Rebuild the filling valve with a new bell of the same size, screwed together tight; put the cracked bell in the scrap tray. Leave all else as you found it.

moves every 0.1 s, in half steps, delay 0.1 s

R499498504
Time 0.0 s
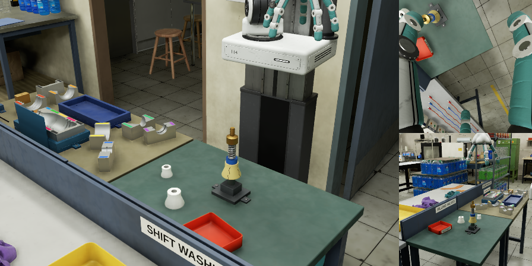C526 R569564532500600500581500442158t500410647i585472647m553573647r447573647l415472647e562486633

R493504503500510500500t500504500i496501500m498497500r502497500l504501500
R486514502500524500500t500507500i493502500m496494500r504494500l507502500
R475526502500544500500t500510500i491503500m494492500r506492500l509503500
R465538503500564500500t500510500i490503500m494492500r506492500l510503500
R455548501500580500500t500509500i490503500m494491500r506491500l510503500
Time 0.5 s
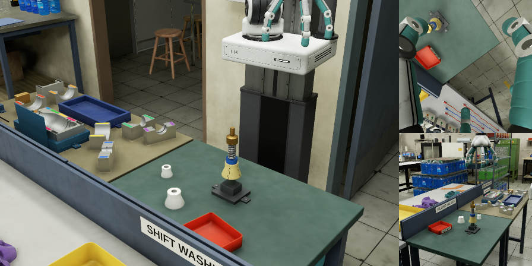C526 R565569532500600500564500423146t500419647i577475647m548566647r452566647l423475647e562486632

R451554501498588500500t500506500i490504500m494491500r506491500l510504500
R449556502498592500500t500505500i490504500m494491500r506491500l510504500
R449556502500594500500t500505500i490504500m493491500r507491500l510504500
R449556502500596500500t500506500i490503500m493491500r507491500l510503500
R449556502500596502500t500508500i489503500m493491500r507491500l511503500
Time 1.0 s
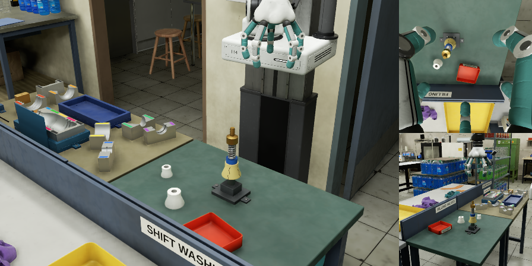C526 R551584532501600500484500401118t500429647i562480647m538553647r462553647l438480647e560487628

R449556502500594502500t500508500i489503500m493491500r507491500l511503500
R449556502500594500500t500509500i489503500m493491500r507491500l511503500
R449556502500594500500t500509500i489504500m493491500r507491500l511504500
R449556502500594500500t500509500i489504500m493490500r507490500l511504500
R453562501498594502500t500509500i495502500m497495500r503495500l505502500
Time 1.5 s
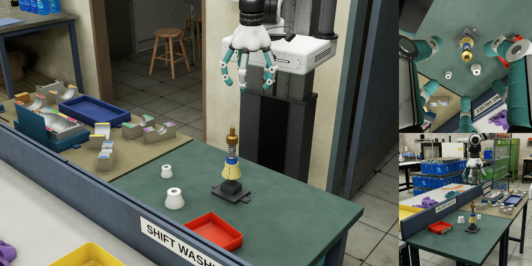C526 R536602532501600501408501460084t500444647i545485647m528538647r472538647l455485647e554490619

R459568502498590502500t500509500i495502500m497495500r503495500l505502500
R469572503500580500500t500510500i496501500l504501500
R479576503500570500500t500501499i498501499m499498499r501498499l502501499
R487566504500552502500t500510497i484505495m491487495r510487495l516505495
R495548503498534502500t500503500i499500500m499499500r501499500l501500500
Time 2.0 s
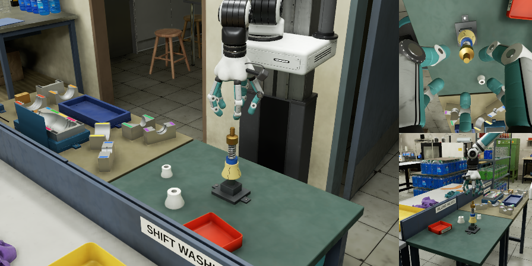C526 R529621531501600501403500525071t500453647i540487647m525533647r475533647l460487647e550495610

R499526504498518500500t500504501
R499508504500506500500t500503500i499500500m499499500r501499500l501500500
Rt500502501i503499501m502503501r498503501l497499501
Rt500501500
hold
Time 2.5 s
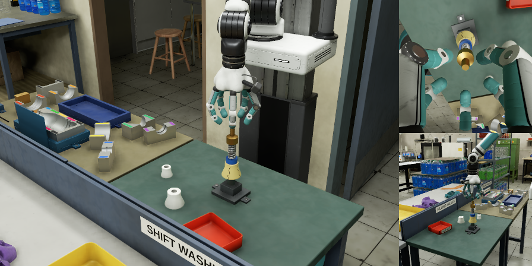C526 R528626532500600500407500537061t500460647i536488646m522530646r478530646l464488646e549497606

hold
Rl499500500
R499496506
hold
hold
R500498502500504500500i499500500m499499500r501499500l501500500
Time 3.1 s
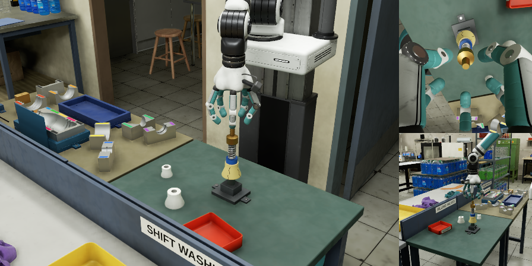C526 R528626532500600500407500536065t500459647i539487647m524533647r476533647l461487647e549497607

R500502502500516500500t500504500i496501500m497496500r503496500l504501500
R500508502500532500500t500505500i494502500m497495500r503495500l505502500
R500516502498552500500t500505500m497495500r503495500l505502500
R500520502498568500500t500505500i495502500m497496500r503496500l505502500
R499522504500572500500t500505499i493502498m496494498r504494498l507502498
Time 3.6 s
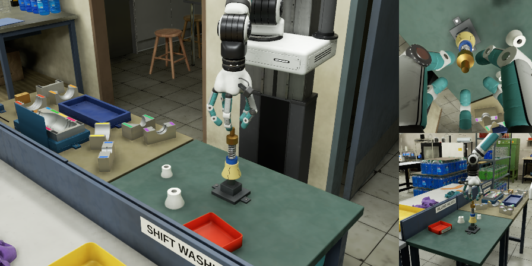C526 R528629531500600500422500563054t500464647i533489647m521528647r479528647l466489647e549498605

R499522504500570500500t500514495i481506492m488484492r512484492l520506492
R502524502500566500500t500501500i498501500m499499500r501499500l501500500
R502524502500562500500i504499502m502504502r497504502
R500526502500560500500
R499526504500560500500
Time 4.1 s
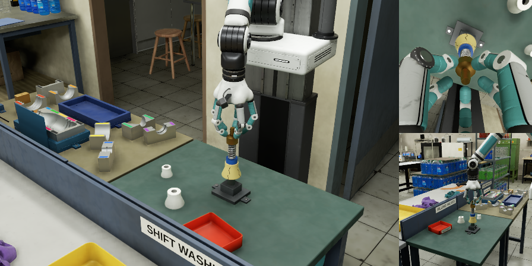C526 R529636531500600500475500597043t500469646i527491646m517523646r483523646l472491646e548500601

R499520504500550502500
R499514504500538502500m501501500
R499508504498522500500
hold
hold
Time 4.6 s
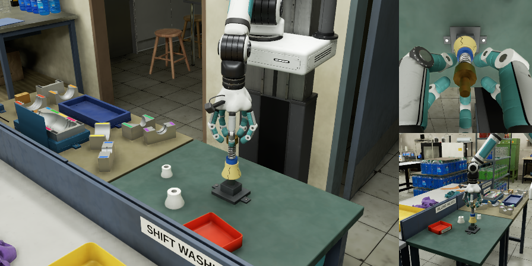C526 R528640532500600500511500599049t500468646i530490647m519526647r481526647l470490647e547502598

R500496502
Rt500501500i498501500m499498500r501498500l501501500
R500498500500498500500t500505500i495502500m497496500r503496500l505502500
Rm497496500
R500500502500498500500t500505500i495502500m497496500r504496500l505501500
Rt500505500i495501500m497496500r504496500l505501500
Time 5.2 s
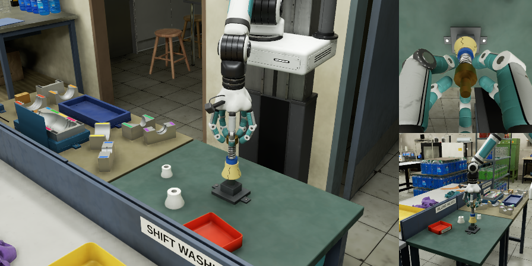C526 R528640531500600500509500600040t500472646i526492647m516523647r484522647l474492647e547503598

Rt500505500i495501500m497496500r503496500l505501500
Rt500505500i494501500m497496500r503495500l505502500
Rt500505500i494502500m497495500r503495500l505502500
R499498504500498500500t500499500i499500500m497495500r501499500l503501500
R499498504500492500500t500504498i493502496m496495497r504494496l506502497
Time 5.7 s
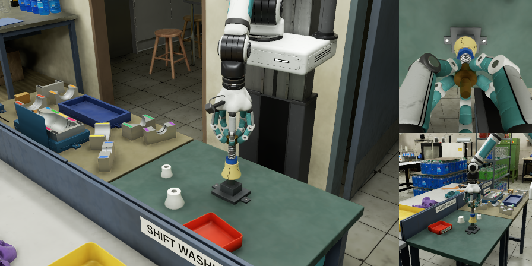C526 R528640531500600500509500600030t500477647i522493648m513519647r486519648l478493647e547503598

R499500504500486500500t500513493i481506489m490486490r512484489l518506490
R500500502500476500500t500521488i471509481m484478482r517476482l527510482
R500498502500464500500t500523487i469510479m483476480r519475480l530511479
R500496502500444500500i469508479
R499496504500426500500t500521488m484476481l529512480
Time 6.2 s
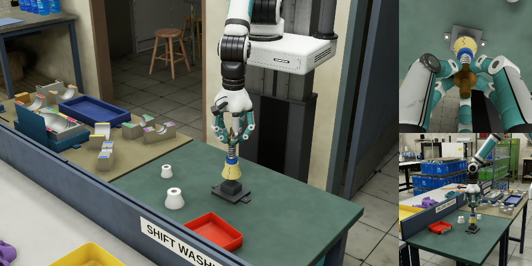C526 R528641531500600500485500599026t500479646i520495647m511517646r487517646l480492646e547503598

R499496504500410500500l528512480
R499496504500400500500
R499496504500396500500
R499496504500396500500
R499496504500396498500
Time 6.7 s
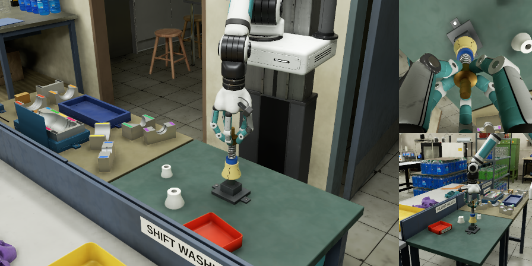C526 R528641531500600500413500550026t500479646i520495647m512517646r488517646l480493646e547503598

R499496504500394498500
R499496504500394500500i469506479m484475481
R499496504500396500500
R499496504500396500500
R499496504500394500500
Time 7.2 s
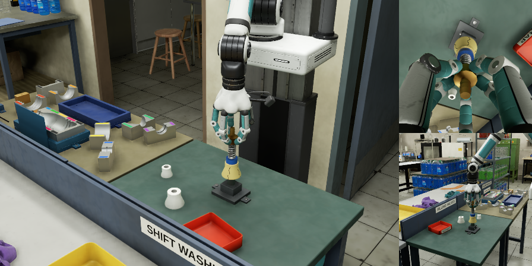C526 R528641531500600500411500455026t500479646i520494647m512517646r488517646l480493646e547503598

R499496504500394500500
R499496504500396500500
R499496504500396500500
R499496504500396500500
R499496504500396500500
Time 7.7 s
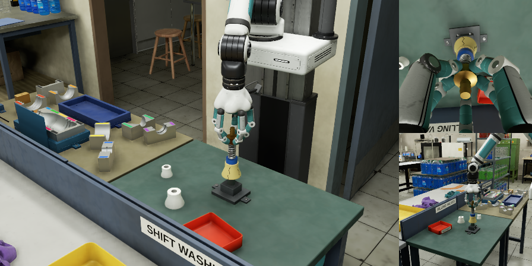C526 R528640531500600500489500401026t500479646i520494647m512517646r488517646l480493646e547503598

R499496504500394500500m484475481r517474481l528512480
R499496504500394500500
R499496504500396500500
R499496504500396500500i469505479r517474480
R499496504500396500500
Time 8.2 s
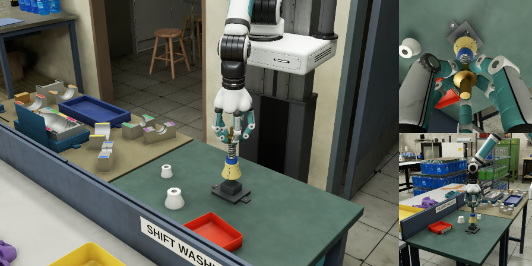C526 R528640531500600500577500436026t500479646i520494647m512517646r488517646l480493646e547503598

R499496504500394500500
R499496504500394500500
R499496504500396500500
R499496504500396500500
R499496504500394500500
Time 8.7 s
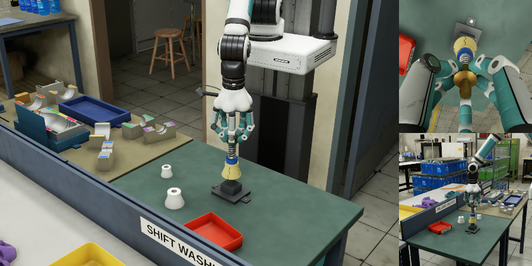C526 R528640531500600500595500530026t500479646i520494646m512517646r488517646l480493646e547503598

R499496504500394500500
R499496504500398500500
R499496504500428500500
R500496502500468500500
hold
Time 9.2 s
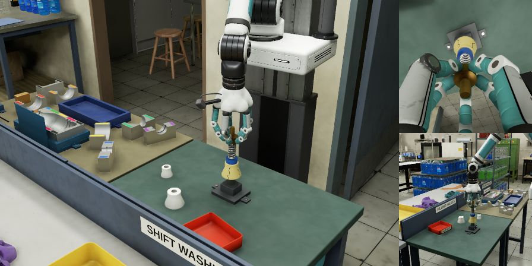C526 R528640531500600500543500590026t500479646i520494647m512517646r488517646l480493646e547503598

hold
R499498504498502500500t500514493i478504488m489483489r511482489l520509488
R499498504498504500500t500503499i494501498m497496498r503495498l505502498
R500496502500504500500t500499500i501500500m500501500r499500500l499500500
R500498502500504500500
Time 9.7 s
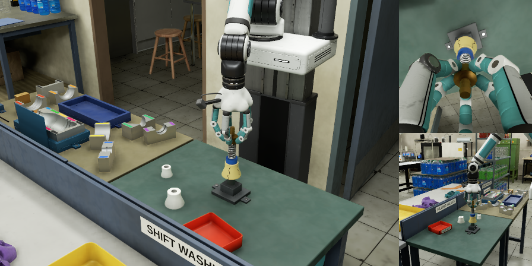C526 R528640531500600500544500590028t500478647i521493647m513517647r488518647l479493647e547502599

R500498502500508500500t500500499i500500499m500500499r500500499
R499498504500518500500t500499499i500500499m500500499r500500499l500500499
R499498504500550500500t500497499i503499499m502503499r498502499l497499499
R499498504500586500500t500492500i508498500m504507500r495506500l492497500
R500498502500600500500t500492500i507498500m504507500r495506500l492497500
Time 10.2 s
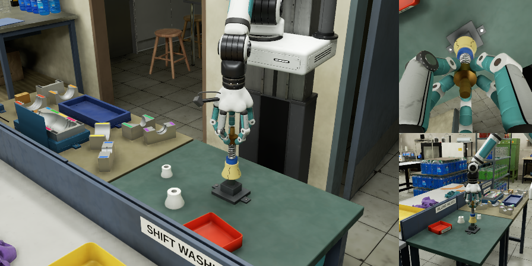C526 R528640531500600500567500574033t500475646i523492646m514519646r486520646l477492646e547502598

R500498502500602500500t500496500m503504500l495498500
R500498502500604500500i501499500m501501500r499501500l499500500
R499498504500604500500t500501500
R499498504500602500500t500501501m500500501
R500498502500602500500
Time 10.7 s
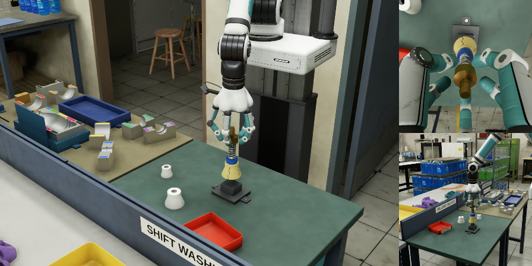C526 R528640531500600500599500486045t500469646i529490647m518524646r482525646l471490646e547503598

R500498502500604500500
R499498504500604500500
R499498504500602500500
R500498502500602500500
R500498502500604500500
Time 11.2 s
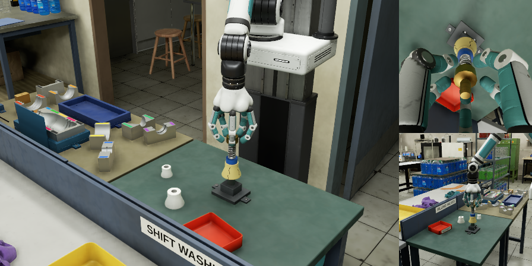C526 R528640531500600500544500410045t500470647i529490647m518525647r483524646l471491646e547503598

R499498504500604500500
R499498504500604500500
R498498502500602500500
R498498502500602500500
R499498504500604500500
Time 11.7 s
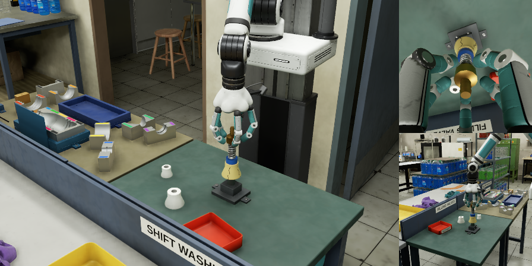C526 R528640531500600501441501419045t500470647i529490647m518525647r483524646l471491646e547503598

R501498504498604500500
R500498502498602500500
R500498502500602500500
R500498502500604500500
R499498504500604500500
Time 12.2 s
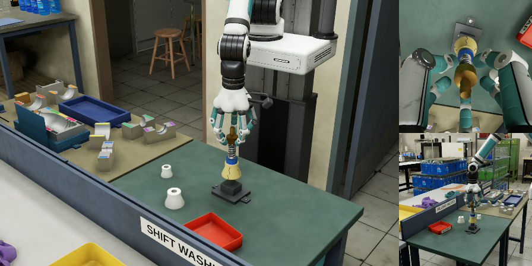C526 R528640531500600500400500494045t500470647i529490647m518525647r483524646l471491646e547503598

R499498504500602500500
R499498504500602500500
R500498502500602500500
R500498502500604500500
R500498502500604500500
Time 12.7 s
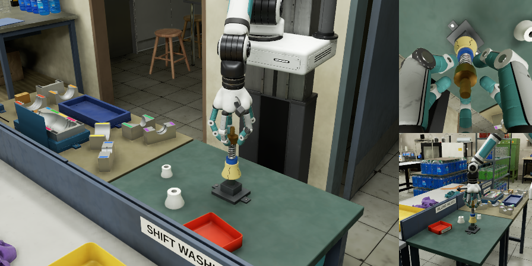C526 R528640531500600500439500579045t500470647i529490647m518525647r483524646l471491646e547503598

R499498504500602500500
R499498504500596500500
R499498504500560500500
hold
R500498502500502502500
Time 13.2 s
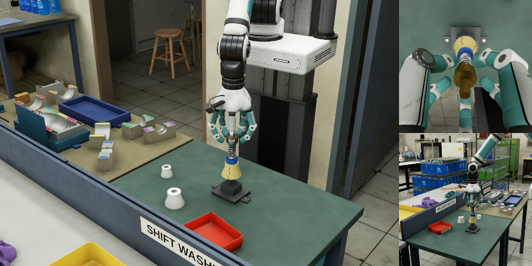C526 R528640531500600500510500599045t500470647i529490647m518525647r483524646l471491646e547503598

hold
R500498502500500500500
Rt500502500i499501500m499498500r501499500l501500500
R499498504t500506500i495502500m497495500r502496500l504501500
R499498504500498500500
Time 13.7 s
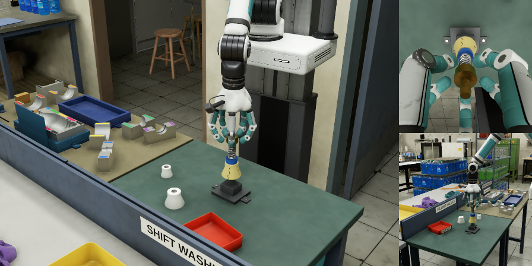C526 R528640531500600500510500599043t500471647i528491647m517524647r483524646l472491646e547503598

R499498504500496500500t500506500i495502500m496495500r503496500l504502500
R500498502500494500500t500506500i495502500m496495500r503496500l504502500
R500498502500492500500t500506500i495502500m496495500r503496500l504502500
R499498504500482500500t500500499i495501500m496495499r503496500l505501500
R499498504498450500500i495501500m499499499r500500499l505501500
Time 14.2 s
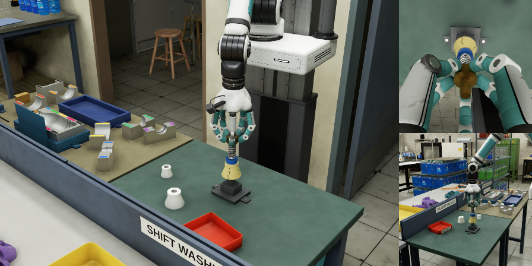C526 R528640531500600500504500600030t500478648i522493647m513518648r486519647l477493647e547503598

R501498504498416500500t500507497i495501497m496494496r504496497l504501498
R500498502500400500500t500515494i485505491m490486491r510488492l513505492
R500498502500396500500t500521490i476507484m485478485r515481487l522509486
R499498504500396500500t500522488i473507483m484475482r516478484l524510484
R499496504500396500500
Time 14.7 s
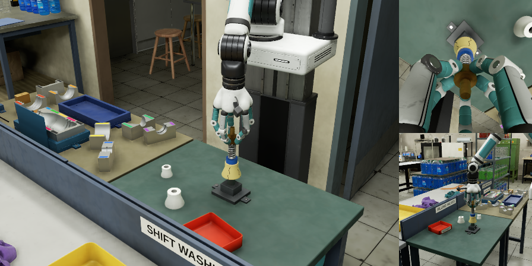C526 R528640531500600500430500571027t500479647i520495646m511518647r487518646l480493646e547503598

R499496504500396500500r516479485
R499496504500398500500
R499496504500398500500
R499496504500396500500
R499496504500396500500
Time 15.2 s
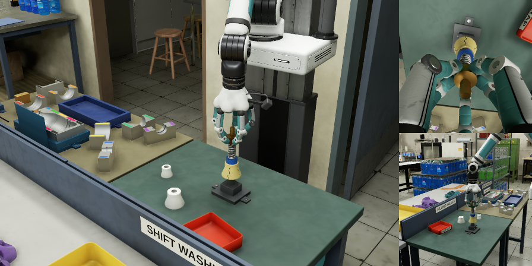C526 R528640531500600500404500472026t500479647i520495646m512517647r487517646l480493646e547502598

R499496504500398500500i474505484l522511485
R499496504500398500500
R499496504500396500500
R497496504500396500500
R497496504500396500500
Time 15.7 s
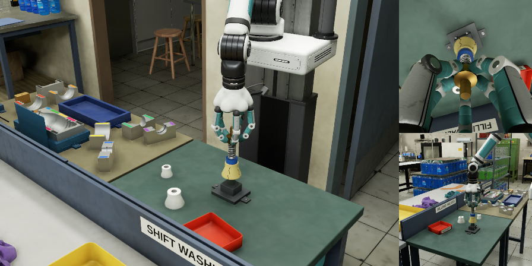C526 R529640531500600500461500408026t500479647i520495646m512517647r487518646l480493646e547502599

R499496504500396500500
R500496502500396500500t500520489i473504484m485475483
R500496502500398500500
R500496502500398500500
R499496504500396502500
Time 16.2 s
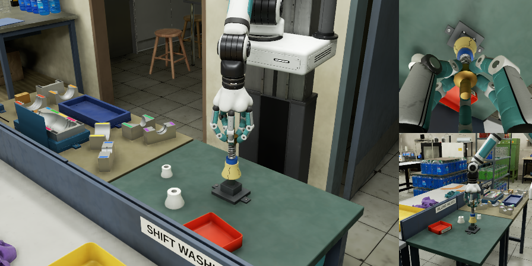C526 R528640531500600500554500416026t500479647i520494646m512517647r487518646l480493646e547503598

R499496504498396500500
R499496504500396500500
R500496502500398500500
R500496502500398500500
R499496504498396500500
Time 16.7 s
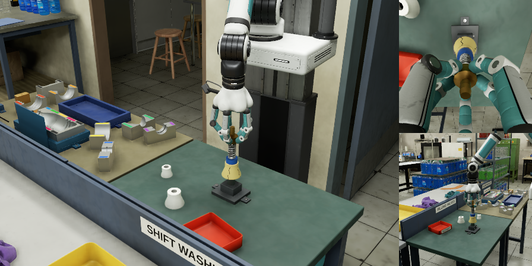C526 R528640531500600501600500508026t500479647i520494646m512517647r487518646l480494646e547503598

R499496504498396500500
R499496504500396500500
R499496504500396500500
R499496504500404500500
R499498504498442500500
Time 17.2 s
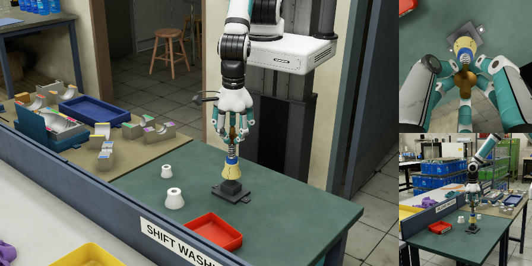C526 R528640531500600500558500582026t500479647i520494646m512517647r487518646l480493646e547502598

R499498504498480500500
R499496504500496500500
hold
hold
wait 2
R499498504500502500500t500511495i485502492m492487492r509489493l512506493
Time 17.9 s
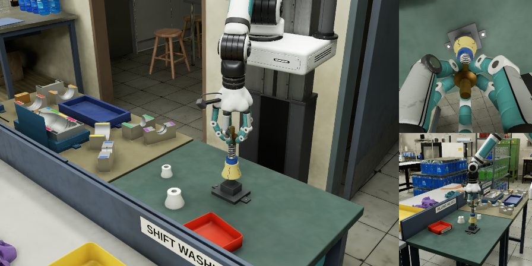C526 R528640531500600500542500591026t500479647i520494646m512517647r487517646l480493646e547502599

Rt500501500i499500500m500499500r500499500l501500500
R499498504500504500500t500499500i501500500m500501500r499500500l499500500
R499498504500506500500r499500500
R500498502500508500500t500500499i500500499m500500499r500500499l500500499
R500498502500518500500t500500499i501500499m500501499r500501499l500500499
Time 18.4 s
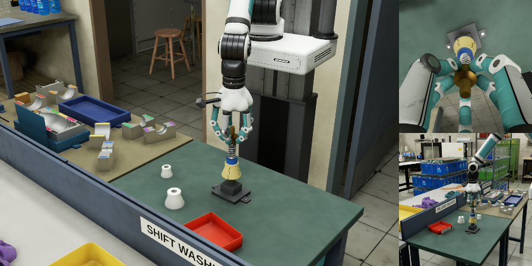C526 R528640531500600500546500589031t500476648i522493647m513518648r486519647l478493646e547502599

R499498504498550500500t500495499i504499499m503504499r497504499l496499499
R499498504498584500500t500491499i508497500m505508499r495507500l491497500
R500498502500600500500t500493500i507498501r496506501l490497501
R500498502500604500500t500497500i504498501m503504500r498503501l494498501
R500498502500604500500i501499500l499500500
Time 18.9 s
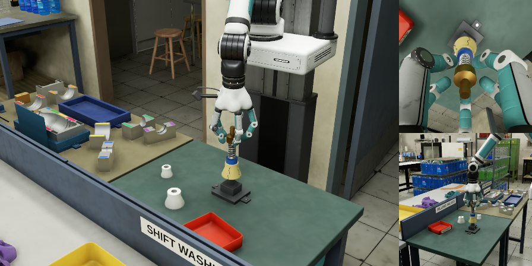C526 R528640531500600500590500543046t500469647i529491647m518525646r482525646l469490646e547502599

R500498502500602500500m500499500l502501500
R500498502500602500500
R499498504500604500500
R499498504500604500500
R499498504498602500500
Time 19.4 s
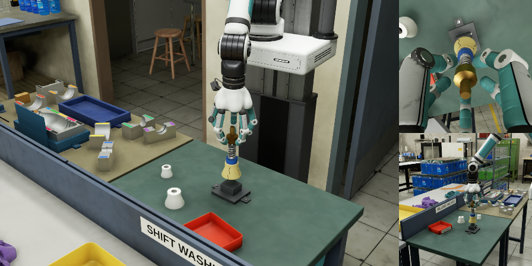C526 R528640531500600500580500440046t500469647i529491646m518525646r482525647l471491646e547502598

R500498502498602500500
R500498502500604500500
R500498502500604500500
R500498502500602500500
R499498504500602500500
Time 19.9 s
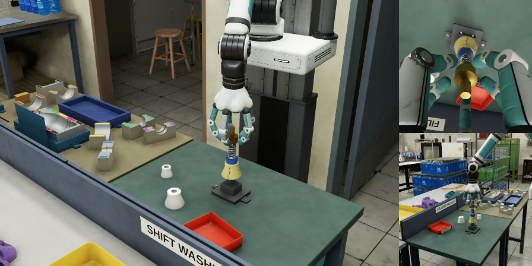C526 R528640531500600500505500400046t500469647i529491646m518525646r482525647l471491646e547502599

R499498504500602500500
R499498504500604500500
R500498502498604500500
R500498502498602500500
R499496504500602500500
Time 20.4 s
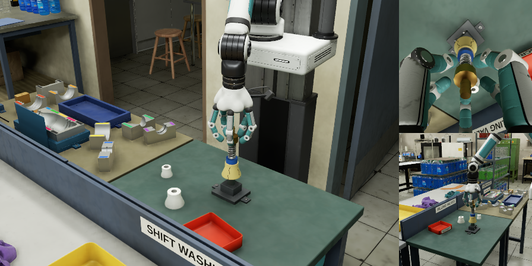C526 R528640531500600500420500440046t500469647i529491646m518525646r482525647l471491646e547502598

R499496504500604500500
R500498502500604500500
R500498502500602500500
R499498504500602500500
R499498504498604500500
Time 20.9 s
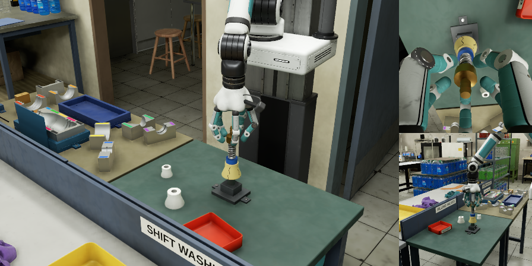C526 R528640531500600501405500532046t500469647i529491646m518525646r482525647l471491646e547502598

R500498502498604500500
R500498502500602500500
R499498504500602500500
R499498504500602500500
R500498502500596500500
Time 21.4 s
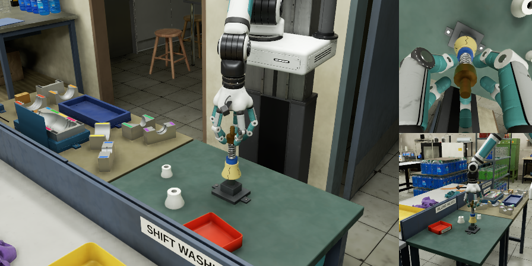C526 R528640531500600500474500597046t500469647i529491646m518525646r482525647l471491646e547502599

R500498502500560500500
R499498504500522500500
R499498504
hold
Rt500502500i499501500r501499500l501500500
R500498502500498500500t500505500i496502500m497497500r503496500l504501500
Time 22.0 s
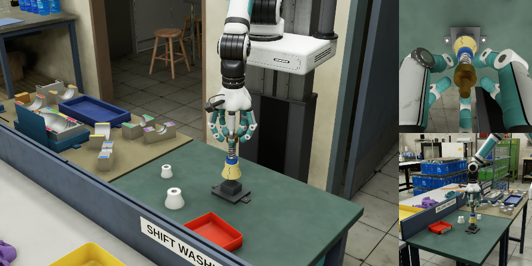C526 R528640531500600500511500599045t500469647i529491646m518525646r482525647l471491646e547502599

R500498502500496500500
R500498502500496500500t500505500i495501500m497497500r503496500l504501500
R499498504500496500500t500505500i495501500m498496500r503496500l504501500
R499498504500492500500t500505500i495501500m498496500r503496500l504501500
R499498504498482500500t500505500i495502500m498496500r503496500l504501500
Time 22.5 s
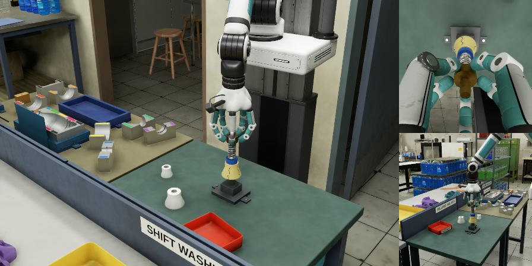C526 R528640531500600500507500600033t500476647i523492647m515521646r486520647l476492646e547502598

R499498504498448500500t500499500i495502500m497497500r503496500l504501500
R499498504500416500500t500499499i500500499m497496500r500500499l504501500
R499498504500400500500t500503499i497500499m499499500r502498499l501501500
R500500502500396500500t500512496i488503494m494492495r508490494l510504495
R500498502500396500500t500518491i477506487m489484488r514482488l519508488
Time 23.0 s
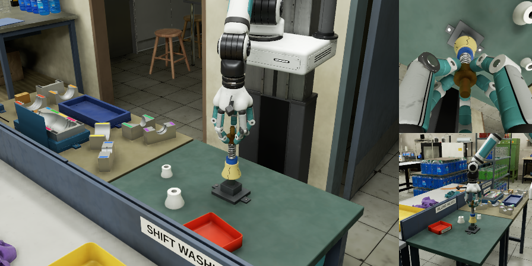C526 R528640531500600500445500583030t500476647i522493647m513518647r486518647l478492647e547502599

R499498504500398500500t500521488i472508482m485478483r518478483l525510483
R499498504500398500500l524509484
R499496504500396500500
R499496504500396500500i473506483l523509485
R499496504500396500500
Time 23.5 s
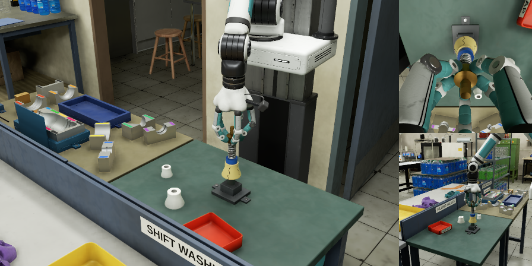C526 R528640531500600500400500501026t500479646i520495646m512517646r486517646l480493646e547502599

R499496504500396500500
R499496504500398500500
R499496504500398500500
R499496504500396500500
R500496502500396500500
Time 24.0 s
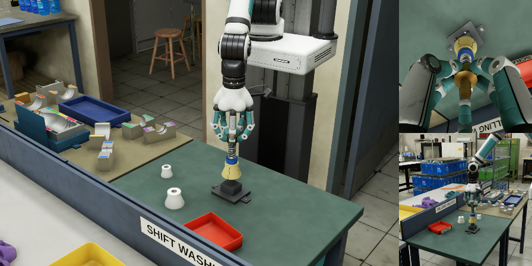C526 R528640531500600500452500412026t500479646i520495646m512517646r486517646l480493646e547502599

R500496502500398500500i473505483m486478484r519480483
R499496504500398500500
R499496504500396500500
R500496502500396500500
R500496502500396500500
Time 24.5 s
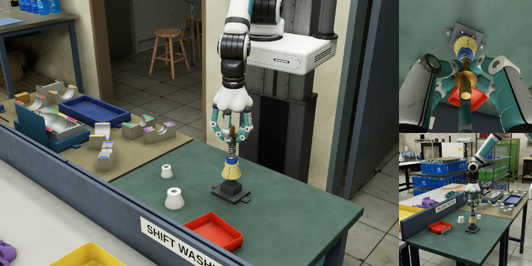C526 R528640531500600500537500407026t500479646i520495646m513517646r487517646l480493646e547502599

R499496504500396500500
R499496504500396500500
R500498502500398500500
R500498502500398500500
R499498504500396500500
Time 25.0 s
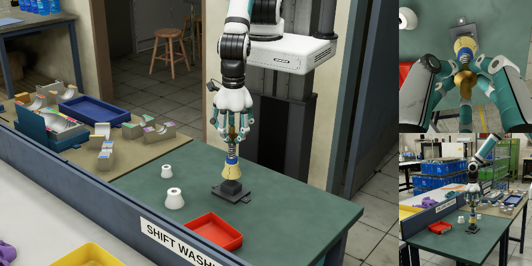C526 R528640531500600500598500479026t500479646i520493646m514516646r488518646l480494646e547502599

R499496504498396500500l523506486
R499496504498398500500
R499494504500398500500i473508483m483481484r515478484l524504486
R499492504500396500500
R499492504500404500500
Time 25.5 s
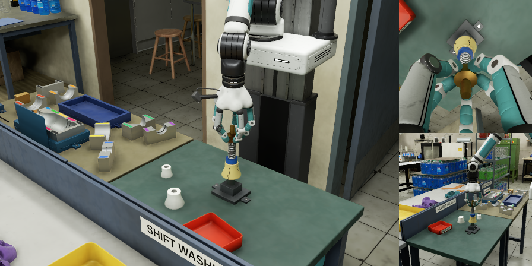C526 R528639531500600500572500569026t500479646i520493646m514516646r489518646l480495646e547502599

R500494502500440500500
Rt500519489i474509483m483481484
hold
hold
R499482504
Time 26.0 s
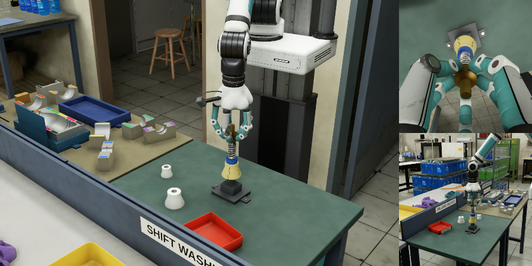C526 R528638531500600501543499591026t500479646i520494646m513517646r488517646l480494646e547502599

R501464504
R511450510498510500500
R522446517500520500500
R533462523500528500500
R539482526500534500500
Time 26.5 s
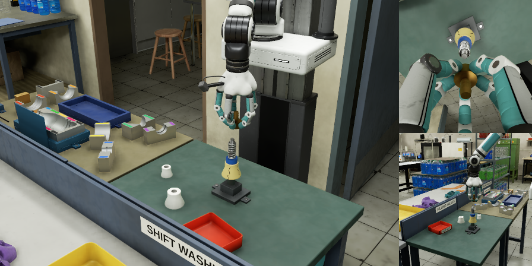C526 R532628533500600500552500586026t500479646i520495646m512517646r487516646l480493646e550497606

R539496526500536500500i473506483m485479484r518480484
R538502528500534500500
R540504528500534500500
R541506526500536498500
R539510526500536498500
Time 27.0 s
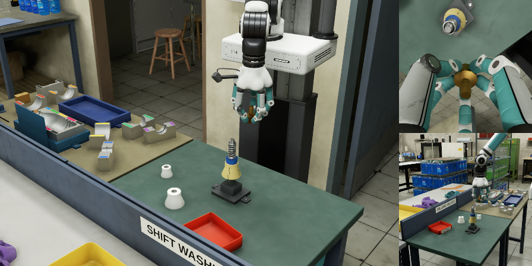C526 R543628540500600500577500564026t500479646i520494646m512517646r487517646l480493646e554494611

R539514526500534500500
R539524526500534500500
R537538526500534500500
R529560523500532500500
R524580518500528498500i472505483l523508486
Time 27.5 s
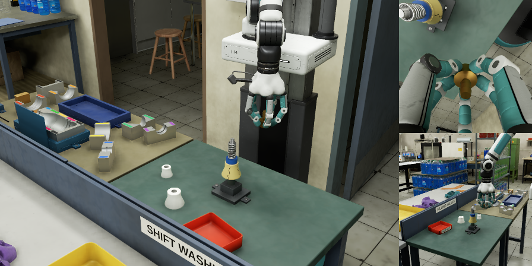C526 R553636546500600500594500535026t500479646i520494646m512517646r487517646l480493646e558494611

R512596512500520498500
R503600505500512500500r519481485
R500600502498510500500
R499600504498508500500
R499592504498508500500
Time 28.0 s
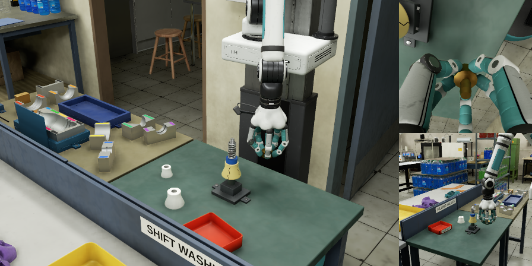C526 R556664548500600500598500520026t500479646i520493646m513516646r488517646l480494646e558506592

R499580504500506500500t501519490i473507483r517479484l524505486
R500560502500504500500
R500540502
R500528502498502500500
R499522504
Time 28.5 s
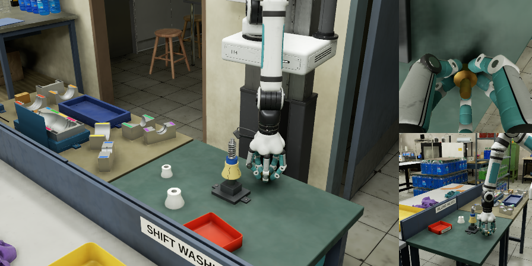C526 R556682548500600501599499516026t500478647i520493646m514516646r488517646l480494646e557521578

R500510502
hold
Rt501520489r516479484l524504485
hold
R500498502
hold
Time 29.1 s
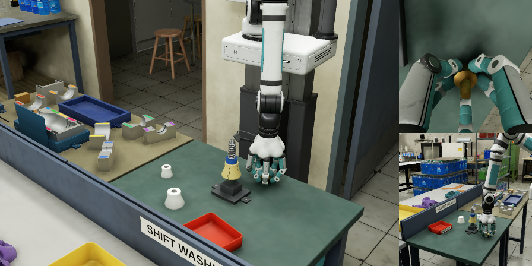C526 R556684548500600500599500515026t500479647i520493646m513516646r488517646l480494646e557523577

Ri473508483m483480484
hold
R500498502
hold
hold
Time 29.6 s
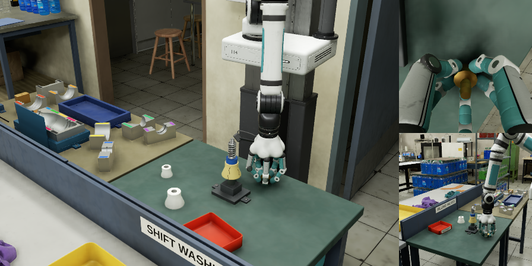C526 R556684548500600500599500515026t500479647i520494646m513517646r487517646l480493646e557523577

hold
Rt501519490i474506484m485480485r517481486l522505487
R499500504t500509496i487503494m492490494r509491494l511503495
R497502504500502500500t500499500i499500500m500499500r501500500l500501500
Ri501500500m501500500r500501500l499500500
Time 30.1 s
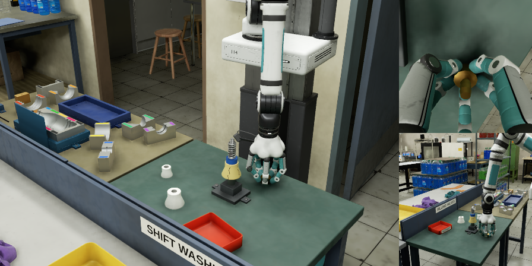C526 R556684548500600500599500515027t500478647i520494646m512517646r487517647l480492646e557523577

R499502504t500499500m500500499
Ri500500499m500500499r500500499l500499499
R499500504t500499500i501500500m500501500r499501500l499499500
R499484504t500495500i505498500m503504500r497504500l495498500
R499464504t500490499i510496499m506509500r495509499l490497500
R500438502i508496499r496508499l491498500
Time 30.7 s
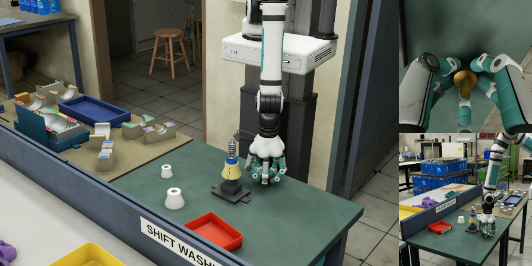C526 R556682548500600500599500515035t500474647i524493647m515520646r484520647l476491646e557521579

R500418502t500496499i505498500m503505500r497505500l495499500
R500404502t500499500m501501501
R499398504i500500501r500500501
R500394502
R498394500500498500500
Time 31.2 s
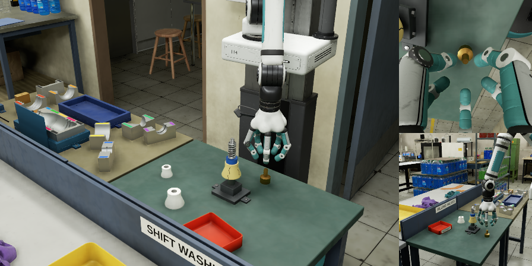C526 R556661548500600500599500515049t500467646i531490646m519526647r481526646l469489646e558506592

R488398496
R474404488
R452420472
R433440460
R418466451
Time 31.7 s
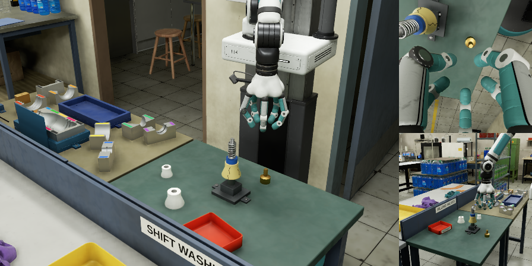C526 R548633544500600500599500515049t500467646i531490647m519526647r481526647l469489646e556494611

R414488451
R424518456
R438546466
R466562483
R488564496
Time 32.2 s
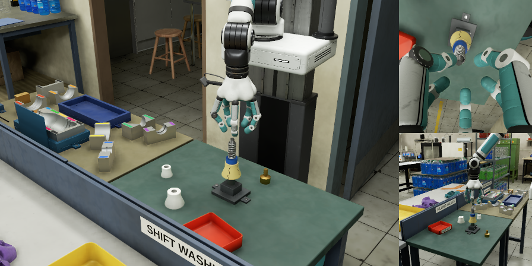C526 R530635532501600501599499515049t500467646i531490647m519526647r481526647l469489646e548500602

R501554504
R501538504
R501518504
R500504502
hold
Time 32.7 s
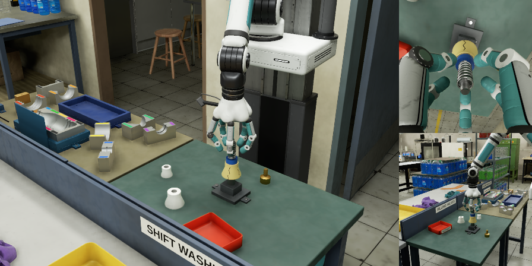C526 R528648531500600500599500515049t500467646i531490647m519526647r481526647l469489646e545506594

hold
Rt500503501i496501500m498497500r502497500l502501501
R500498502500502500500t500504501i495501500m497496500r503496500l503502501
Rt500505500i495501500m497496500r503495500l504502500
R499498504t500506500i495502500m497496500r503495500l505502500
Rt500506500i495502500m497496500r503495500l505502500
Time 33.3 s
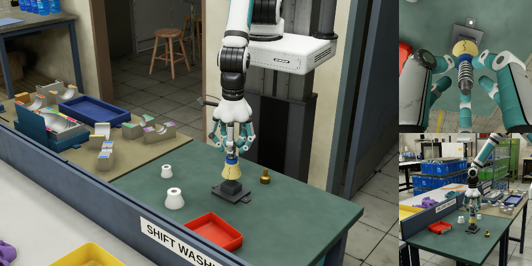C526 R528648531500600500599500515040t500471647i526491647m516522647r484522647l472491647e546506594

Rt500506500i495502500m497496500r504495500l505501500
Rt500506500i494502500m497495500r504495500l505502500
Rt500506500i494502500m496495500r504495500l506502500
Rt500506500i494502500m496495500r504495500l505502500
Rt500506499i494502499m496495499r504495499l506502499
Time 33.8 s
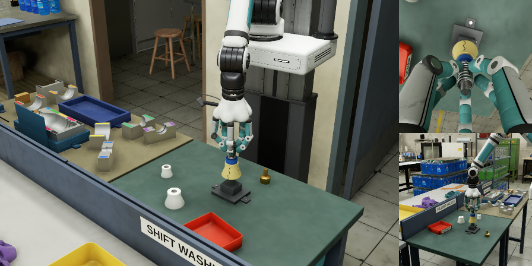C526 R528648531500600500599500515023t500481647i519494647m512516647r488515647l479493647e545506594

Rt500501499i494502499m496495499r501499499l506502499
Ri499500499m499499499l503501500
Rt500508496i491503495m495492495r507491494l508502496
R500496502t500514493i484505490m490486490r512484490l515505490
R500480502t500517491i478507486m487481486r515480486l521507486
R500460502l520506487
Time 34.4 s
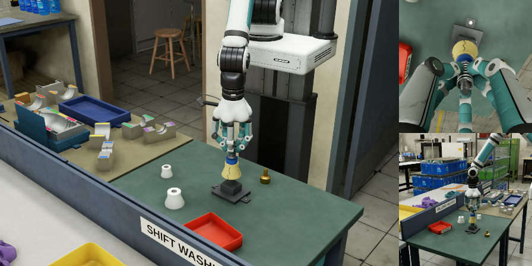C526 R528648531500600500599500515018t500483647i516495647m510514647r490514647l483495647e546506594

R499434504r513481486
R501414506i479508486l519505488
R501406518
R507412537
R512446569
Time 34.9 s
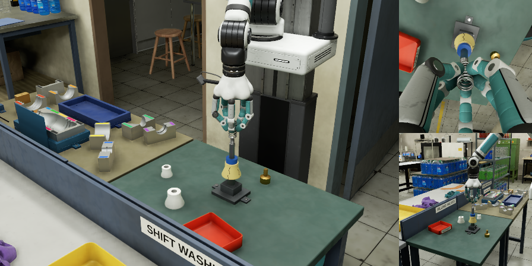C526 R529627534500600500599500515017t500484646i515494647m510513646r491513647l484495646e550495610

R518486594
R519516602500498500500
R518536598
R514562579
R510584556
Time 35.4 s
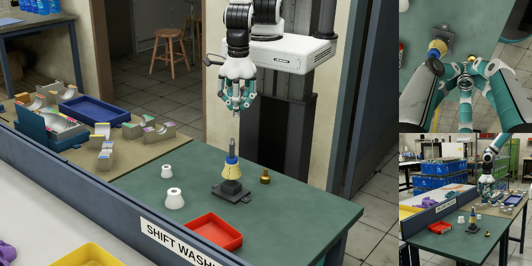C526 R533627556500600499599500515017t500484646i515494647m510513646r491513647l484495646e553489622

R504600529
R500606510i479509487r512481487
R499606504
R499604504
R499598504
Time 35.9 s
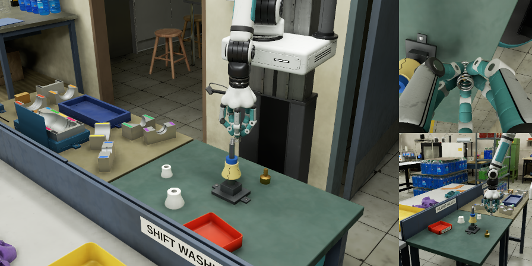C526 R535654563500600500599500515017t500484646i515495647m509513646r490513647l484495646e547499604

R499588504
R500566502
R500546502
R500532502
R499524504
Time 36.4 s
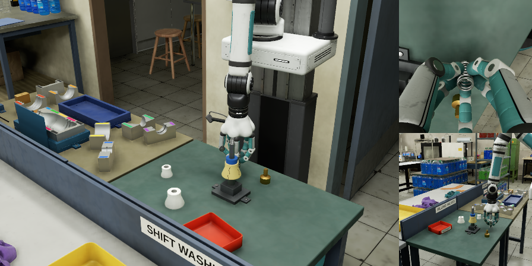C526 R535676563500600500599500515017t500484646i515495647m509514646r490513647l484495646e542514587

R500512502
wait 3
R500498502
Ri479509486m489481487
hold
hold
R499500504t500509496i487506493m493488493r508488493l512503494
R499500504500502500500t500502499i498501499m499498499r501498499l502501499
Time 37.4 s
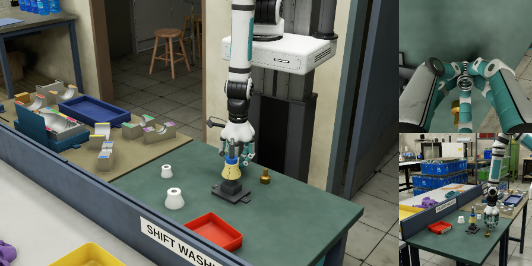C526 R535679563500600500599500515017t500484646i515495647m510513646r490513647l484495646e541517584

Rt500499500i501500500m500501500r500501500l499500500
hold
Rt500499499i501500499m500500499r500500499l500500499
R499498504m501501499r500500499l500500499
R499482504t500496500i504499500m503503500r498503500l497499500
R500462502t500492500i509497500m505507500r495507500l492497500
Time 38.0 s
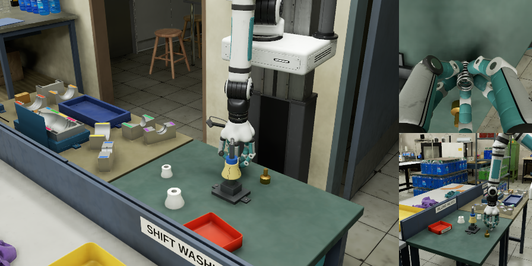C526 R535679563500600500599500515022t500481646i518494647m511516646r489515647l481494646e541517585

R500436502t500489500i511496500m506508500r493509499l489496500
R500414502t500489500i511496500m507509500r493510499l488496500
R498400502r495507500l493497500
R500394502
R498392498500498500500
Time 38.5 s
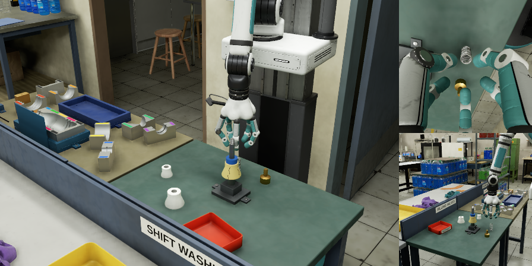C526 R535658563500600500599500515048t500468647i530490647m519526646r481526646l469490646e545503599

R498394490
R493404469
R486418443
R482446418
R480472404
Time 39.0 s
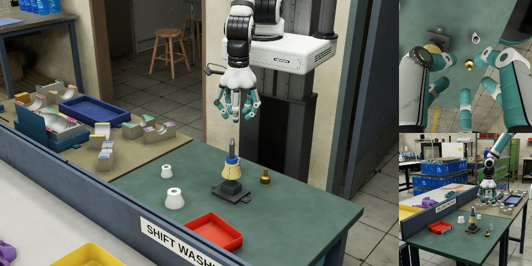C526 R533632554500600499599500515050t500467647i531490647m519527646r480527647l469489646e551491617

R479498400
R481518408
R488556444
R495586479
R498590498
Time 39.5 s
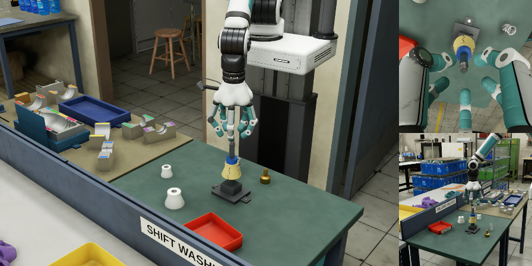C526 R528639532500600501599500515050t500467647i531490647m519527646r480527647l469489646e548501601

R499578504
R499558504
R499540504
R499518504
hold
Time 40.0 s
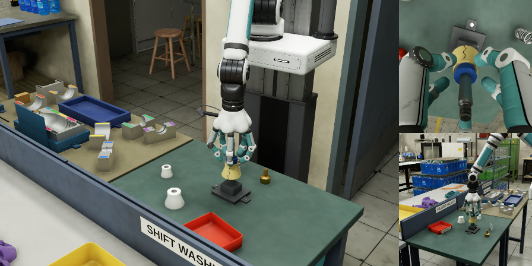C526 R528656531500600500599500515050t500467647i531490647m519527646r480527647l469489646e544510590

R500498502500500500500
hold
Rt500502500i498501500m499499500r501499500l501501500
Rt500505500i495502500m497496500r503496500l504502500
R499498504500502500500
Rt500505500i495502500m497496500r503496500l504501500
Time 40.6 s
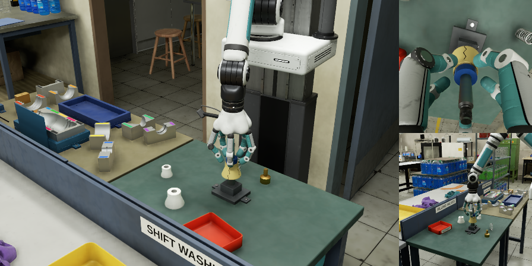C526 R528656531500600500599500515045t500470647i529491647m518525647r482525647l470491646e544511589

Rt500505500i495502500m497496500r503496500l504501500
Rt500505500i495502500m497496500r503496500l504501500
Rt500505500i495502500m497496500r503496500l504501500
Rt500505500i495502500m497496500r503496500l504501500
Rt500505500i495502500m497496500r503496500l504501500
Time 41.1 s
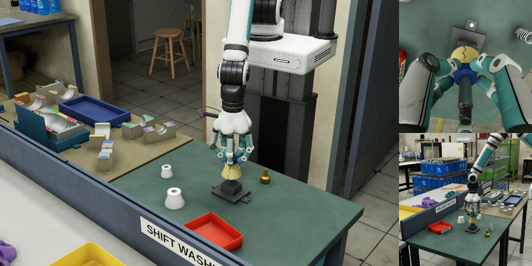C526 R528656531500600500599500515031t500477647i522493647m514519647r486520647l476492646e544511589

Rt500500499i499500500m500499500r500499500l504501501
R500496502t500503499i495501498m497496498r503496498l503501499
R500482502t500509495i487504493m492489493r508489493l510504494
R499464504t500515493i480507489m488483489r513483489l517506490
R499440504t500516491i478507486m487482487r514481487l520507488
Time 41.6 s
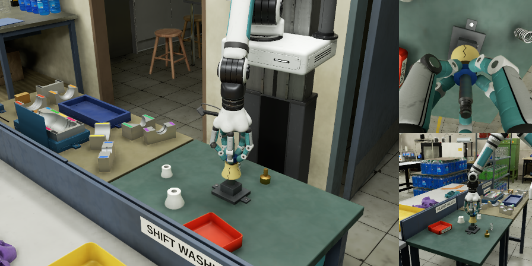C526 R528654531500600500599500515028t500479647i520494647m513518647r487518647l478493646e544510590

R500420502i479507487l519506489
R499408504t500515492
R495404509m488482488
R477424533
R457452558
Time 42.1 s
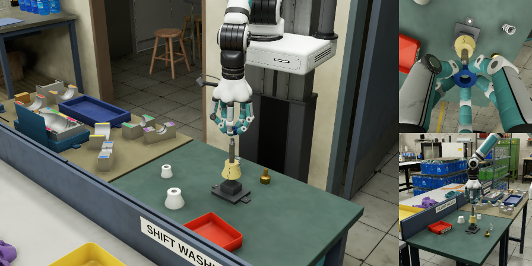C526 R527632533500600500599500515027t500480646i519494646m512518646r487518647l479493646e548500602

R444484577
R441508582500498500500
R446534577
R454554566
R467576548
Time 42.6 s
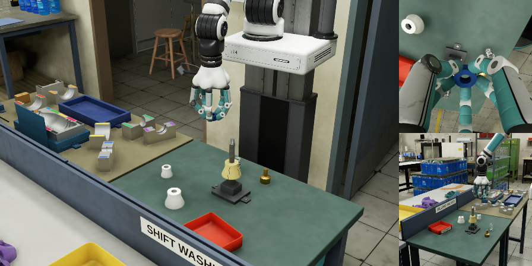C526 R513633552500600500599500515027t500480646i519494646m512518646r487518647l479493646e544494614

R479590529
R492598513i480508487
R499600506
R499600504
R499596504
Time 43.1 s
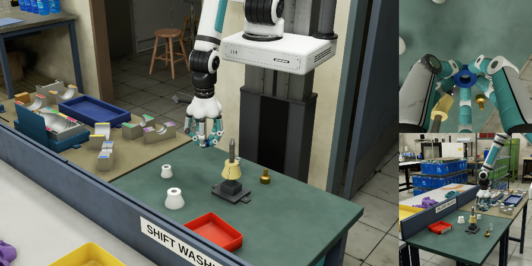C526 R509659557500600500599500516027t500480646i519494646m512518646r487518647l479493646e533505601

R499588504
R500576502
R502558502
R502540502
R500528502
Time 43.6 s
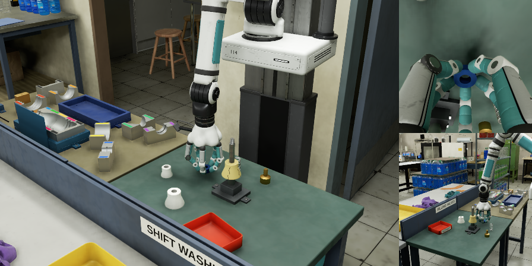C526 R509680558500600500599500515027t500480646i519494646m512518646r487518647l479493646e526521588

R498520502
R499510504
R499502504i481508488m489482488r513481487l519507489
hold
hold
R500498502
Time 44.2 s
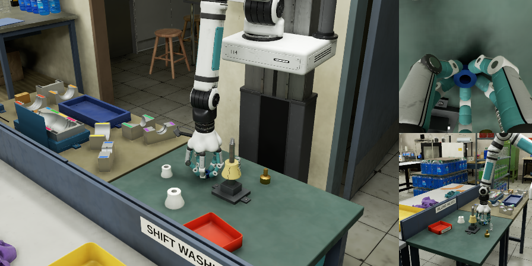C526 R509684557500600500599500515027t500480646i519494646m512518646r487518647l479493646e525525585

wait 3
Rt500509496i488505494m493489494r508488493l512505494
R499500504500502500500t500502499i498501499m499498499r502498499l502501499
Rt500499500i501500500m500501500r500501500l499500500
hold
Rt500499500m500500499r499500500
R500498502i501500500m501500500r499500500l499500500
R500484502t500496500i504499500m503503500r498503500l497498500
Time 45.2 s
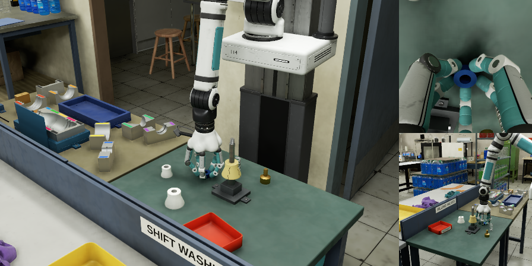C526 R509684557500600500599500514031t500478647i521493647m513519647r486520647l477493646e525525585

R500464502t500491499i510497499m505507500r495506499l492497500
R501438504t500488500i512496500m507509500r494509500l489496500
R500416502t500490500l490497500
R500402502r497505500l495499500
R500396502
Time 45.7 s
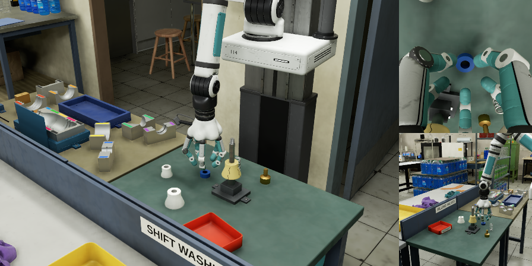C526 R509672557500600500599500515051t500466646i532490647m520527646r480527647l467489646e528515592

R500394502
R502394500500498498500
R507396491
R517402478
R533422454
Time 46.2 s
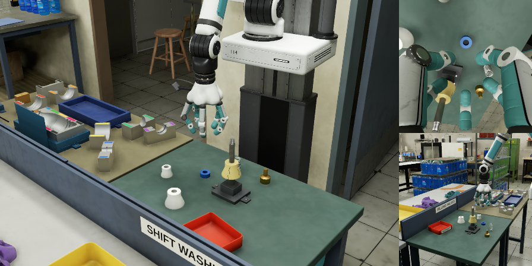C526 R510643557500600499599500515056t500464646i534489647m521529647r479529646l466489646e539498609

R548444434
R556468423
R558488422500500500500
R551522433
R538554449
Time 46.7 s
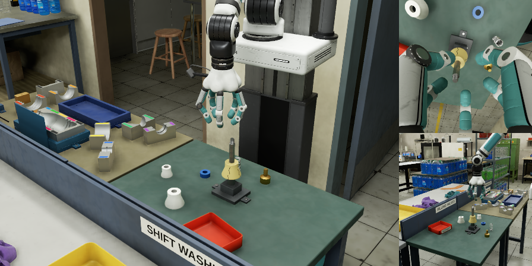C526 R523630539500600500599500515056t500464646i534489647m521529647r479529646l466489646e547496608

R520582475
R507596495
R499592504
R497576504
R499554504
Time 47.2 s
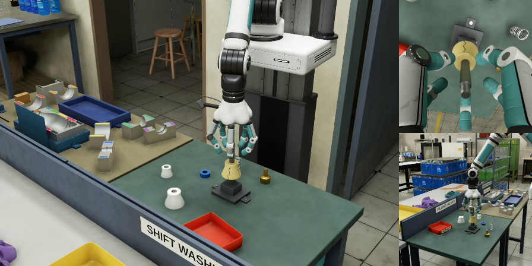C526 R528651531500600501599500515056t500464646i534489647m521529647r479529646l466489646e545508592

R499536504
R499518504
hold
hold
hold
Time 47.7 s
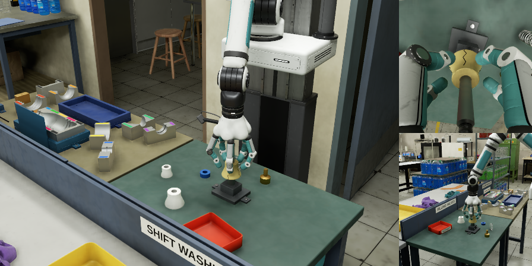C526 R528661531500600500599500515056t500464646i534489647m521529647r479529646l466489646e544514587

Rt500503500i496501500m498497500r502497500l502501500
R500498502500502500500t500505500i495502500m497496500r503496500l504501500
Ri495502500
Rt500505500i494502499m497496500r503496500l504501500
Rt500505500i494501499m497496500r503496500l504501500
Rt500505500i495501500m497496500r503496500l504501500
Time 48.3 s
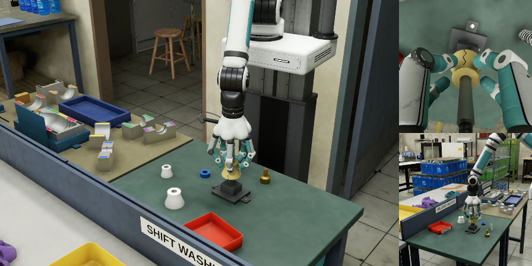C526 R528661531500600500599500515045t500470646i528491647m518525647r482525647l470490646e544514587

Rt500505500i496501500m497496500r503496500l504501500
Rt500505500i496502500m497496500r503496500l504501500
Rt500505500i495502500m497496500r503496500l504501500
R499496504t500499500i500501500m500500499r500500499l504502501
R499482504t500503498i496501498m497496498r503496498l503501499
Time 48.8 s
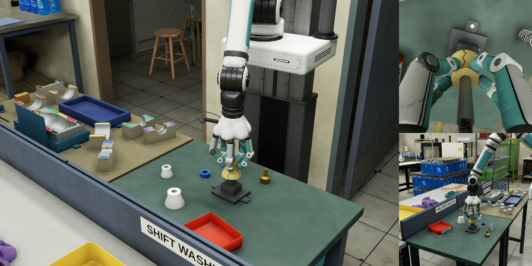C526 R528660531500600500599500515036t500475647i524492648m515521648r485521648l474491647e544513587

R500464502t500509496i488504494m492489494r508489494l510504495
R500440502t500515493i481506490m488483490r512483490l517506490
R500418502t500512495i485505492m490486492r510486492l514505493
R500402502
R500396502t500512494i483506491m490485491r510485491l515505492
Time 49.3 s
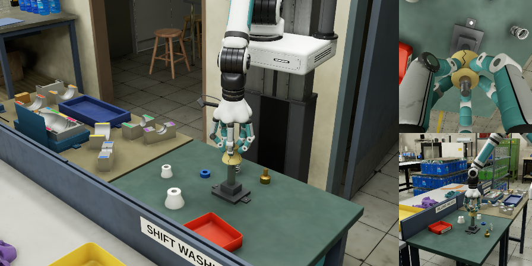C526 R528646531500600500599500515033t500476646i522492646m514520647r486520646l476492646e546506594

R498396500t500514493i482507490m488483490r512483490l517505491
R496400489t500515492i480507488m487482488r513482488l519506489
R486426459
R477458428r513482489l519506490
R469486408i480508489
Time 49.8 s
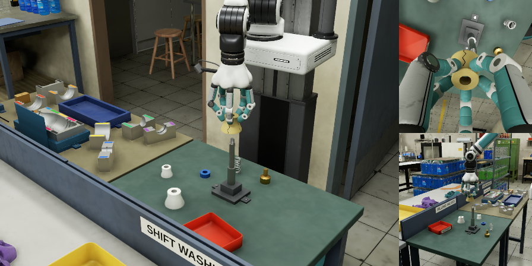C526 R526622525500600500599500515032t500477646i522492646m514520646r486520646l476492646e549498605

R468500404
R468506404
R470506404
R470506404498498500500
R470510406
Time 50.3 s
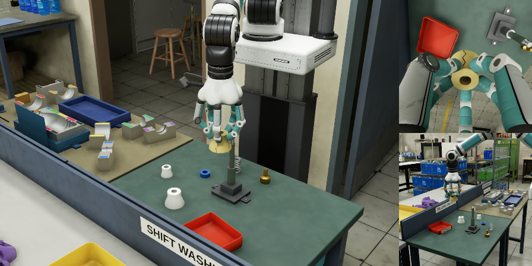C526 R517623495500600501599499515032t500477646i522493646m514520646r486520646l476492646e542517584

R471528411t500513494i482507490m489483490r511483490l517505491
R473548421t500515493i480508489m488481489r512481489l519506490
R480570444
R489588468
R496598487r513482489
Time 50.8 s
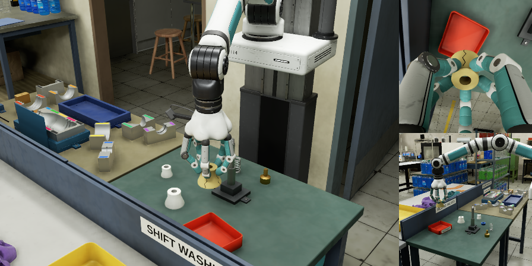C526 R511636477501600501599499515032t500477646i522493646m514520647r486520646l476492646e538539571

R498600498
R499594504
R499584504
R500562502
R499542504t500510496i486506493m492486493r509487493l513504494
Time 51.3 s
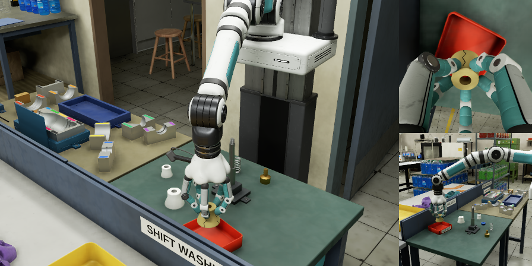C526 R511662476500600501599499515032t500477646i522493646m514520647r486520646l476492646e537557566

R499518504
Rt500511495
hold
hold
R500512502
R500528502
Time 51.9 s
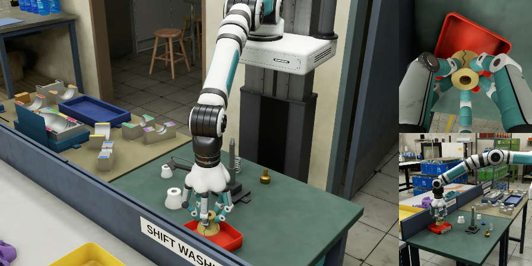C526 R511666476500600500599500515033t500476647i522492647m515520647r486520647l476492646e537561566

R501536504
R499534504
R499530504
R500520502
R501510504
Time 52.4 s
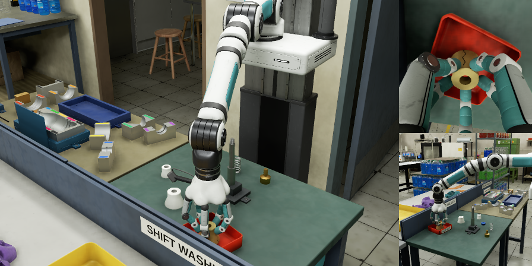C526 R511675476500600500599500515033t500476647i522492647m515520647r486520647l476492646e536569565

hold
hold
Rt500505498i493504497m496493497r504493497l507502497
R499500504500502500500t500499500i499500500m500499500r500499500l501500500
Ri501500500m500501500r500501500l499500500
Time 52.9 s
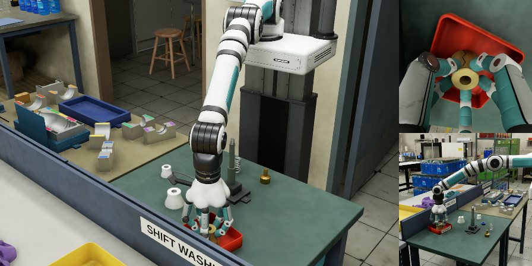C526 R511676476500600500599500515034t500476647i523493647m515520647r485521647l476492646e536570565

R499500504m500501500r500501500
Rt500499500i501500500m501501500r500501500l499500500
R499496504r499501500
R499482504t500495499i505498499m503504499r497504499l495498499
R499462506t500492500i509497499m505506499r495506499l492497500
R491438517t500491500i510497500m505507500r495506500l491497500
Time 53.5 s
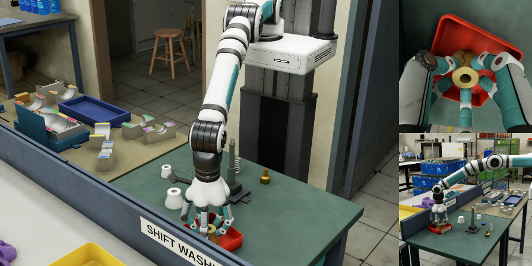C526 R511674476500600500599500515041t500472646i526491647m517523647r483524647l472491646e536569565

R483428534i507498500m503505500l494498501
R466446562r498502500l498499500
R453474586i501500500
R447490595l501500500
R447494595
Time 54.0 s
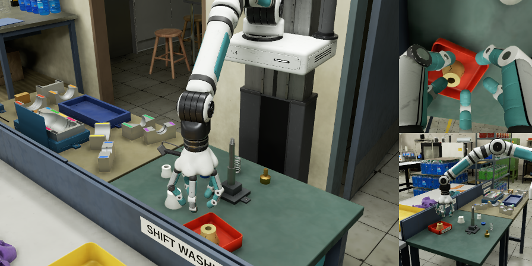C526 R502662491500600500599500514055t500464647i534489646m521529647r479529647l466489646e533546570

R447498597
R449500595502498500500
R452510588
R460524575
R475534547500500500500
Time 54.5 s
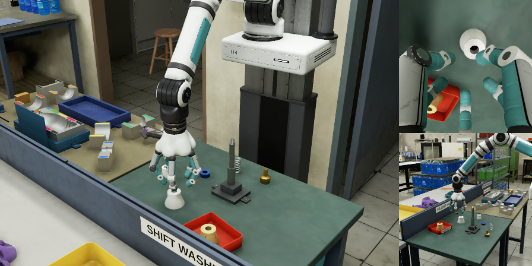C526 R489664515500600500599500515056t500464647i534489646m521529647r479529646l466489647e525532580

R489532521
R497520508
hold
hold
hold
R502512502
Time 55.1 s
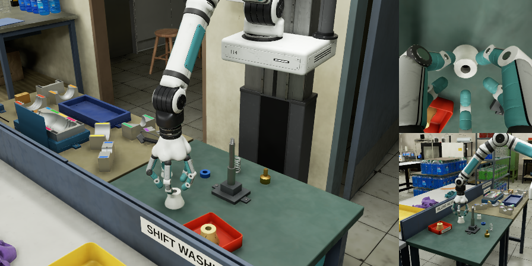C526 R487670520500600500599500515056t500464647i534489646m521529647r479529646l466489647e522534581

R502528502
R502534502
R502530502
R502518502
hold
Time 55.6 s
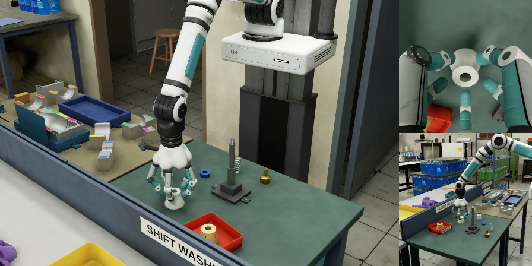C526 R487677519500600500599500516056t500464647i534489646m521529647r479529646l466489647e521538579

hold
hold
Rt500504500i497501500m498497500r502497500l503501500
R499498504500502500500t500505500i495501500m497496500r503496500l504502500
Rt500505500m497496500l504502500
R500498502t500505500i495502500m497495500r503496500l505502500
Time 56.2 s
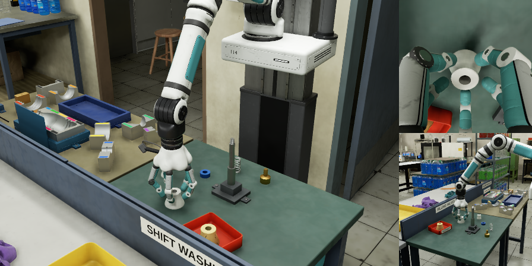C526 R487678520500600500599500515049t500468647i531490647m519527647r481527647l469490647e521539579

Rt500505500i496502500m497495500r503496500l505501500
Rt500505500i496502500r503496500l505501500
Rt500505500i495501500m497495500r503496500l505501500
Rt500505500i495501500m497496500r503496500l505502500
Rt500501500i495501500m498498500r503496500l505502500
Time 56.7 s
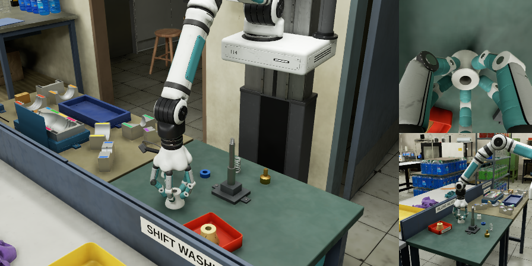C526 R487678519500600500599500515036t500475647i525492647m516521647r484522647l475492647e521539579

R499496504t500502499i499501499m498498499r501498499l502501499
R499484504t500507497i492503496m493491495r505492496l509503496
R500466502t500514493i484506491m489485490r510486491l517506491
R500440502t500517492i479507489m486481487r513482488l521507488
R500420502r513482488
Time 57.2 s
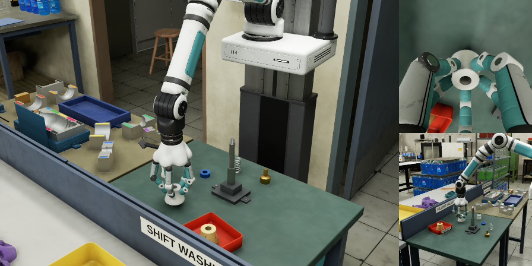C526 R487673520500600500599500515033t500476647i523492646m514520647r485520647l477492647e521536580

R500406502t500515492
R500400502
R500398502i481506490
R501398504
R509398505
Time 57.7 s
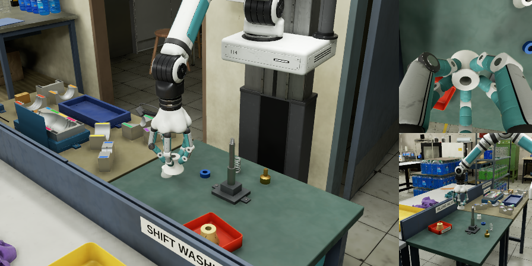C526 R487644520500600500599500515032t500477646i523492646m514520646r486520646l477492646e527518590

R521402509
R544418515
R567436522
R585458527
R593478530
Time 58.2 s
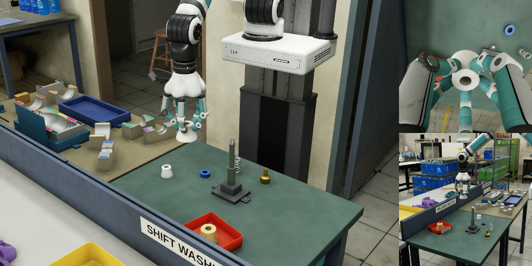C526 R499625523500600500599500515032t500477646i523492646m514520646r486520646l477492646e535506598

R595490530
R593494530
R585504529i482507490m488481488l520508488
R571514525
R544524517
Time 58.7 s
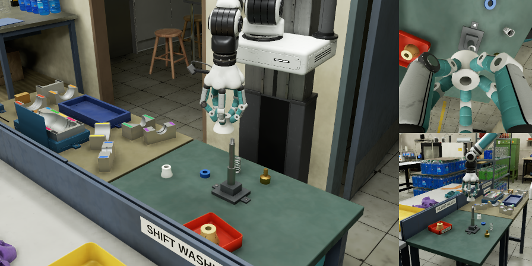C526 R526625531500600500599500515032t500477646i523492646m514520647r486520646l477492646e548497606

R519528509
R504520503
hold
hold
hold
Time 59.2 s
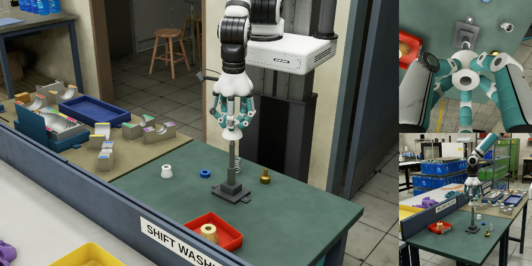C526 R528629531500600500599500515032t500477646i523492646m514520647r486521646l477492646e548498604

R499510506
R499522506r511481488l519508489
R499530504
R500532502
R499534504
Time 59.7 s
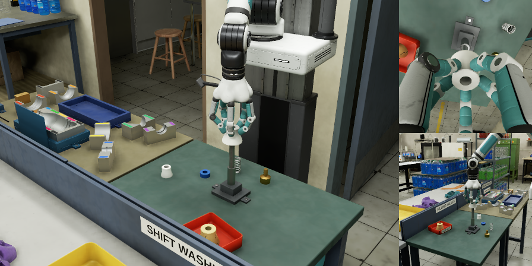C526 R528635532500600500599500515032t500477646i523492646m514520647r486520646l477492646e548500602

R499534504
R499538504
R500542502
R499554504
R499564504
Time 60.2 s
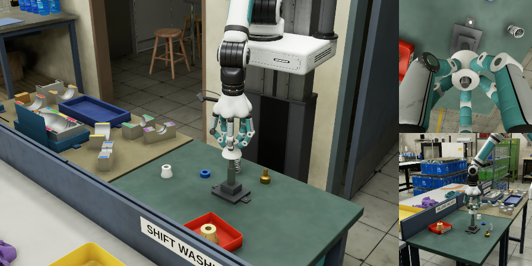C526 R528648532500600500599500515032t500477646i523492646m514520646r486520646l477492646e545506594

R499558504
R499548504
R499534504
R499524504
hold
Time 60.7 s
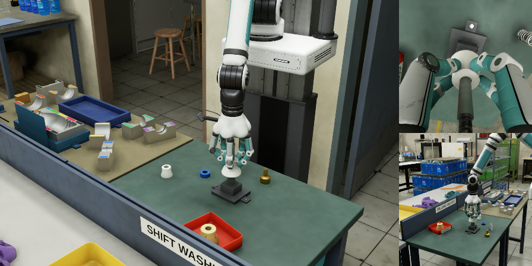C526 R528660531500600500599500515032t500477646i523492646m514520647r486520646l477492646e544513588

hold
R499498504
hold
Rt500511495i486506493m491485492r509486492l515506492
R499498504500502500500t500504499i495502498m497495498r503495498l505502498
Rt500499500i501500500m500501500r499500500l499500500
R499498504500502500500
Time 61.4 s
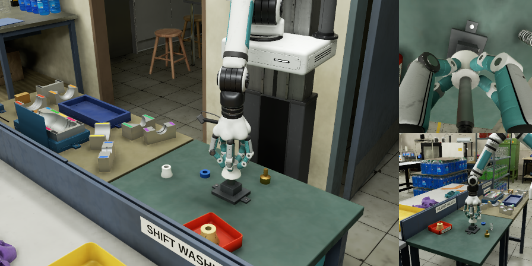C526 R528661532500600500599500514034t500476647i523492646m515520647r485521647l476492646e543514587

Ri501500500m501500500r500500499
Rt500499500m501500500r500500499l500500499
R500496502t500497500i503499500m502502500r499502500l498499500
R500484502t500492500i506498500m505506500r496506500l494498500
R500464502t500490500i509497500m506507500r494508500l490497500
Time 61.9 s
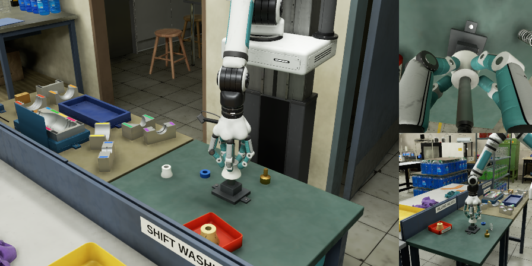C526 R528661532500600500599500513039t500473647i525492646m516522647r483523646l473491647e543514587

R499440504t500493500i507498500m504505500r496505500l493498500
R500422502l496499500
R500408502
R497402506
R489406517
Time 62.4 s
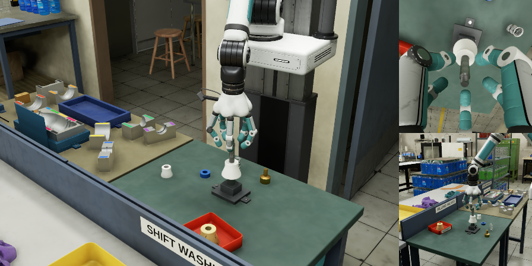C526 R528641532500600500599500513054t500465647i533489646m521528647r479529646l466489647e546504596

R477420533
R459454557500498500500
R446492575
R441518580500498500500
R444532577
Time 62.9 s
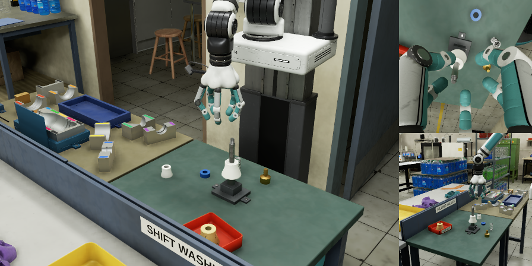C526 R518629545500600500599500514054t500465647i533489646m521528647r479529646l466489647e546495612

R456556562
R469576546502498500500
R482590528
R492596513
R499600506
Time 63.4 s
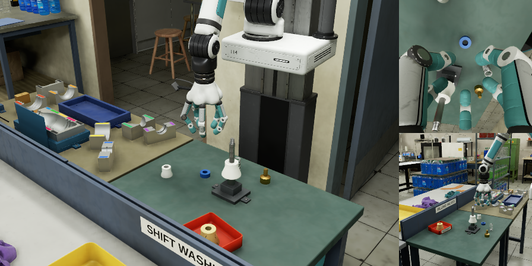C526 R509651558501600501599499516054t500465647i533489646m521528647r479529646l466489647e535502604

R500598502
R502590502
R501580504
R499560504
R499540504
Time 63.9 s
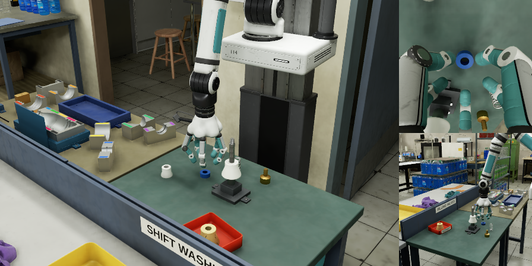C526 R510675558500600501599499516054t500465647i533489646m521528647r479529646l466489647e527517590

R500518502
hold
hold
R500510502
R498524502
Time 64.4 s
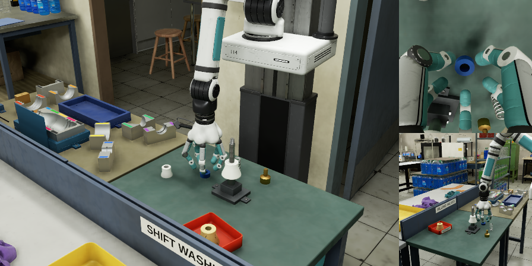C526 R509677558500600500599500516054t500465647i533489646m521528647r479529646l466489647e527519589

R498530502
R500528502
R500516502
hold
hold
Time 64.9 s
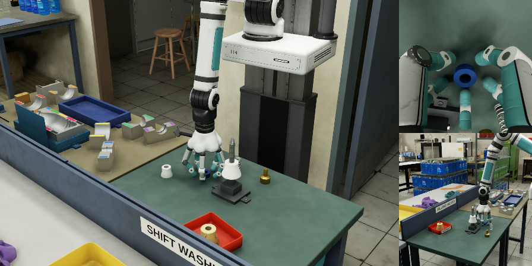C526 R509684558500600500599500516054t500465647i533489646m521528647r479529646l466489647e525525585

hold
Rt500502500i499500500m498498500r501499500l502500500
R500498502498502500500t500505500i496501500m496495500r503496500l505501500
Rt500505500
Rt500505500i496501500m496495499r503496500l505502500
Rt500505500i496501500m496495499r503496500l505502500
Rt500505500i496502500m497495500r503496500l505502500
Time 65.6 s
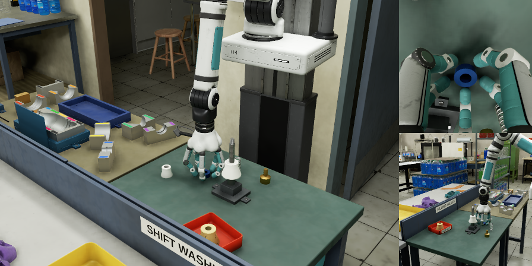C526 R509684557500600500599500515044t500470647i530490646m517524647r482525646l471490647e525524585

Rt500505500i496502500m497496500r503496500l505502500
Rt500505500i496502500m497496500r503496500l505502500
Rt500505500i496501500m497496500r503496500l505502500
Rt500505500i496501500m497496500r503496500l505502500
Rt500500499i496501500m500500499r503496500l501500499
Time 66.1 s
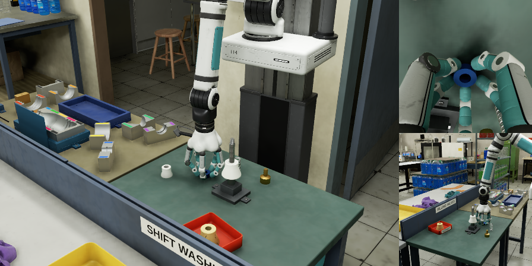C526 R509684557500600500599500515030t500477647i524492646m513519647r486519647l477493647e525524586

R499496504i496501500r500499500l500500499
R499484504i498501500r500500499
R500466502t500509497i493502497m494491496r505493496l510503496
R500442502t500514495i486505492m489484492r510486492l517505492
R500420502t500513495i486505492r510486492l517505492
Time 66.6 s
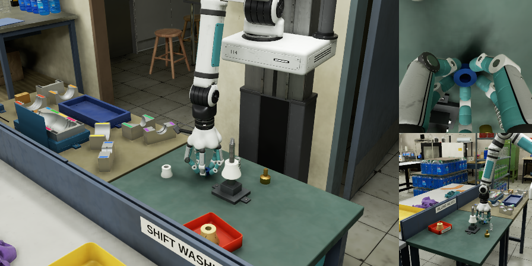C526 R509681558500600500599500515029t500477646i521493647m513519646r486518647l478493647e526522587

R500406502i486505492
R500400502t500513494i485505492m489485491r510487492l517505492
R500398502t500514493i484506491m488483489r511485490l519506490
R500398502t500516492i482506490m487481488r512483489l521506489
R505398493t500517491i481507489m486480487r512482488l521506488
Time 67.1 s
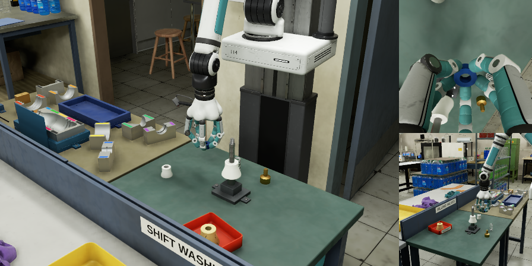C526 R509656558500600499599500515027t500479647i521493646m512518647r488517646l479494647e534504602

R515404482
R528418464502500500500
R543438446
R553462429
R556480423
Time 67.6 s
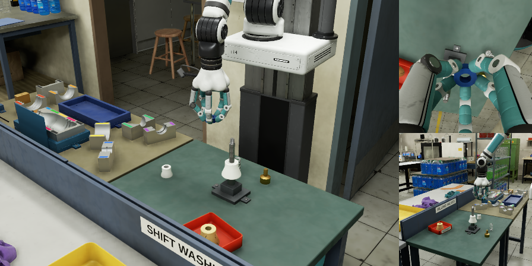C526 R515632550500600500599500515026t500479647i520493646m512517647r487517646l479494646e544495612

R553500429
R545514440
R527524466
R510528487
R502518500
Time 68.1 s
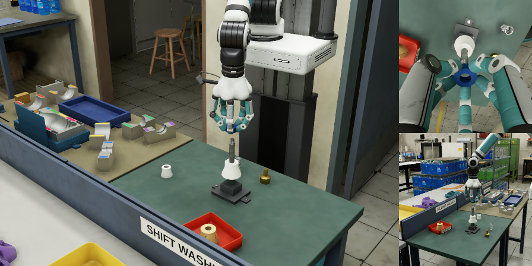C526 R528633532500600501599500515026t500479647i520493646m512517647r487517646l479494646e548499602

hold
R499498504
Ri482507490r513483489l522505488
R500500502m487480486
R500510502
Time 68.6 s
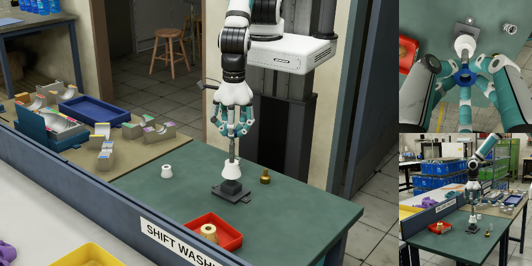C526 R528636531500600500599500515026t500479647i520493646m512517647r488517646l479494646e548501601

R499520504
R499528504
R499536504
R500546502
R500552502
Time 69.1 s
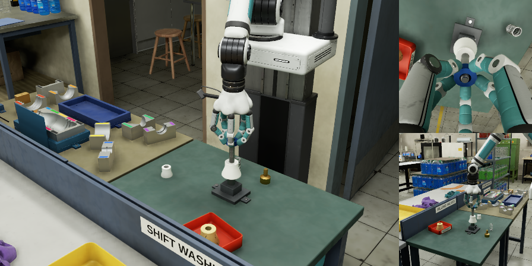C526 R528643531500600500599500515026t500479647i520493646m512517647r488517647l479493646e547503597

R499550504
R499542504
R499532504
R499522504
R499510504
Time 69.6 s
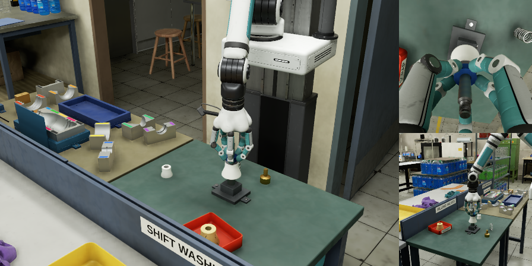C526 R528656531500600500599500515026t500479647i520493646m512517647r488517647l479493647e545510590

R499502504
hold
Rt500518490i483507490m488479486r512484489
Rt500514493i487506493m490484490r509487492l517504491
R500500502500502500500t500505498i496502498m497494497r503496498l506501498
Rt500499500i501500500m500501500r500501500l499500500
R499500504500502500500
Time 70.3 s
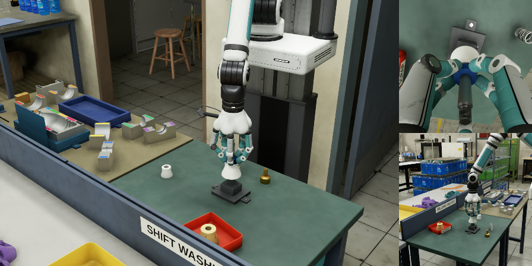C526 R528656531500600500599500514027t500478647i521493646m513518647r487517647l479493647e544511589

Rt500499500m500501500r499500500
Ri501500500r500500499l500500499
R500496502t500497500i503499500m502502500r499502500l498499500
R500484502t500493499i507498499m505506499r496506499l494498499
R500466502t500490499i509497500m507508499r494509499l490496499
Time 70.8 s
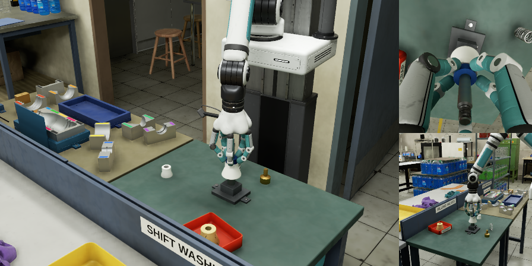C526 R528656532500600501599500513033t500475647i523492646m514520647r486519647l476493647e544511589

R499442504t500493500i506498501m505506500r495506500l493497500
R500424502t500497500l496499500
R500410502i501500500
R501406508
R505420535
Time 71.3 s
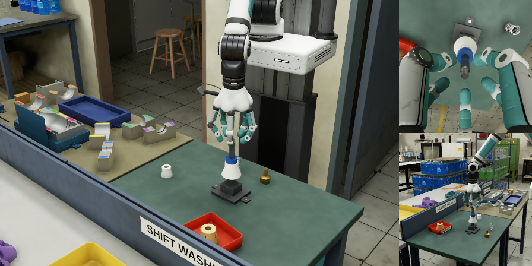C526 R529635532500600500599500513049t500467647i530490647m519526647r480526647l469490646e548500602

R511446564500498500500r501500500
R515476585
R518502596
R518526594500498498500
R516546583
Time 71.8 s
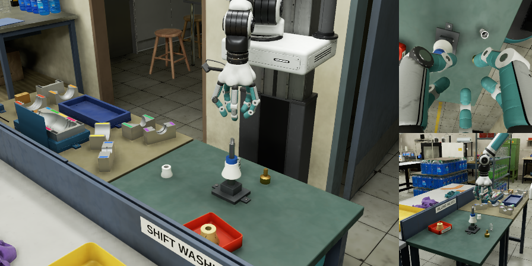C526 R533631554500600500599500515049t500467647i530490646m519526647r481526647l469490646e552491618

R511568562
R508584544
R503592523
R501594508
R499590504500498502500
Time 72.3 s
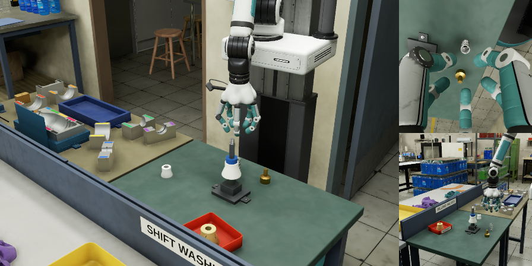C526 R535651563501600500599499515049t500467647i530490646m519526647r481526647l469490646e549496609

R499580504
R500558502
R500538502
R500518502
R499504504
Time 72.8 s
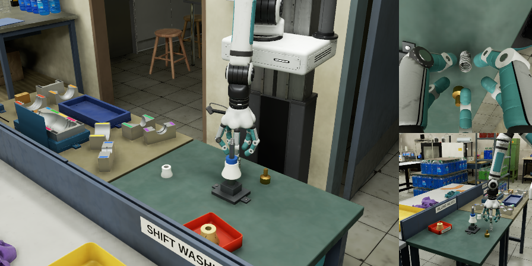C526 R535668563500600500599500516049t500467647i530490646m519526647r481526647l469490646e544508593

hold
hold
R500508502t500502500i499500500m499498500r501499500l501500500
R500520502t500505500i496501500m497496500r503496500l504501500
R500534502
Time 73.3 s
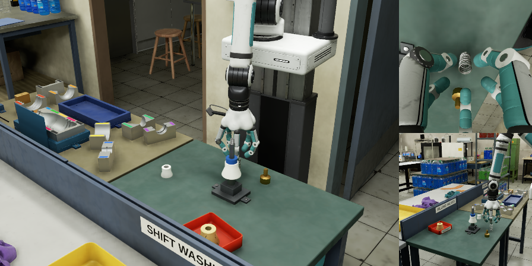C526 R535671564500600500599500516046t500469647i530490646m518525647r482525647l470490646e543510590

R500540502r502497500l504501500
R500534502t500502499i497501499m498497499r502497499l503501499
R500524502t500507497i491503496m494491496r506492496l509503497
R500512502t500501500i499500500m500499500r499500500l501500500
Rt500499501m501502501r498502501
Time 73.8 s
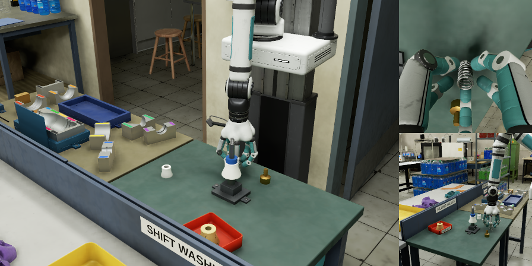C526 R535679563500600500599500516031t500476645i523492645m514519645r487519645l476493645e541516585

Ri504499502r497504502l497499502
hold
Rt500501500i500500501m499499500r501499500
R500498502500502500500t500505500i496501500m497496500r503496500l504501500
hold
R500498502500502500500t500505500i495502500m497496500r503496500l505501500
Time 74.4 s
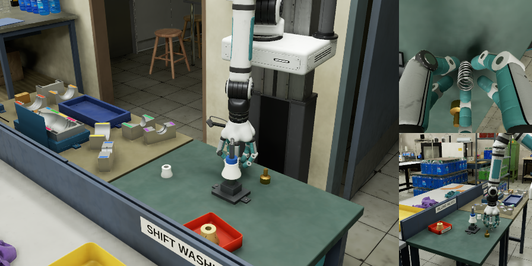C526 R535679563500600500599500515035t500475646i525492647m515521647r485521646l475492647e541517585

Rt500505500i496502500m497496500r503496500l505502500
Rt500505500i496502500m497496500r503496500l505502500
Rt500505500i495502500m497496500r503496500l505502500
Rt500505500i495501500m497495500r503496500l505502500
Rt500499500i495501500m500499500r502498500l505502500
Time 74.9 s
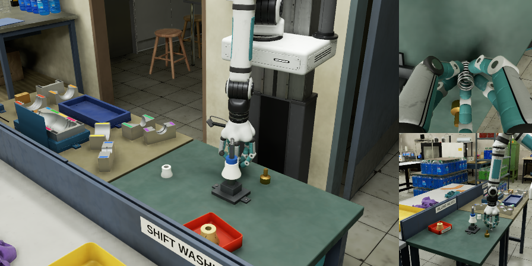C526 R535679563500600500599500514021t500482647i519494647m511516647r489515647l482494647e541517585

Rt500503498i496501498m497495497r503496498l504501498
R499498504t500509495i489504493m492489492r507490493l512503493
R499484504t500515492i482506488m487483488r511484488l519506488
R500466502t500516491i480507487m487482487r512483487l520506487
R500440502l520506487
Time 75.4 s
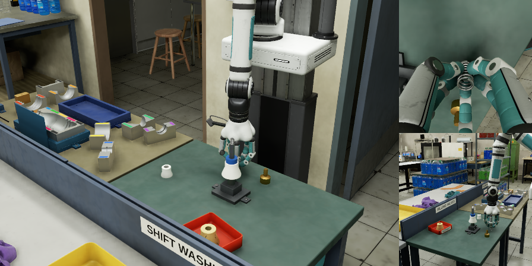C526 R535678563500600500599500514018t500483646i516495646m510514647r490514646l484495647e542516585

R499420504
R500406502
R500400502
R500398502
R498398500
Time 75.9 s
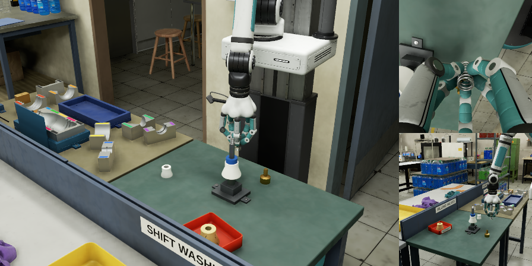C526 R535656563499600500599501514017t500484646i516494646m509514646r490513646l484495646e547500602

R497398491
R495402479
R489420454
R484438431500500498500m489482487l520504487
R481462414
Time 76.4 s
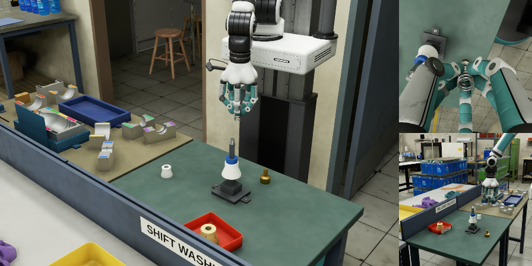C526 R534630558499600500599501514017t500484646i516494646m509514646r490513646l484495646e553490621

R480482406t500513493i484507490m491485490r510486490l517503490
R481502412t500511494i487506492m493487492r508489492l514502492
R485514427r508489493
R490524456t500512494i485507491m491485491r509487492l516504491
R496528483t500513493i484507490m490484490r510486491l517504490
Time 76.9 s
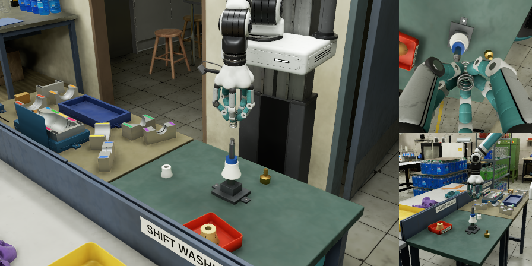C526 R529626534500600501599500514017t500483646i516495646m510514646r490513646l484495646e549496608

R498518498t500514492i483507489m490484489r510485489l518504489
hold
hold
hold
R497512504
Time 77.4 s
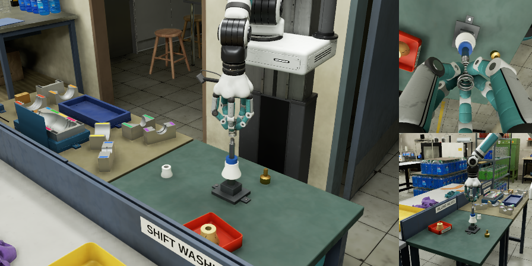C526 R528630531500600500599500514017t500483646i516495646m510514646r490513646l484495646e548499604

R497526504
R499536504
R499540504
R499546504
R500550502
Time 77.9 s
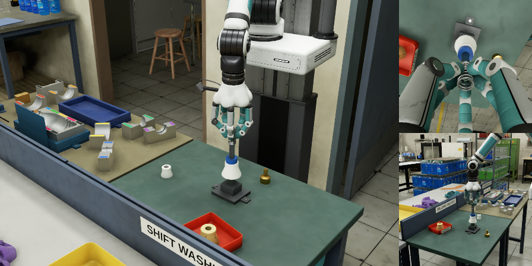C526 R528638531500600500599500514017t500483646i516495646m510514646r490513646l484495646e547502599

R500540502
R499526504
R499512504
hold
hold
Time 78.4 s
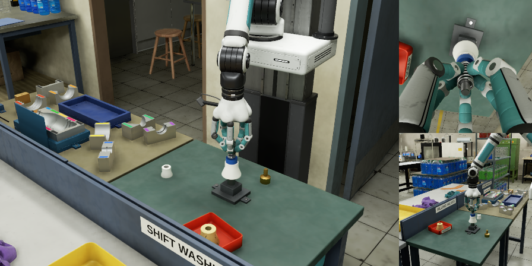C526 R528648531500600500599500514017t500483646i516495646m509514646r490513646l484495646e545506594

R500498502500502500500t500511494i487505492m493487492r508489493l514503492
Rt500504498i495502498m498495498r503496498l505501498
Rt500499500i501500500m500501500r500501500l499500500
hold
Rt500499500m500501500r500500499
R499496504i501500499r499500499l500500499
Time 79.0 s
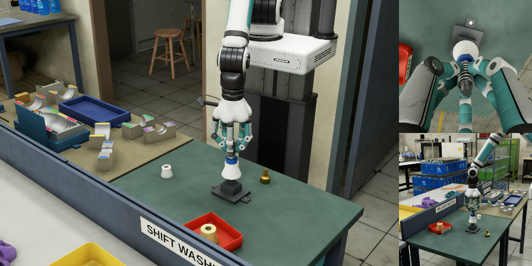C526 R528648531500600500599500513021t500482647i518494647m510516647r489515647l482494647e545506594

R499482504t500497499i503499499m502502499r498502499l498499499
R499464504t500493500i507498500m505506499r496506500l493497500
R500440502t500490499i510497500m507508499r494509500l490496500
R503424505t500489500i511496501m507509500r493510501l488496501
R524422518
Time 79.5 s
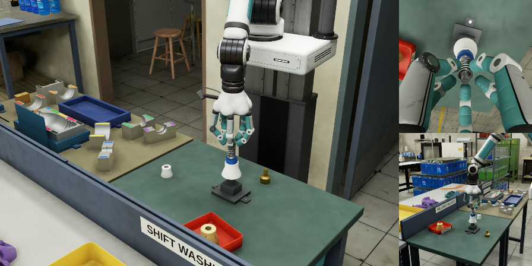C526 R528641531500600500599500513033t500475646i523493646m514520646r486519646l477492646e547503598

R548436533t500495501
R568468545500498500500l498500500
R579500550i501500500
R579524550
R573542549500498500500
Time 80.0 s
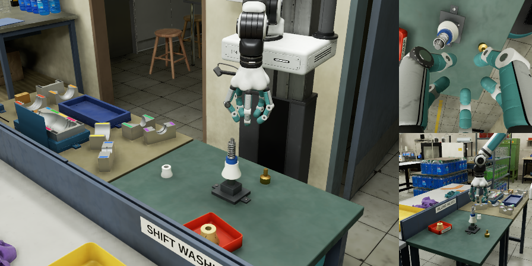C526 R542629540500600500599500514049t500467647i531490647m519526646r481526647l469490647e555494611

R557566539
R537586526
R516596513
R505598507
R499592504
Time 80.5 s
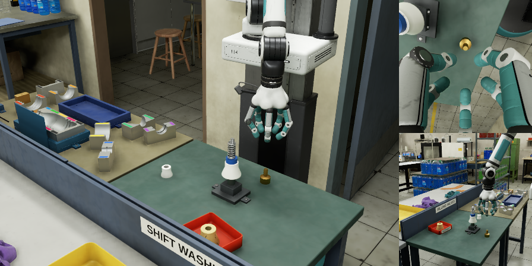C526 R556648548499600500599501515049t500467647i531490647m519526646r481526647l469490647e559499602

R500582502
R499562504
R499540504
R499518504
hold
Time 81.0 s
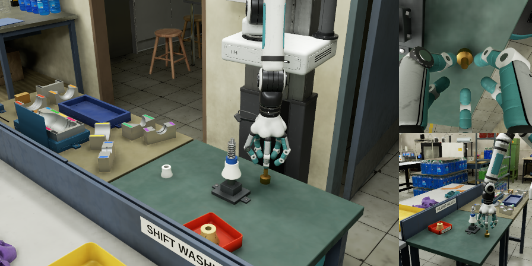C526 R556668548500600500599500515049t500467647i531490647m519526646r481526647l469490647e558511587

hold
R500512502
R500530502
R500546500
R498554500
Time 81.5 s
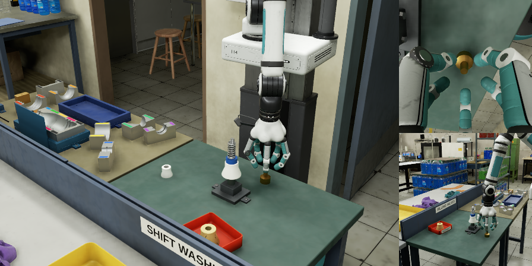C526 R556673549500600500599500515049t500467647i531490647m519526646r481526647l469490647e558514584

R498550502
R500536502
R500518502
R500504502
hold
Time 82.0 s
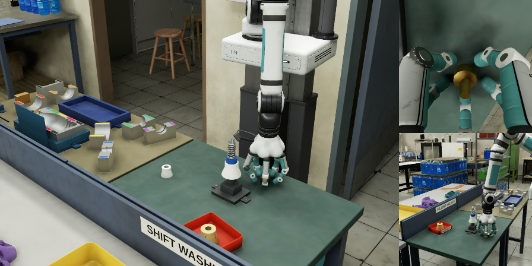C526 R556684548500600500599500515049t500467647i531490647m519526646r481526647l469490647e557523577

hold
Rt500504500i497501500m499498500r502497500l504501500
R500498502500502500500t500506500i495502500m498496500r503496500l505501500
Rr503496500
Rt500506500i495502500m497497500r503496500l505502500
Rt500506500i495502500m497497500r503496500l505502500
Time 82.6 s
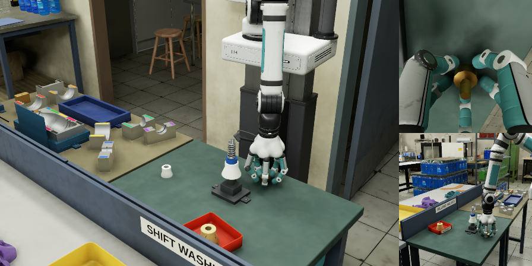C526 R556684548500600500599500514040t500473647i527491647m517523646r483523647l473491647e557523577

Rt500506500i495501500m497497500r503496500l505502500
Rt500506500i495501500m498496500r503496500l505502500
Rt500501499i495502500m498496500r503496500l505502500
Ri495502499m497496500r501499499l505502499
R499496504t500505498i495502498m497497498r503495497l505501498
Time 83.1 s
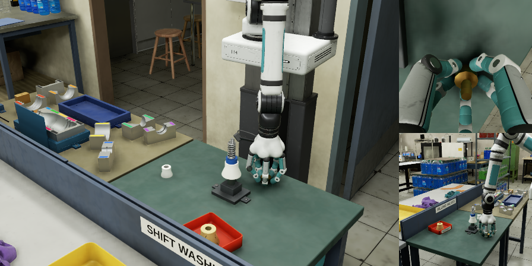C526 R556684548500600500599500514031t500478647i522493647m514519647r486519648l479493647e557523577

R499482504500498500500t500514494i486505492m492489493r509487492l514504492
R500464502t500520490i477508485m486481486r515479485l523507485
R500440502500496500500t500520489i473508483m485478484r517477483l526508483
R500422502500492500500i474507483
R500406502500492500500l524508484
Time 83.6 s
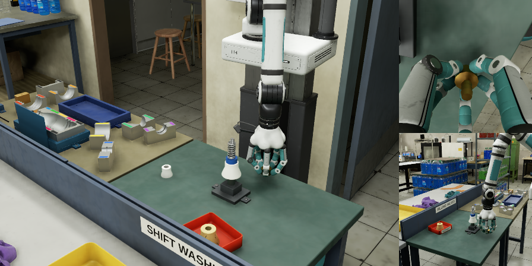C526 R556675548500600500599500517027t500481646i520494646m513518646r487518646l481494646e558517581

R500398502500492498500
R500396502500492498500m484479484
R498398502500490500500
R492400499500484500500
R483406491500478500500
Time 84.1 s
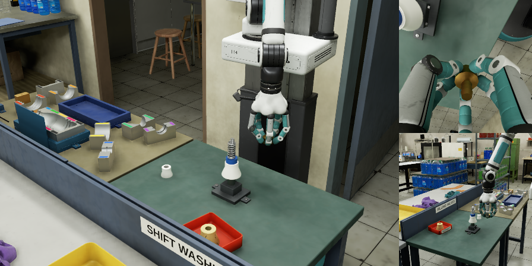C526 R556647548500600500596500526027t500480646i520494646m513518646r487518646l481494646e558500601

R474426486502472500500
R466446481502468500500i474506483r517479484
R463466480500466500500
R461476478500466500500
R461484480500466500500
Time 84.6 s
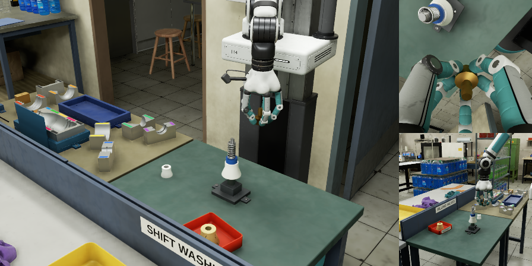C526 R547632543500600500585500552027t500480646i520494646m513518646r487518646l481494646e556493611

R461490478500466500500
R461494478498466500500
R461494480498466500500
R461494480500466502500
R461496480500466502500
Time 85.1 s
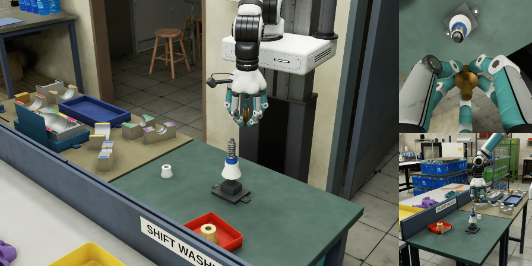C526 R537629536501600500564500577027t500480646i520494646m513518646r487518646l481494646e552495608

R465506480500468500500
R468516485500474500500
R479524491500482500500
R488526496498490502500
R496516499
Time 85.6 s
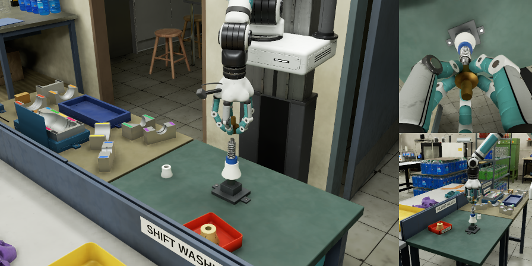C526 R528635531500600500543500590027t500480646i520494646m513518646r487518646l481494646e548500602

Ri473505483r518480484l524508485
R499498504500500500500
R499498504
hold
R500506502
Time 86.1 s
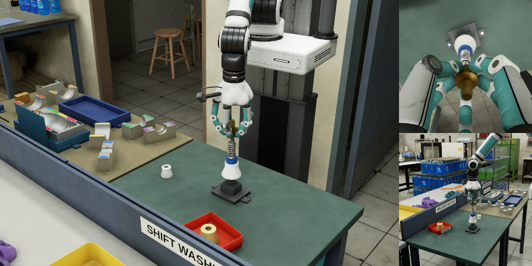C526 R528636531500600500542500591027t500480646i520493646m514518646r487518646l481494646e548501601

R500516500
R498520500
R500516502
R499508504
hold
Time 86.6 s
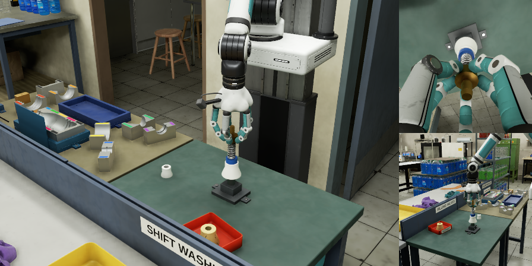C526 R528640531500600500543500591027t500480646i520493646m514518646r487518646l481494646e547503598

hold
R499500504500510498500
R499500504500528498500
R499502504500560500500i474507483m482479484l524507485
R499502504500588500500
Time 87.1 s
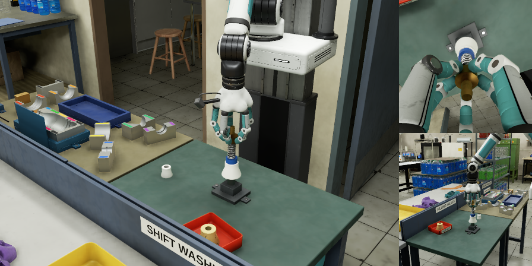C526 R528640531500600500556500583027t500480646i520493646m514518646r488519646l481495646e547503598

R497502506500602500500m482480483r516478485l524505485
R497502506500606500500
R499502504500606500500
R499502504500606500500
R499502504500606498500
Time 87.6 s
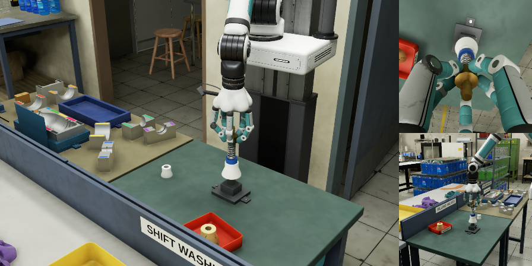C526 R528640531500600500600500501027t500480646i520493646m514518646r487518646l481494646e547503598

R499502504500606498500
R499502504500606500500
R499502504500606500500
R499502504500606500500
R499502504500606500500
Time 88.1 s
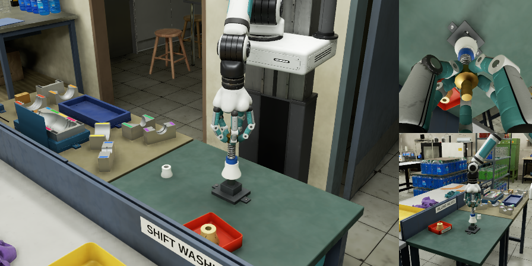C526 R528640532500600500555500417027t500480646i520494646m514518646r487518646l481494646e547503598

R499502504500606500500
R499502504498606500500
R499502504498604500500
R499502504500604500500
R499502504500606500500m481480483
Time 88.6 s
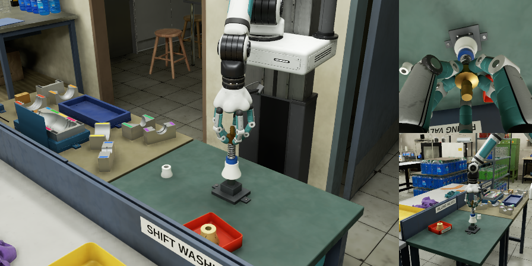C526 R528640532500600500461500408027t500480646i520493646m514518646r488518646l481494646e547502598

R500502502500606500500
R500502502500606500500
R500502502500606500500
R500502502500606500500
R500502502500606500500
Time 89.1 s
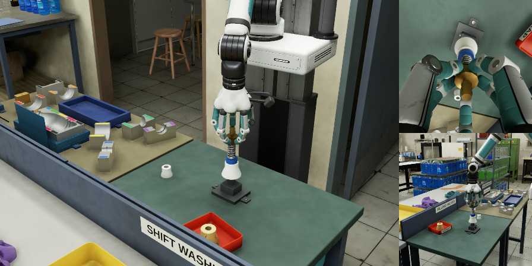C526 R529640532500600500401500483027t500480646i520493646m513518646r487518646l481494646e547503598

R499502504500606502500
R499502504500606502500
R497502504500606500500
R497502504500606500500
R497502504500606500500
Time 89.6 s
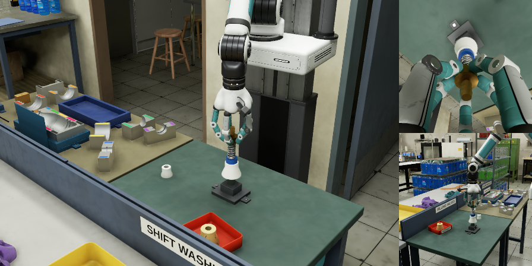C526 R529640531500600500440500580027t500480646i520493646m513518646r487518646l481494646e547503598

R497502504500606500500
R497502504500604500500
R499502504500578500500
R499502504500536500500
hold
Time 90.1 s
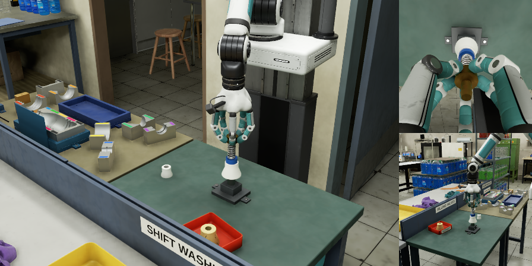C526 R528640531500600499510500600027t500480646i520494646m513518646r487518646l481494646e547503598

hold
R500498502500500500500
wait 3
R499498504500498500500t501515492i478505487m485483487r514483488l519506489
R499500504t500506497i491502496m494493496r506493496l508502496
R499500504500496500500t500499500i500500501m501500500r500500501l500501500
R499498504500494500500i501500500r500501500l499500500
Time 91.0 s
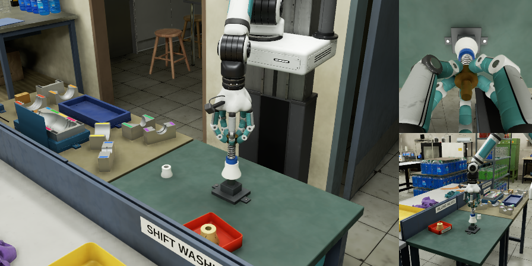C526 R528640531500600500510500599027t500480646i520494646m513518646r487518647l481494646e547503598

R499498506502492500500m500501500r500501500
R499500506500482500500t500500499i500500499m500501499r500501499l500500499
R499500506500450500500t500498499i502499499m501502499r499502499l498500499
R499498506500416500500t500493499i506497499m504505500r497505499l494499499
R501498504500400500500t500491500i508496500m505506501r496506500l492498500
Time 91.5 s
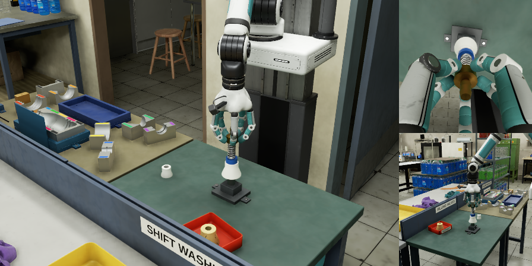C526 R528640531500600500489500599032t500477647i523494646m514520645r485520647l478492646e547503598

R500496502500396500500t500492500i505498500m503504501r497504500l493498500
R500498502500396500500t500497501i502499501l496499501
R500498502500398500500m500499500l499500500
R500498502500398500500t500501500m500499500
R500498502500396500500t500501500l501500500
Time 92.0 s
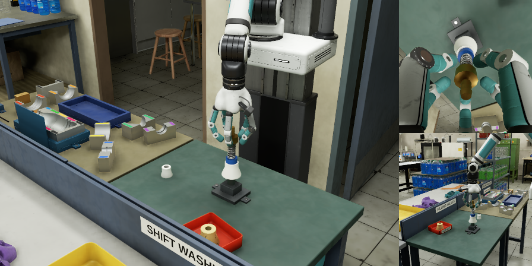C526 R529640531500600500408500539046t500469647i529490647m518525646r482525646l470491646e547503598

R499498504500396498500
R499498504500398498500
R498498502498398500500
R500498502498396500500
R499498504500396500500
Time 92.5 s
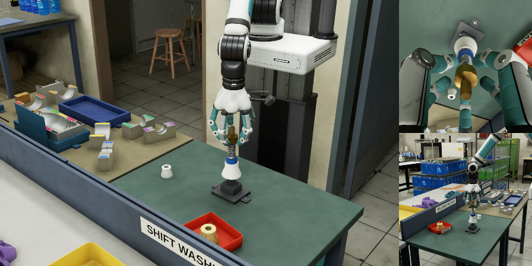C526 R528640531500600500411500454045t500469647i529490647m518524646r482525646l471491646e547503598

R500498502500398500500
R500498502500398500500
R499498504500396500500
R499498504500396500500
R500498502500398500500
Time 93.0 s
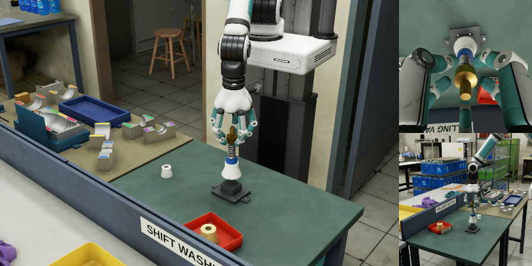C526 R528640531500600500489500401045t500469647i529490647m518524646r482525646l471491646e547503598

R500498502500398500500
R500498502500396500500
R499498504500396500500
R499498504500398500500
R499498504500398500500
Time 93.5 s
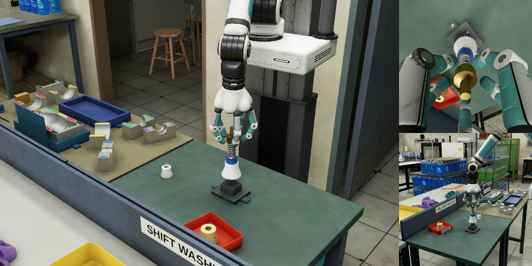C526 R528640531500600500576500436045t500469647i529490647m518524646r482525646l471491646e547503598

R500498502498396500500
R500498502498396500500
R499498504500398500500
R499498504500398500500
R500498502500396500500
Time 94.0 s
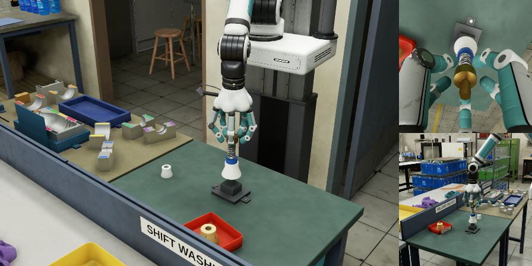C526 R528640531500600500593500536045t500469647i529490647m518524646r482525646l471491646e547503598

R500498502500396500500
R500498502500404500500
R499498504500442500500
R499498504498480500500
hold
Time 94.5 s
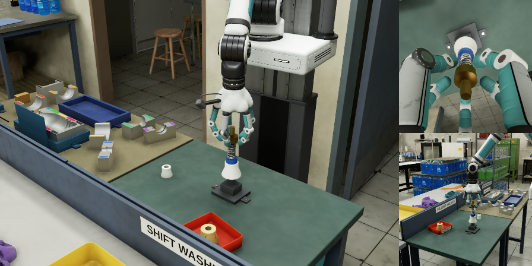C526 R528640531500600500544500590045t500469647i529490647m518524646r482525646l471491646e547503598

hold
R500498502500502500500t500502500i498501500m499499500r501499500l501500500
Rt500505500i495502500m497497500r503497500l504501500
R500498502500504500500t500505500
R499498504500506500500t500505500i495502500m497497500r503496500l504502500
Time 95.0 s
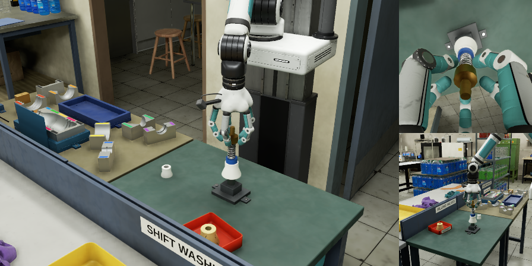C526 R528640531500600500543500590042t500471647i527491647m517523646r483524646l472491646e547503598

R499498504500508500500t500505500i495502500m498496500r503496500l504502500
R499498504500518500500t500505500i495502500m498496500r502496500l504502500
R500498502500550500500i494502500m498496500r503496500l504501500
R499498504500584500500t500500499i499500499m497496500r503496500l505501500
R499498504500600500500m500501500r499500500l505501500
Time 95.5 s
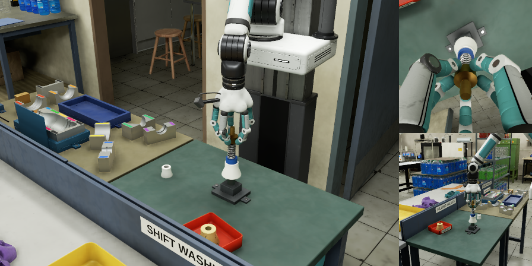C526 R528640531500600500561500579030t500477647i522493648m514519647r486519647l478493647e547503598

R499500504500604500500t500506497i492503496m496496497r503495497l506502497
R499500504500604500500t500515494i481507491m491488492r509487491l515505491
R499498504500604500500t500521490i473509484m485480485r515479485l524507484
R501498504500602500500t500521489i472509483m484479484r516477484l526507483
R502498502500602500500i473508483
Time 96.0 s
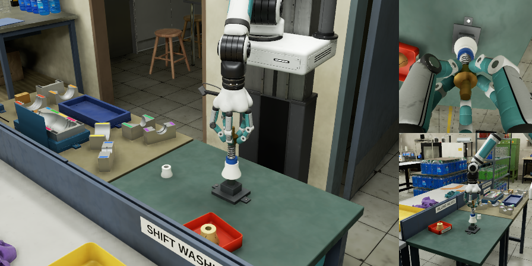C526 R528640531500600500600500495027t500479646i520494647m513517646r487518646l479495646e547503598

R502498502500604500500r516478484l525506484
R502498502500604500500
R500498502500604500500
R500498502498604500500
R500498502498602500500
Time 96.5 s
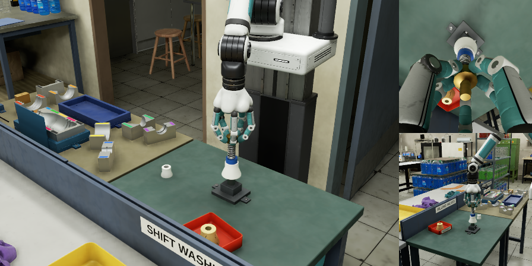C526 R528641531500600501551501414027t500479646i520494647m513517646r487518646l480494646e547503598

R500498502500602500500
R500498502500604500500
R500498502500604500500
R499496504498604500500
R499498504498604500500
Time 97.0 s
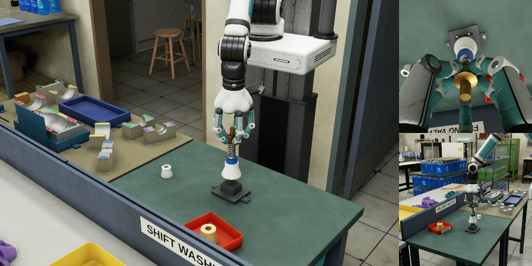C526 R529641531500600500449500414027t500479646i520494647m513517646r487518646l480494646e547503598

R499498504500602500500
R499496504500602500500
R499498504500604500500
R499498504500604500500
R499496504500602500500
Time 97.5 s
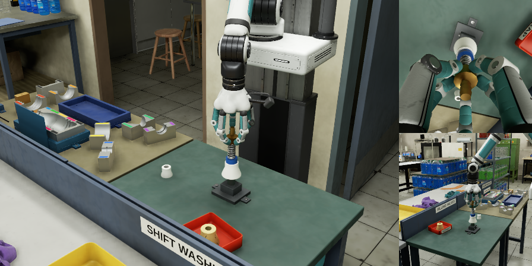C526 R529641531500600500400500495027t500479646i520494647m513517646r487518646l480494646e547503598

R499498504500602500500
R499498504500604500500
R499496504500604500500
R499498504502604500500
R499498504502602500500t500519489i473507483r517479483l525506484
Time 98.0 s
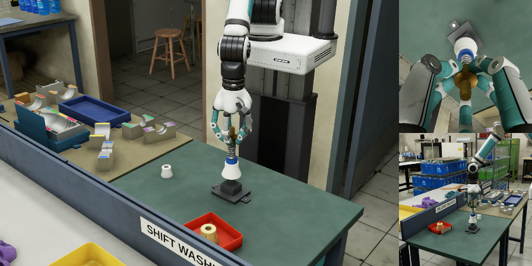C526 R528641531500600500432501573027t500479646i520494647m513517646r487518646l480494646e547503598

R499496504500602500500
R499498504500596500500
R499498504500560500500
R501496504500522500500
hold
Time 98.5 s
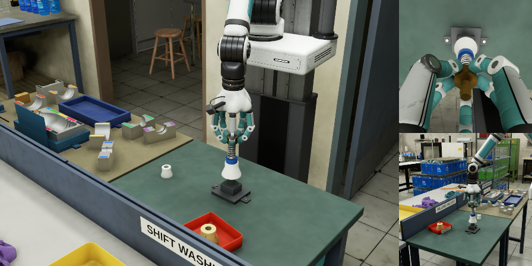C526 R528641531500600500509500600027t500479646i520494647m513517646r488518646l480494646e547503598

hold
R499496504500498500500t500515493i479505489m488485490r513484489l520504489
R499496504500496500500t500505498i493502497m496494497r505494497l507502497
R499496504500496500500t500499500i501500500m501500500r500501500l499500500
R499498504500494500500
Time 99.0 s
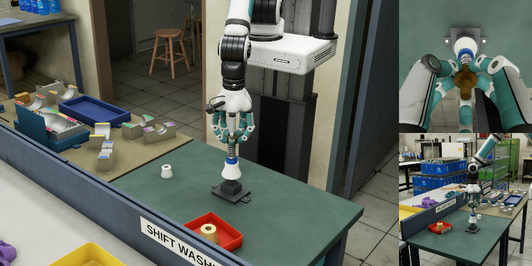C526 R528641531500600500510500600028t500478647i521494647m513517646r487518646l479494646e547503598

R499498504500492500500t500500499m500501499r500501499
R499498504500482500500t500500499i500500499m500501499r500501499l500500499
R500498502500448498500t500498499i502499499m502502499r498502499l498500499
R502498502500414498500t500493499i507497499m504505500r496505500l493498499
R500498502500400500500t500492500i508496499m504506501r496505501l492498500
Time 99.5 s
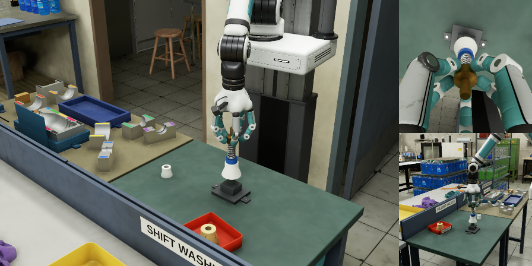C526 R529641531500600500471500596035t500474646i524493646m515520645r485521646l476493646e547503598

R499498504500398500500t500495500i506498500l495498501
R499498504500398500500i502499501m501502501
R500498502500396500500
R500498502500396500500i499500500
R499498504500398500500
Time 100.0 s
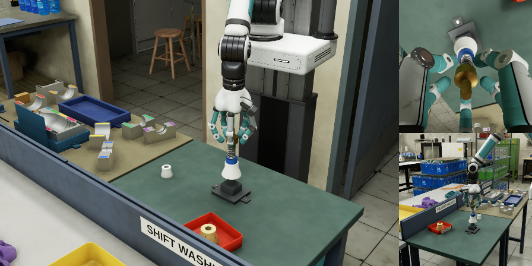C526 R529641531500600500408500539045t500469646i529490647m518524647r483525647l471491647e547503598

R499498504498398500500
R500498502498396500500
R500498502500396500500
R500498502500398500500
R500498502500398500500
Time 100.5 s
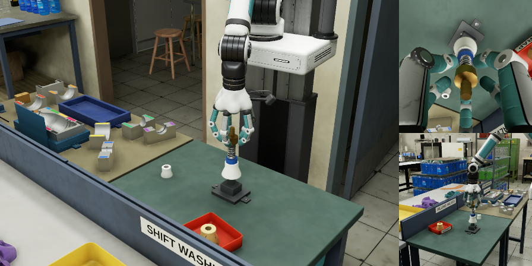C526 R529641531500600500416500445045t500469646i529491646m518524647r483525647l471491647e547503598

R499498504500396500500
R499498504500396500500
R498498502500398500500
R498498502500398500500
R499498504500398500500
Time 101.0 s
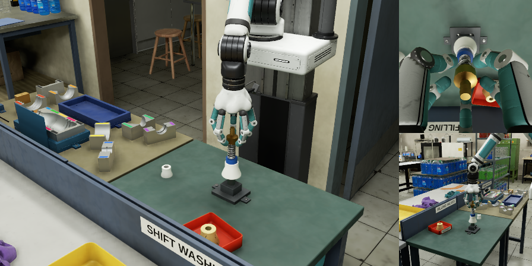C526 R528641531500600500499500400045t500469646i529491646m518524647r483525647l471491647e547503598

R501498504500396500500
R500498502500396500500
R500498502500398500500
R499498504500398500500
R499498504500396500500
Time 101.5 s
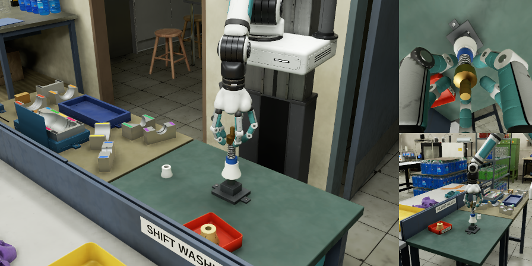C526 R528641531500600500582500443045t500469646i529491646m518524647r483525647l471491647e547503598

R500498502500396500500
R500498502500398500500
R499498504498398500500
R499498504498396500500
R499498504500396500500
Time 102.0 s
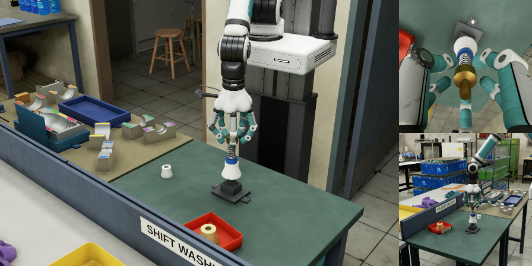C526 R528641531500600500593500536045t500469646i529491646m518524647r483525647l471491647e547503598

R500498502500398500500
R500498502500404500500
R500498502500440500500
hold
R499498504
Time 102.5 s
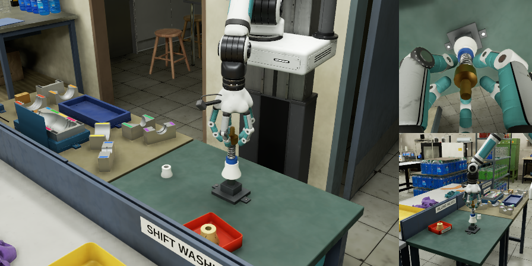C526 R529641531500600500543500590045t500469646i529491646m518524647r483525647l471491647e547503598

R499498504498500500500
hold
R499498504500500500500
Rt500501500i499501500m499499500r501498500l502500500
R500498502500502500500t500504500i496502500m497496500r502496500l505501500
hold
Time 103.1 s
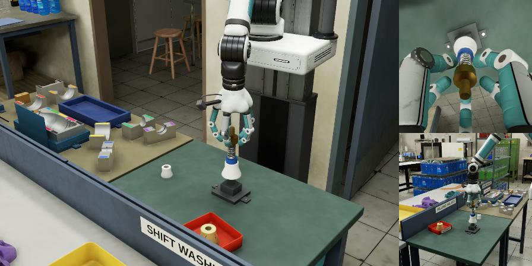C526 R528641531500600500543500590044t500470646i528491646m518524647r483524647l472491647e547503598

R500498502500504500500t500504500i495501500m497496500r503496500l505502500
R500498502500506500500t500504500i495501500m497496500r503496500l505502500
R499498504500508500500t500504500i495501500m497496500r503496500l505502500
R499498504500516500500t500504500i495502500m497496500r503496500l505502500
R499498504500552500500t500504501i500501500m497496500r503496500l501500500
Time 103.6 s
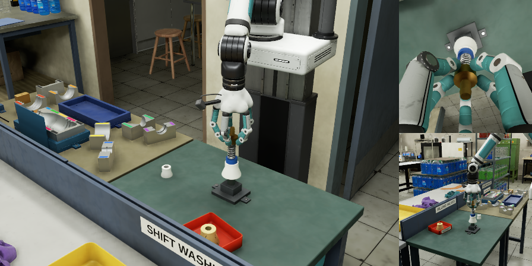C526 R528641531500600500548500588031t500476646i522492647m514518647r486519647l478493647e547503598

R499498504500586500500t500503499i494503497m496495497r504495497l507502497
R499498504500602500500t500511494i482506490m489486490r510485490l518505490
R500500502500604500500t500519488i472509482m483478481r516477481l529509481
R500498502500604500500t500521487i471510480m482476480r517475480l531510479
R499496504500604500500
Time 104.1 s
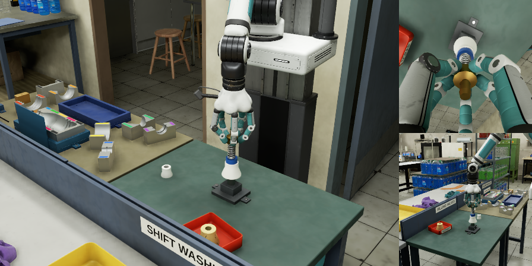C526 R529641531500600500597500523026t500478646i520493646m512516646r489517646l480493646e547503598

R499496504500606500500
R499496504500606500500i472508481
R499496504500604500500
R499496504500604500500
R499496504500604500500
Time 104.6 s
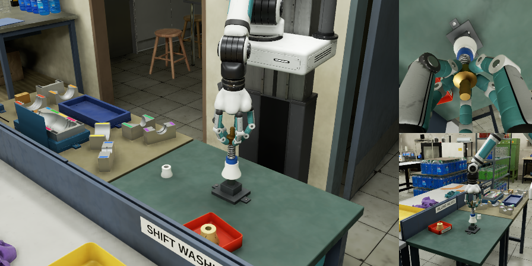C526 R529641531500600500565500424026t500478646i520494646m512516646r489517646l480493646e547503598

R499496504500604500500
R499496504500606500500
R499496504500606500500
R499496504500604500500
R501496504500604500500
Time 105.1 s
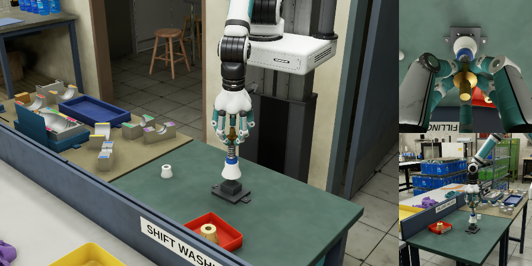C526 R528641531500600500482500402026t500478646i520494646m512516646r489517646l480494646e547503598

R501496504500604500500m482477481r515474481
R501496504500606500500
R501496504500606500500
R501496504500604500500
R501496504500604500500
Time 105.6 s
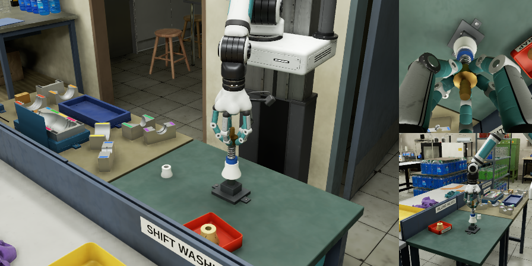C526 R528641531500600500408500462026t500478646i520494646m512516646r489517646l480494646e547503598

R501496504500604500500
R501496504498606500500i471507481
R501496504498606500500
R502496502500606500500m479478481r512473481l530506480
R500496502500600500500i472511481m477480481r510472481l529504481
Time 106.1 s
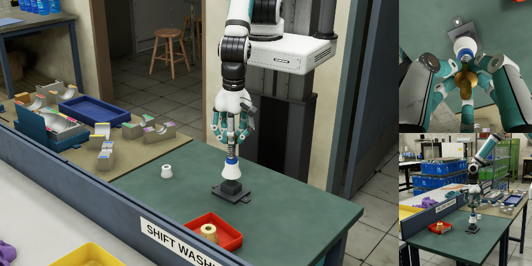C526 R528641532500600500417500556026t500478646i519489646m516513646r492519646l480498646e547503598

R500496502500576500500i475516482m474484481r508470481l531497481
R500496502498550500500i478520483m472487482r505469481l532492481
R500496502498538500500i479522483m470488482r503468481l533490480
R500498502500498500500i479523483m470489482r503467481l533488480
Rt501520488i480524483m469489482r502467481l533487480
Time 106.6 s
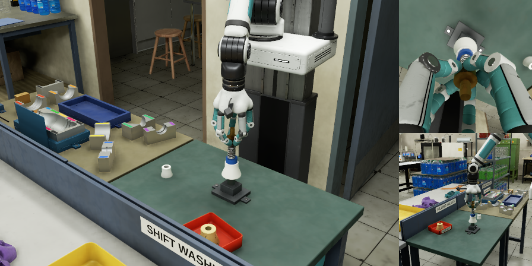C526 R528641531500600500456500590026t500479645i516486645m518510645r495520645l480501645e547503598

R500498502500494500500t501520488i480524483m469489482l534487480
Rt501520488i480524483m469489482r503467480l534487479
Rt501520488i480525483l535486479
Rt501517490i479519484m474487483r507471482l533492480
Rt500508497i491506496m490494495r504489495l515498494
R501498504500502500500t500499500i500499500m501500500r501500500l500501500
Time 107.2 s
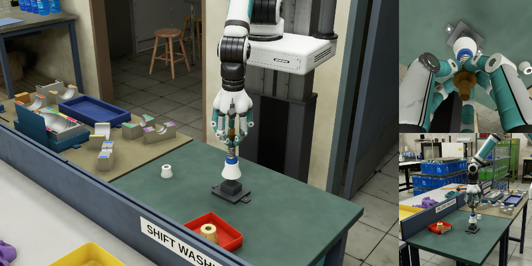C526 R528641531500600500449500586025t500478645i517488645m517511645r492519646l479499646e547503598

Ri501500500m500501500r499500500l499500500
Rm499501500r499500500l499499500
Rt500500499i501501499m499501499r498500499
R499498504t500498500i502501500m499502500r498501500l498498500
R499484504t500493500i508501500m501508500r493504500l493495500
R499466504t500489500i513500500m504514500r490507500l490492500
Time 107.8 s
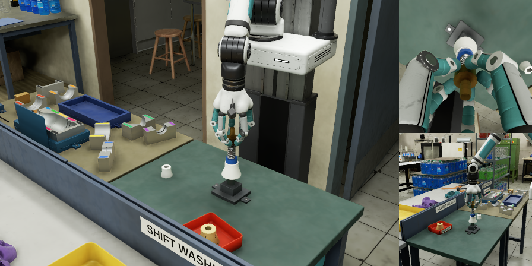C526 R528641531500600500449500586031t500476646i519486646m519513646r492522646l477499646e547503598

R500442502t500487500i515501500m504517500r489508500l489491500
R500424502t500488501i514500501m505514501r490509501l489492501
R501412508t500488501i512499501m505512501r491509501l489494500
R504412517i509498500r493508500l491496500
R510422540i506499500m503505500r495505500
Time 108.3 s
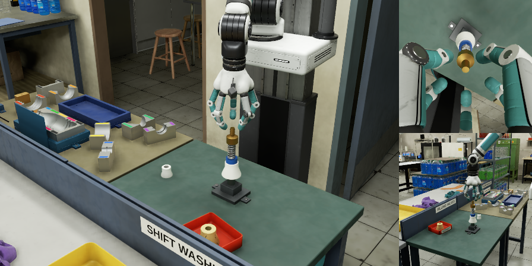C526 R529625532500600500449500586063t500459647i537487646m524531646r478532647l463488647e549496607

R518434567t500499500
R524448584
R523458586
R518470569
R513480548
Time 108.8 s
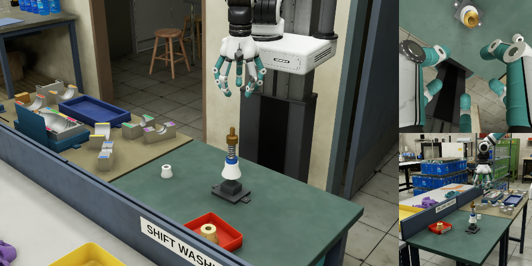C526 R534609549500600500449500586074t500454647i543486646m527536646r473536647l457486647e556487630

R506490527
hold
hold
hold
hold
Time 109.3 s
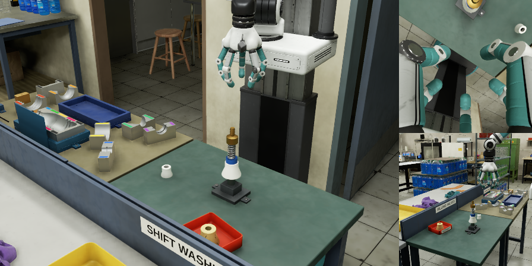C526 R536606556500600500449500586075t500455647i543486646m527536646r473537647l457486647e558486637

hold
hold
hold
hold
hold
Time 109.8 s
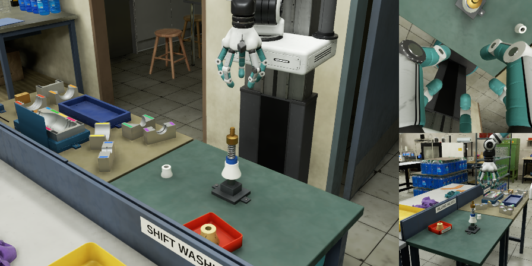C526 R535606556500600500449500586075t500455647i543486646m527536646r473537647l457486647e558486636

hold
hold
hold
hold
hold
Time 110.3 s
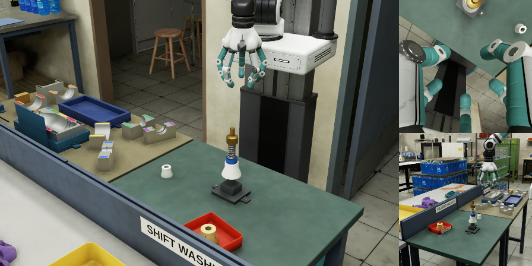C526 R535606556500600500449500586075t500455647i543486646m527536646r473537647l457486647e558486636

done
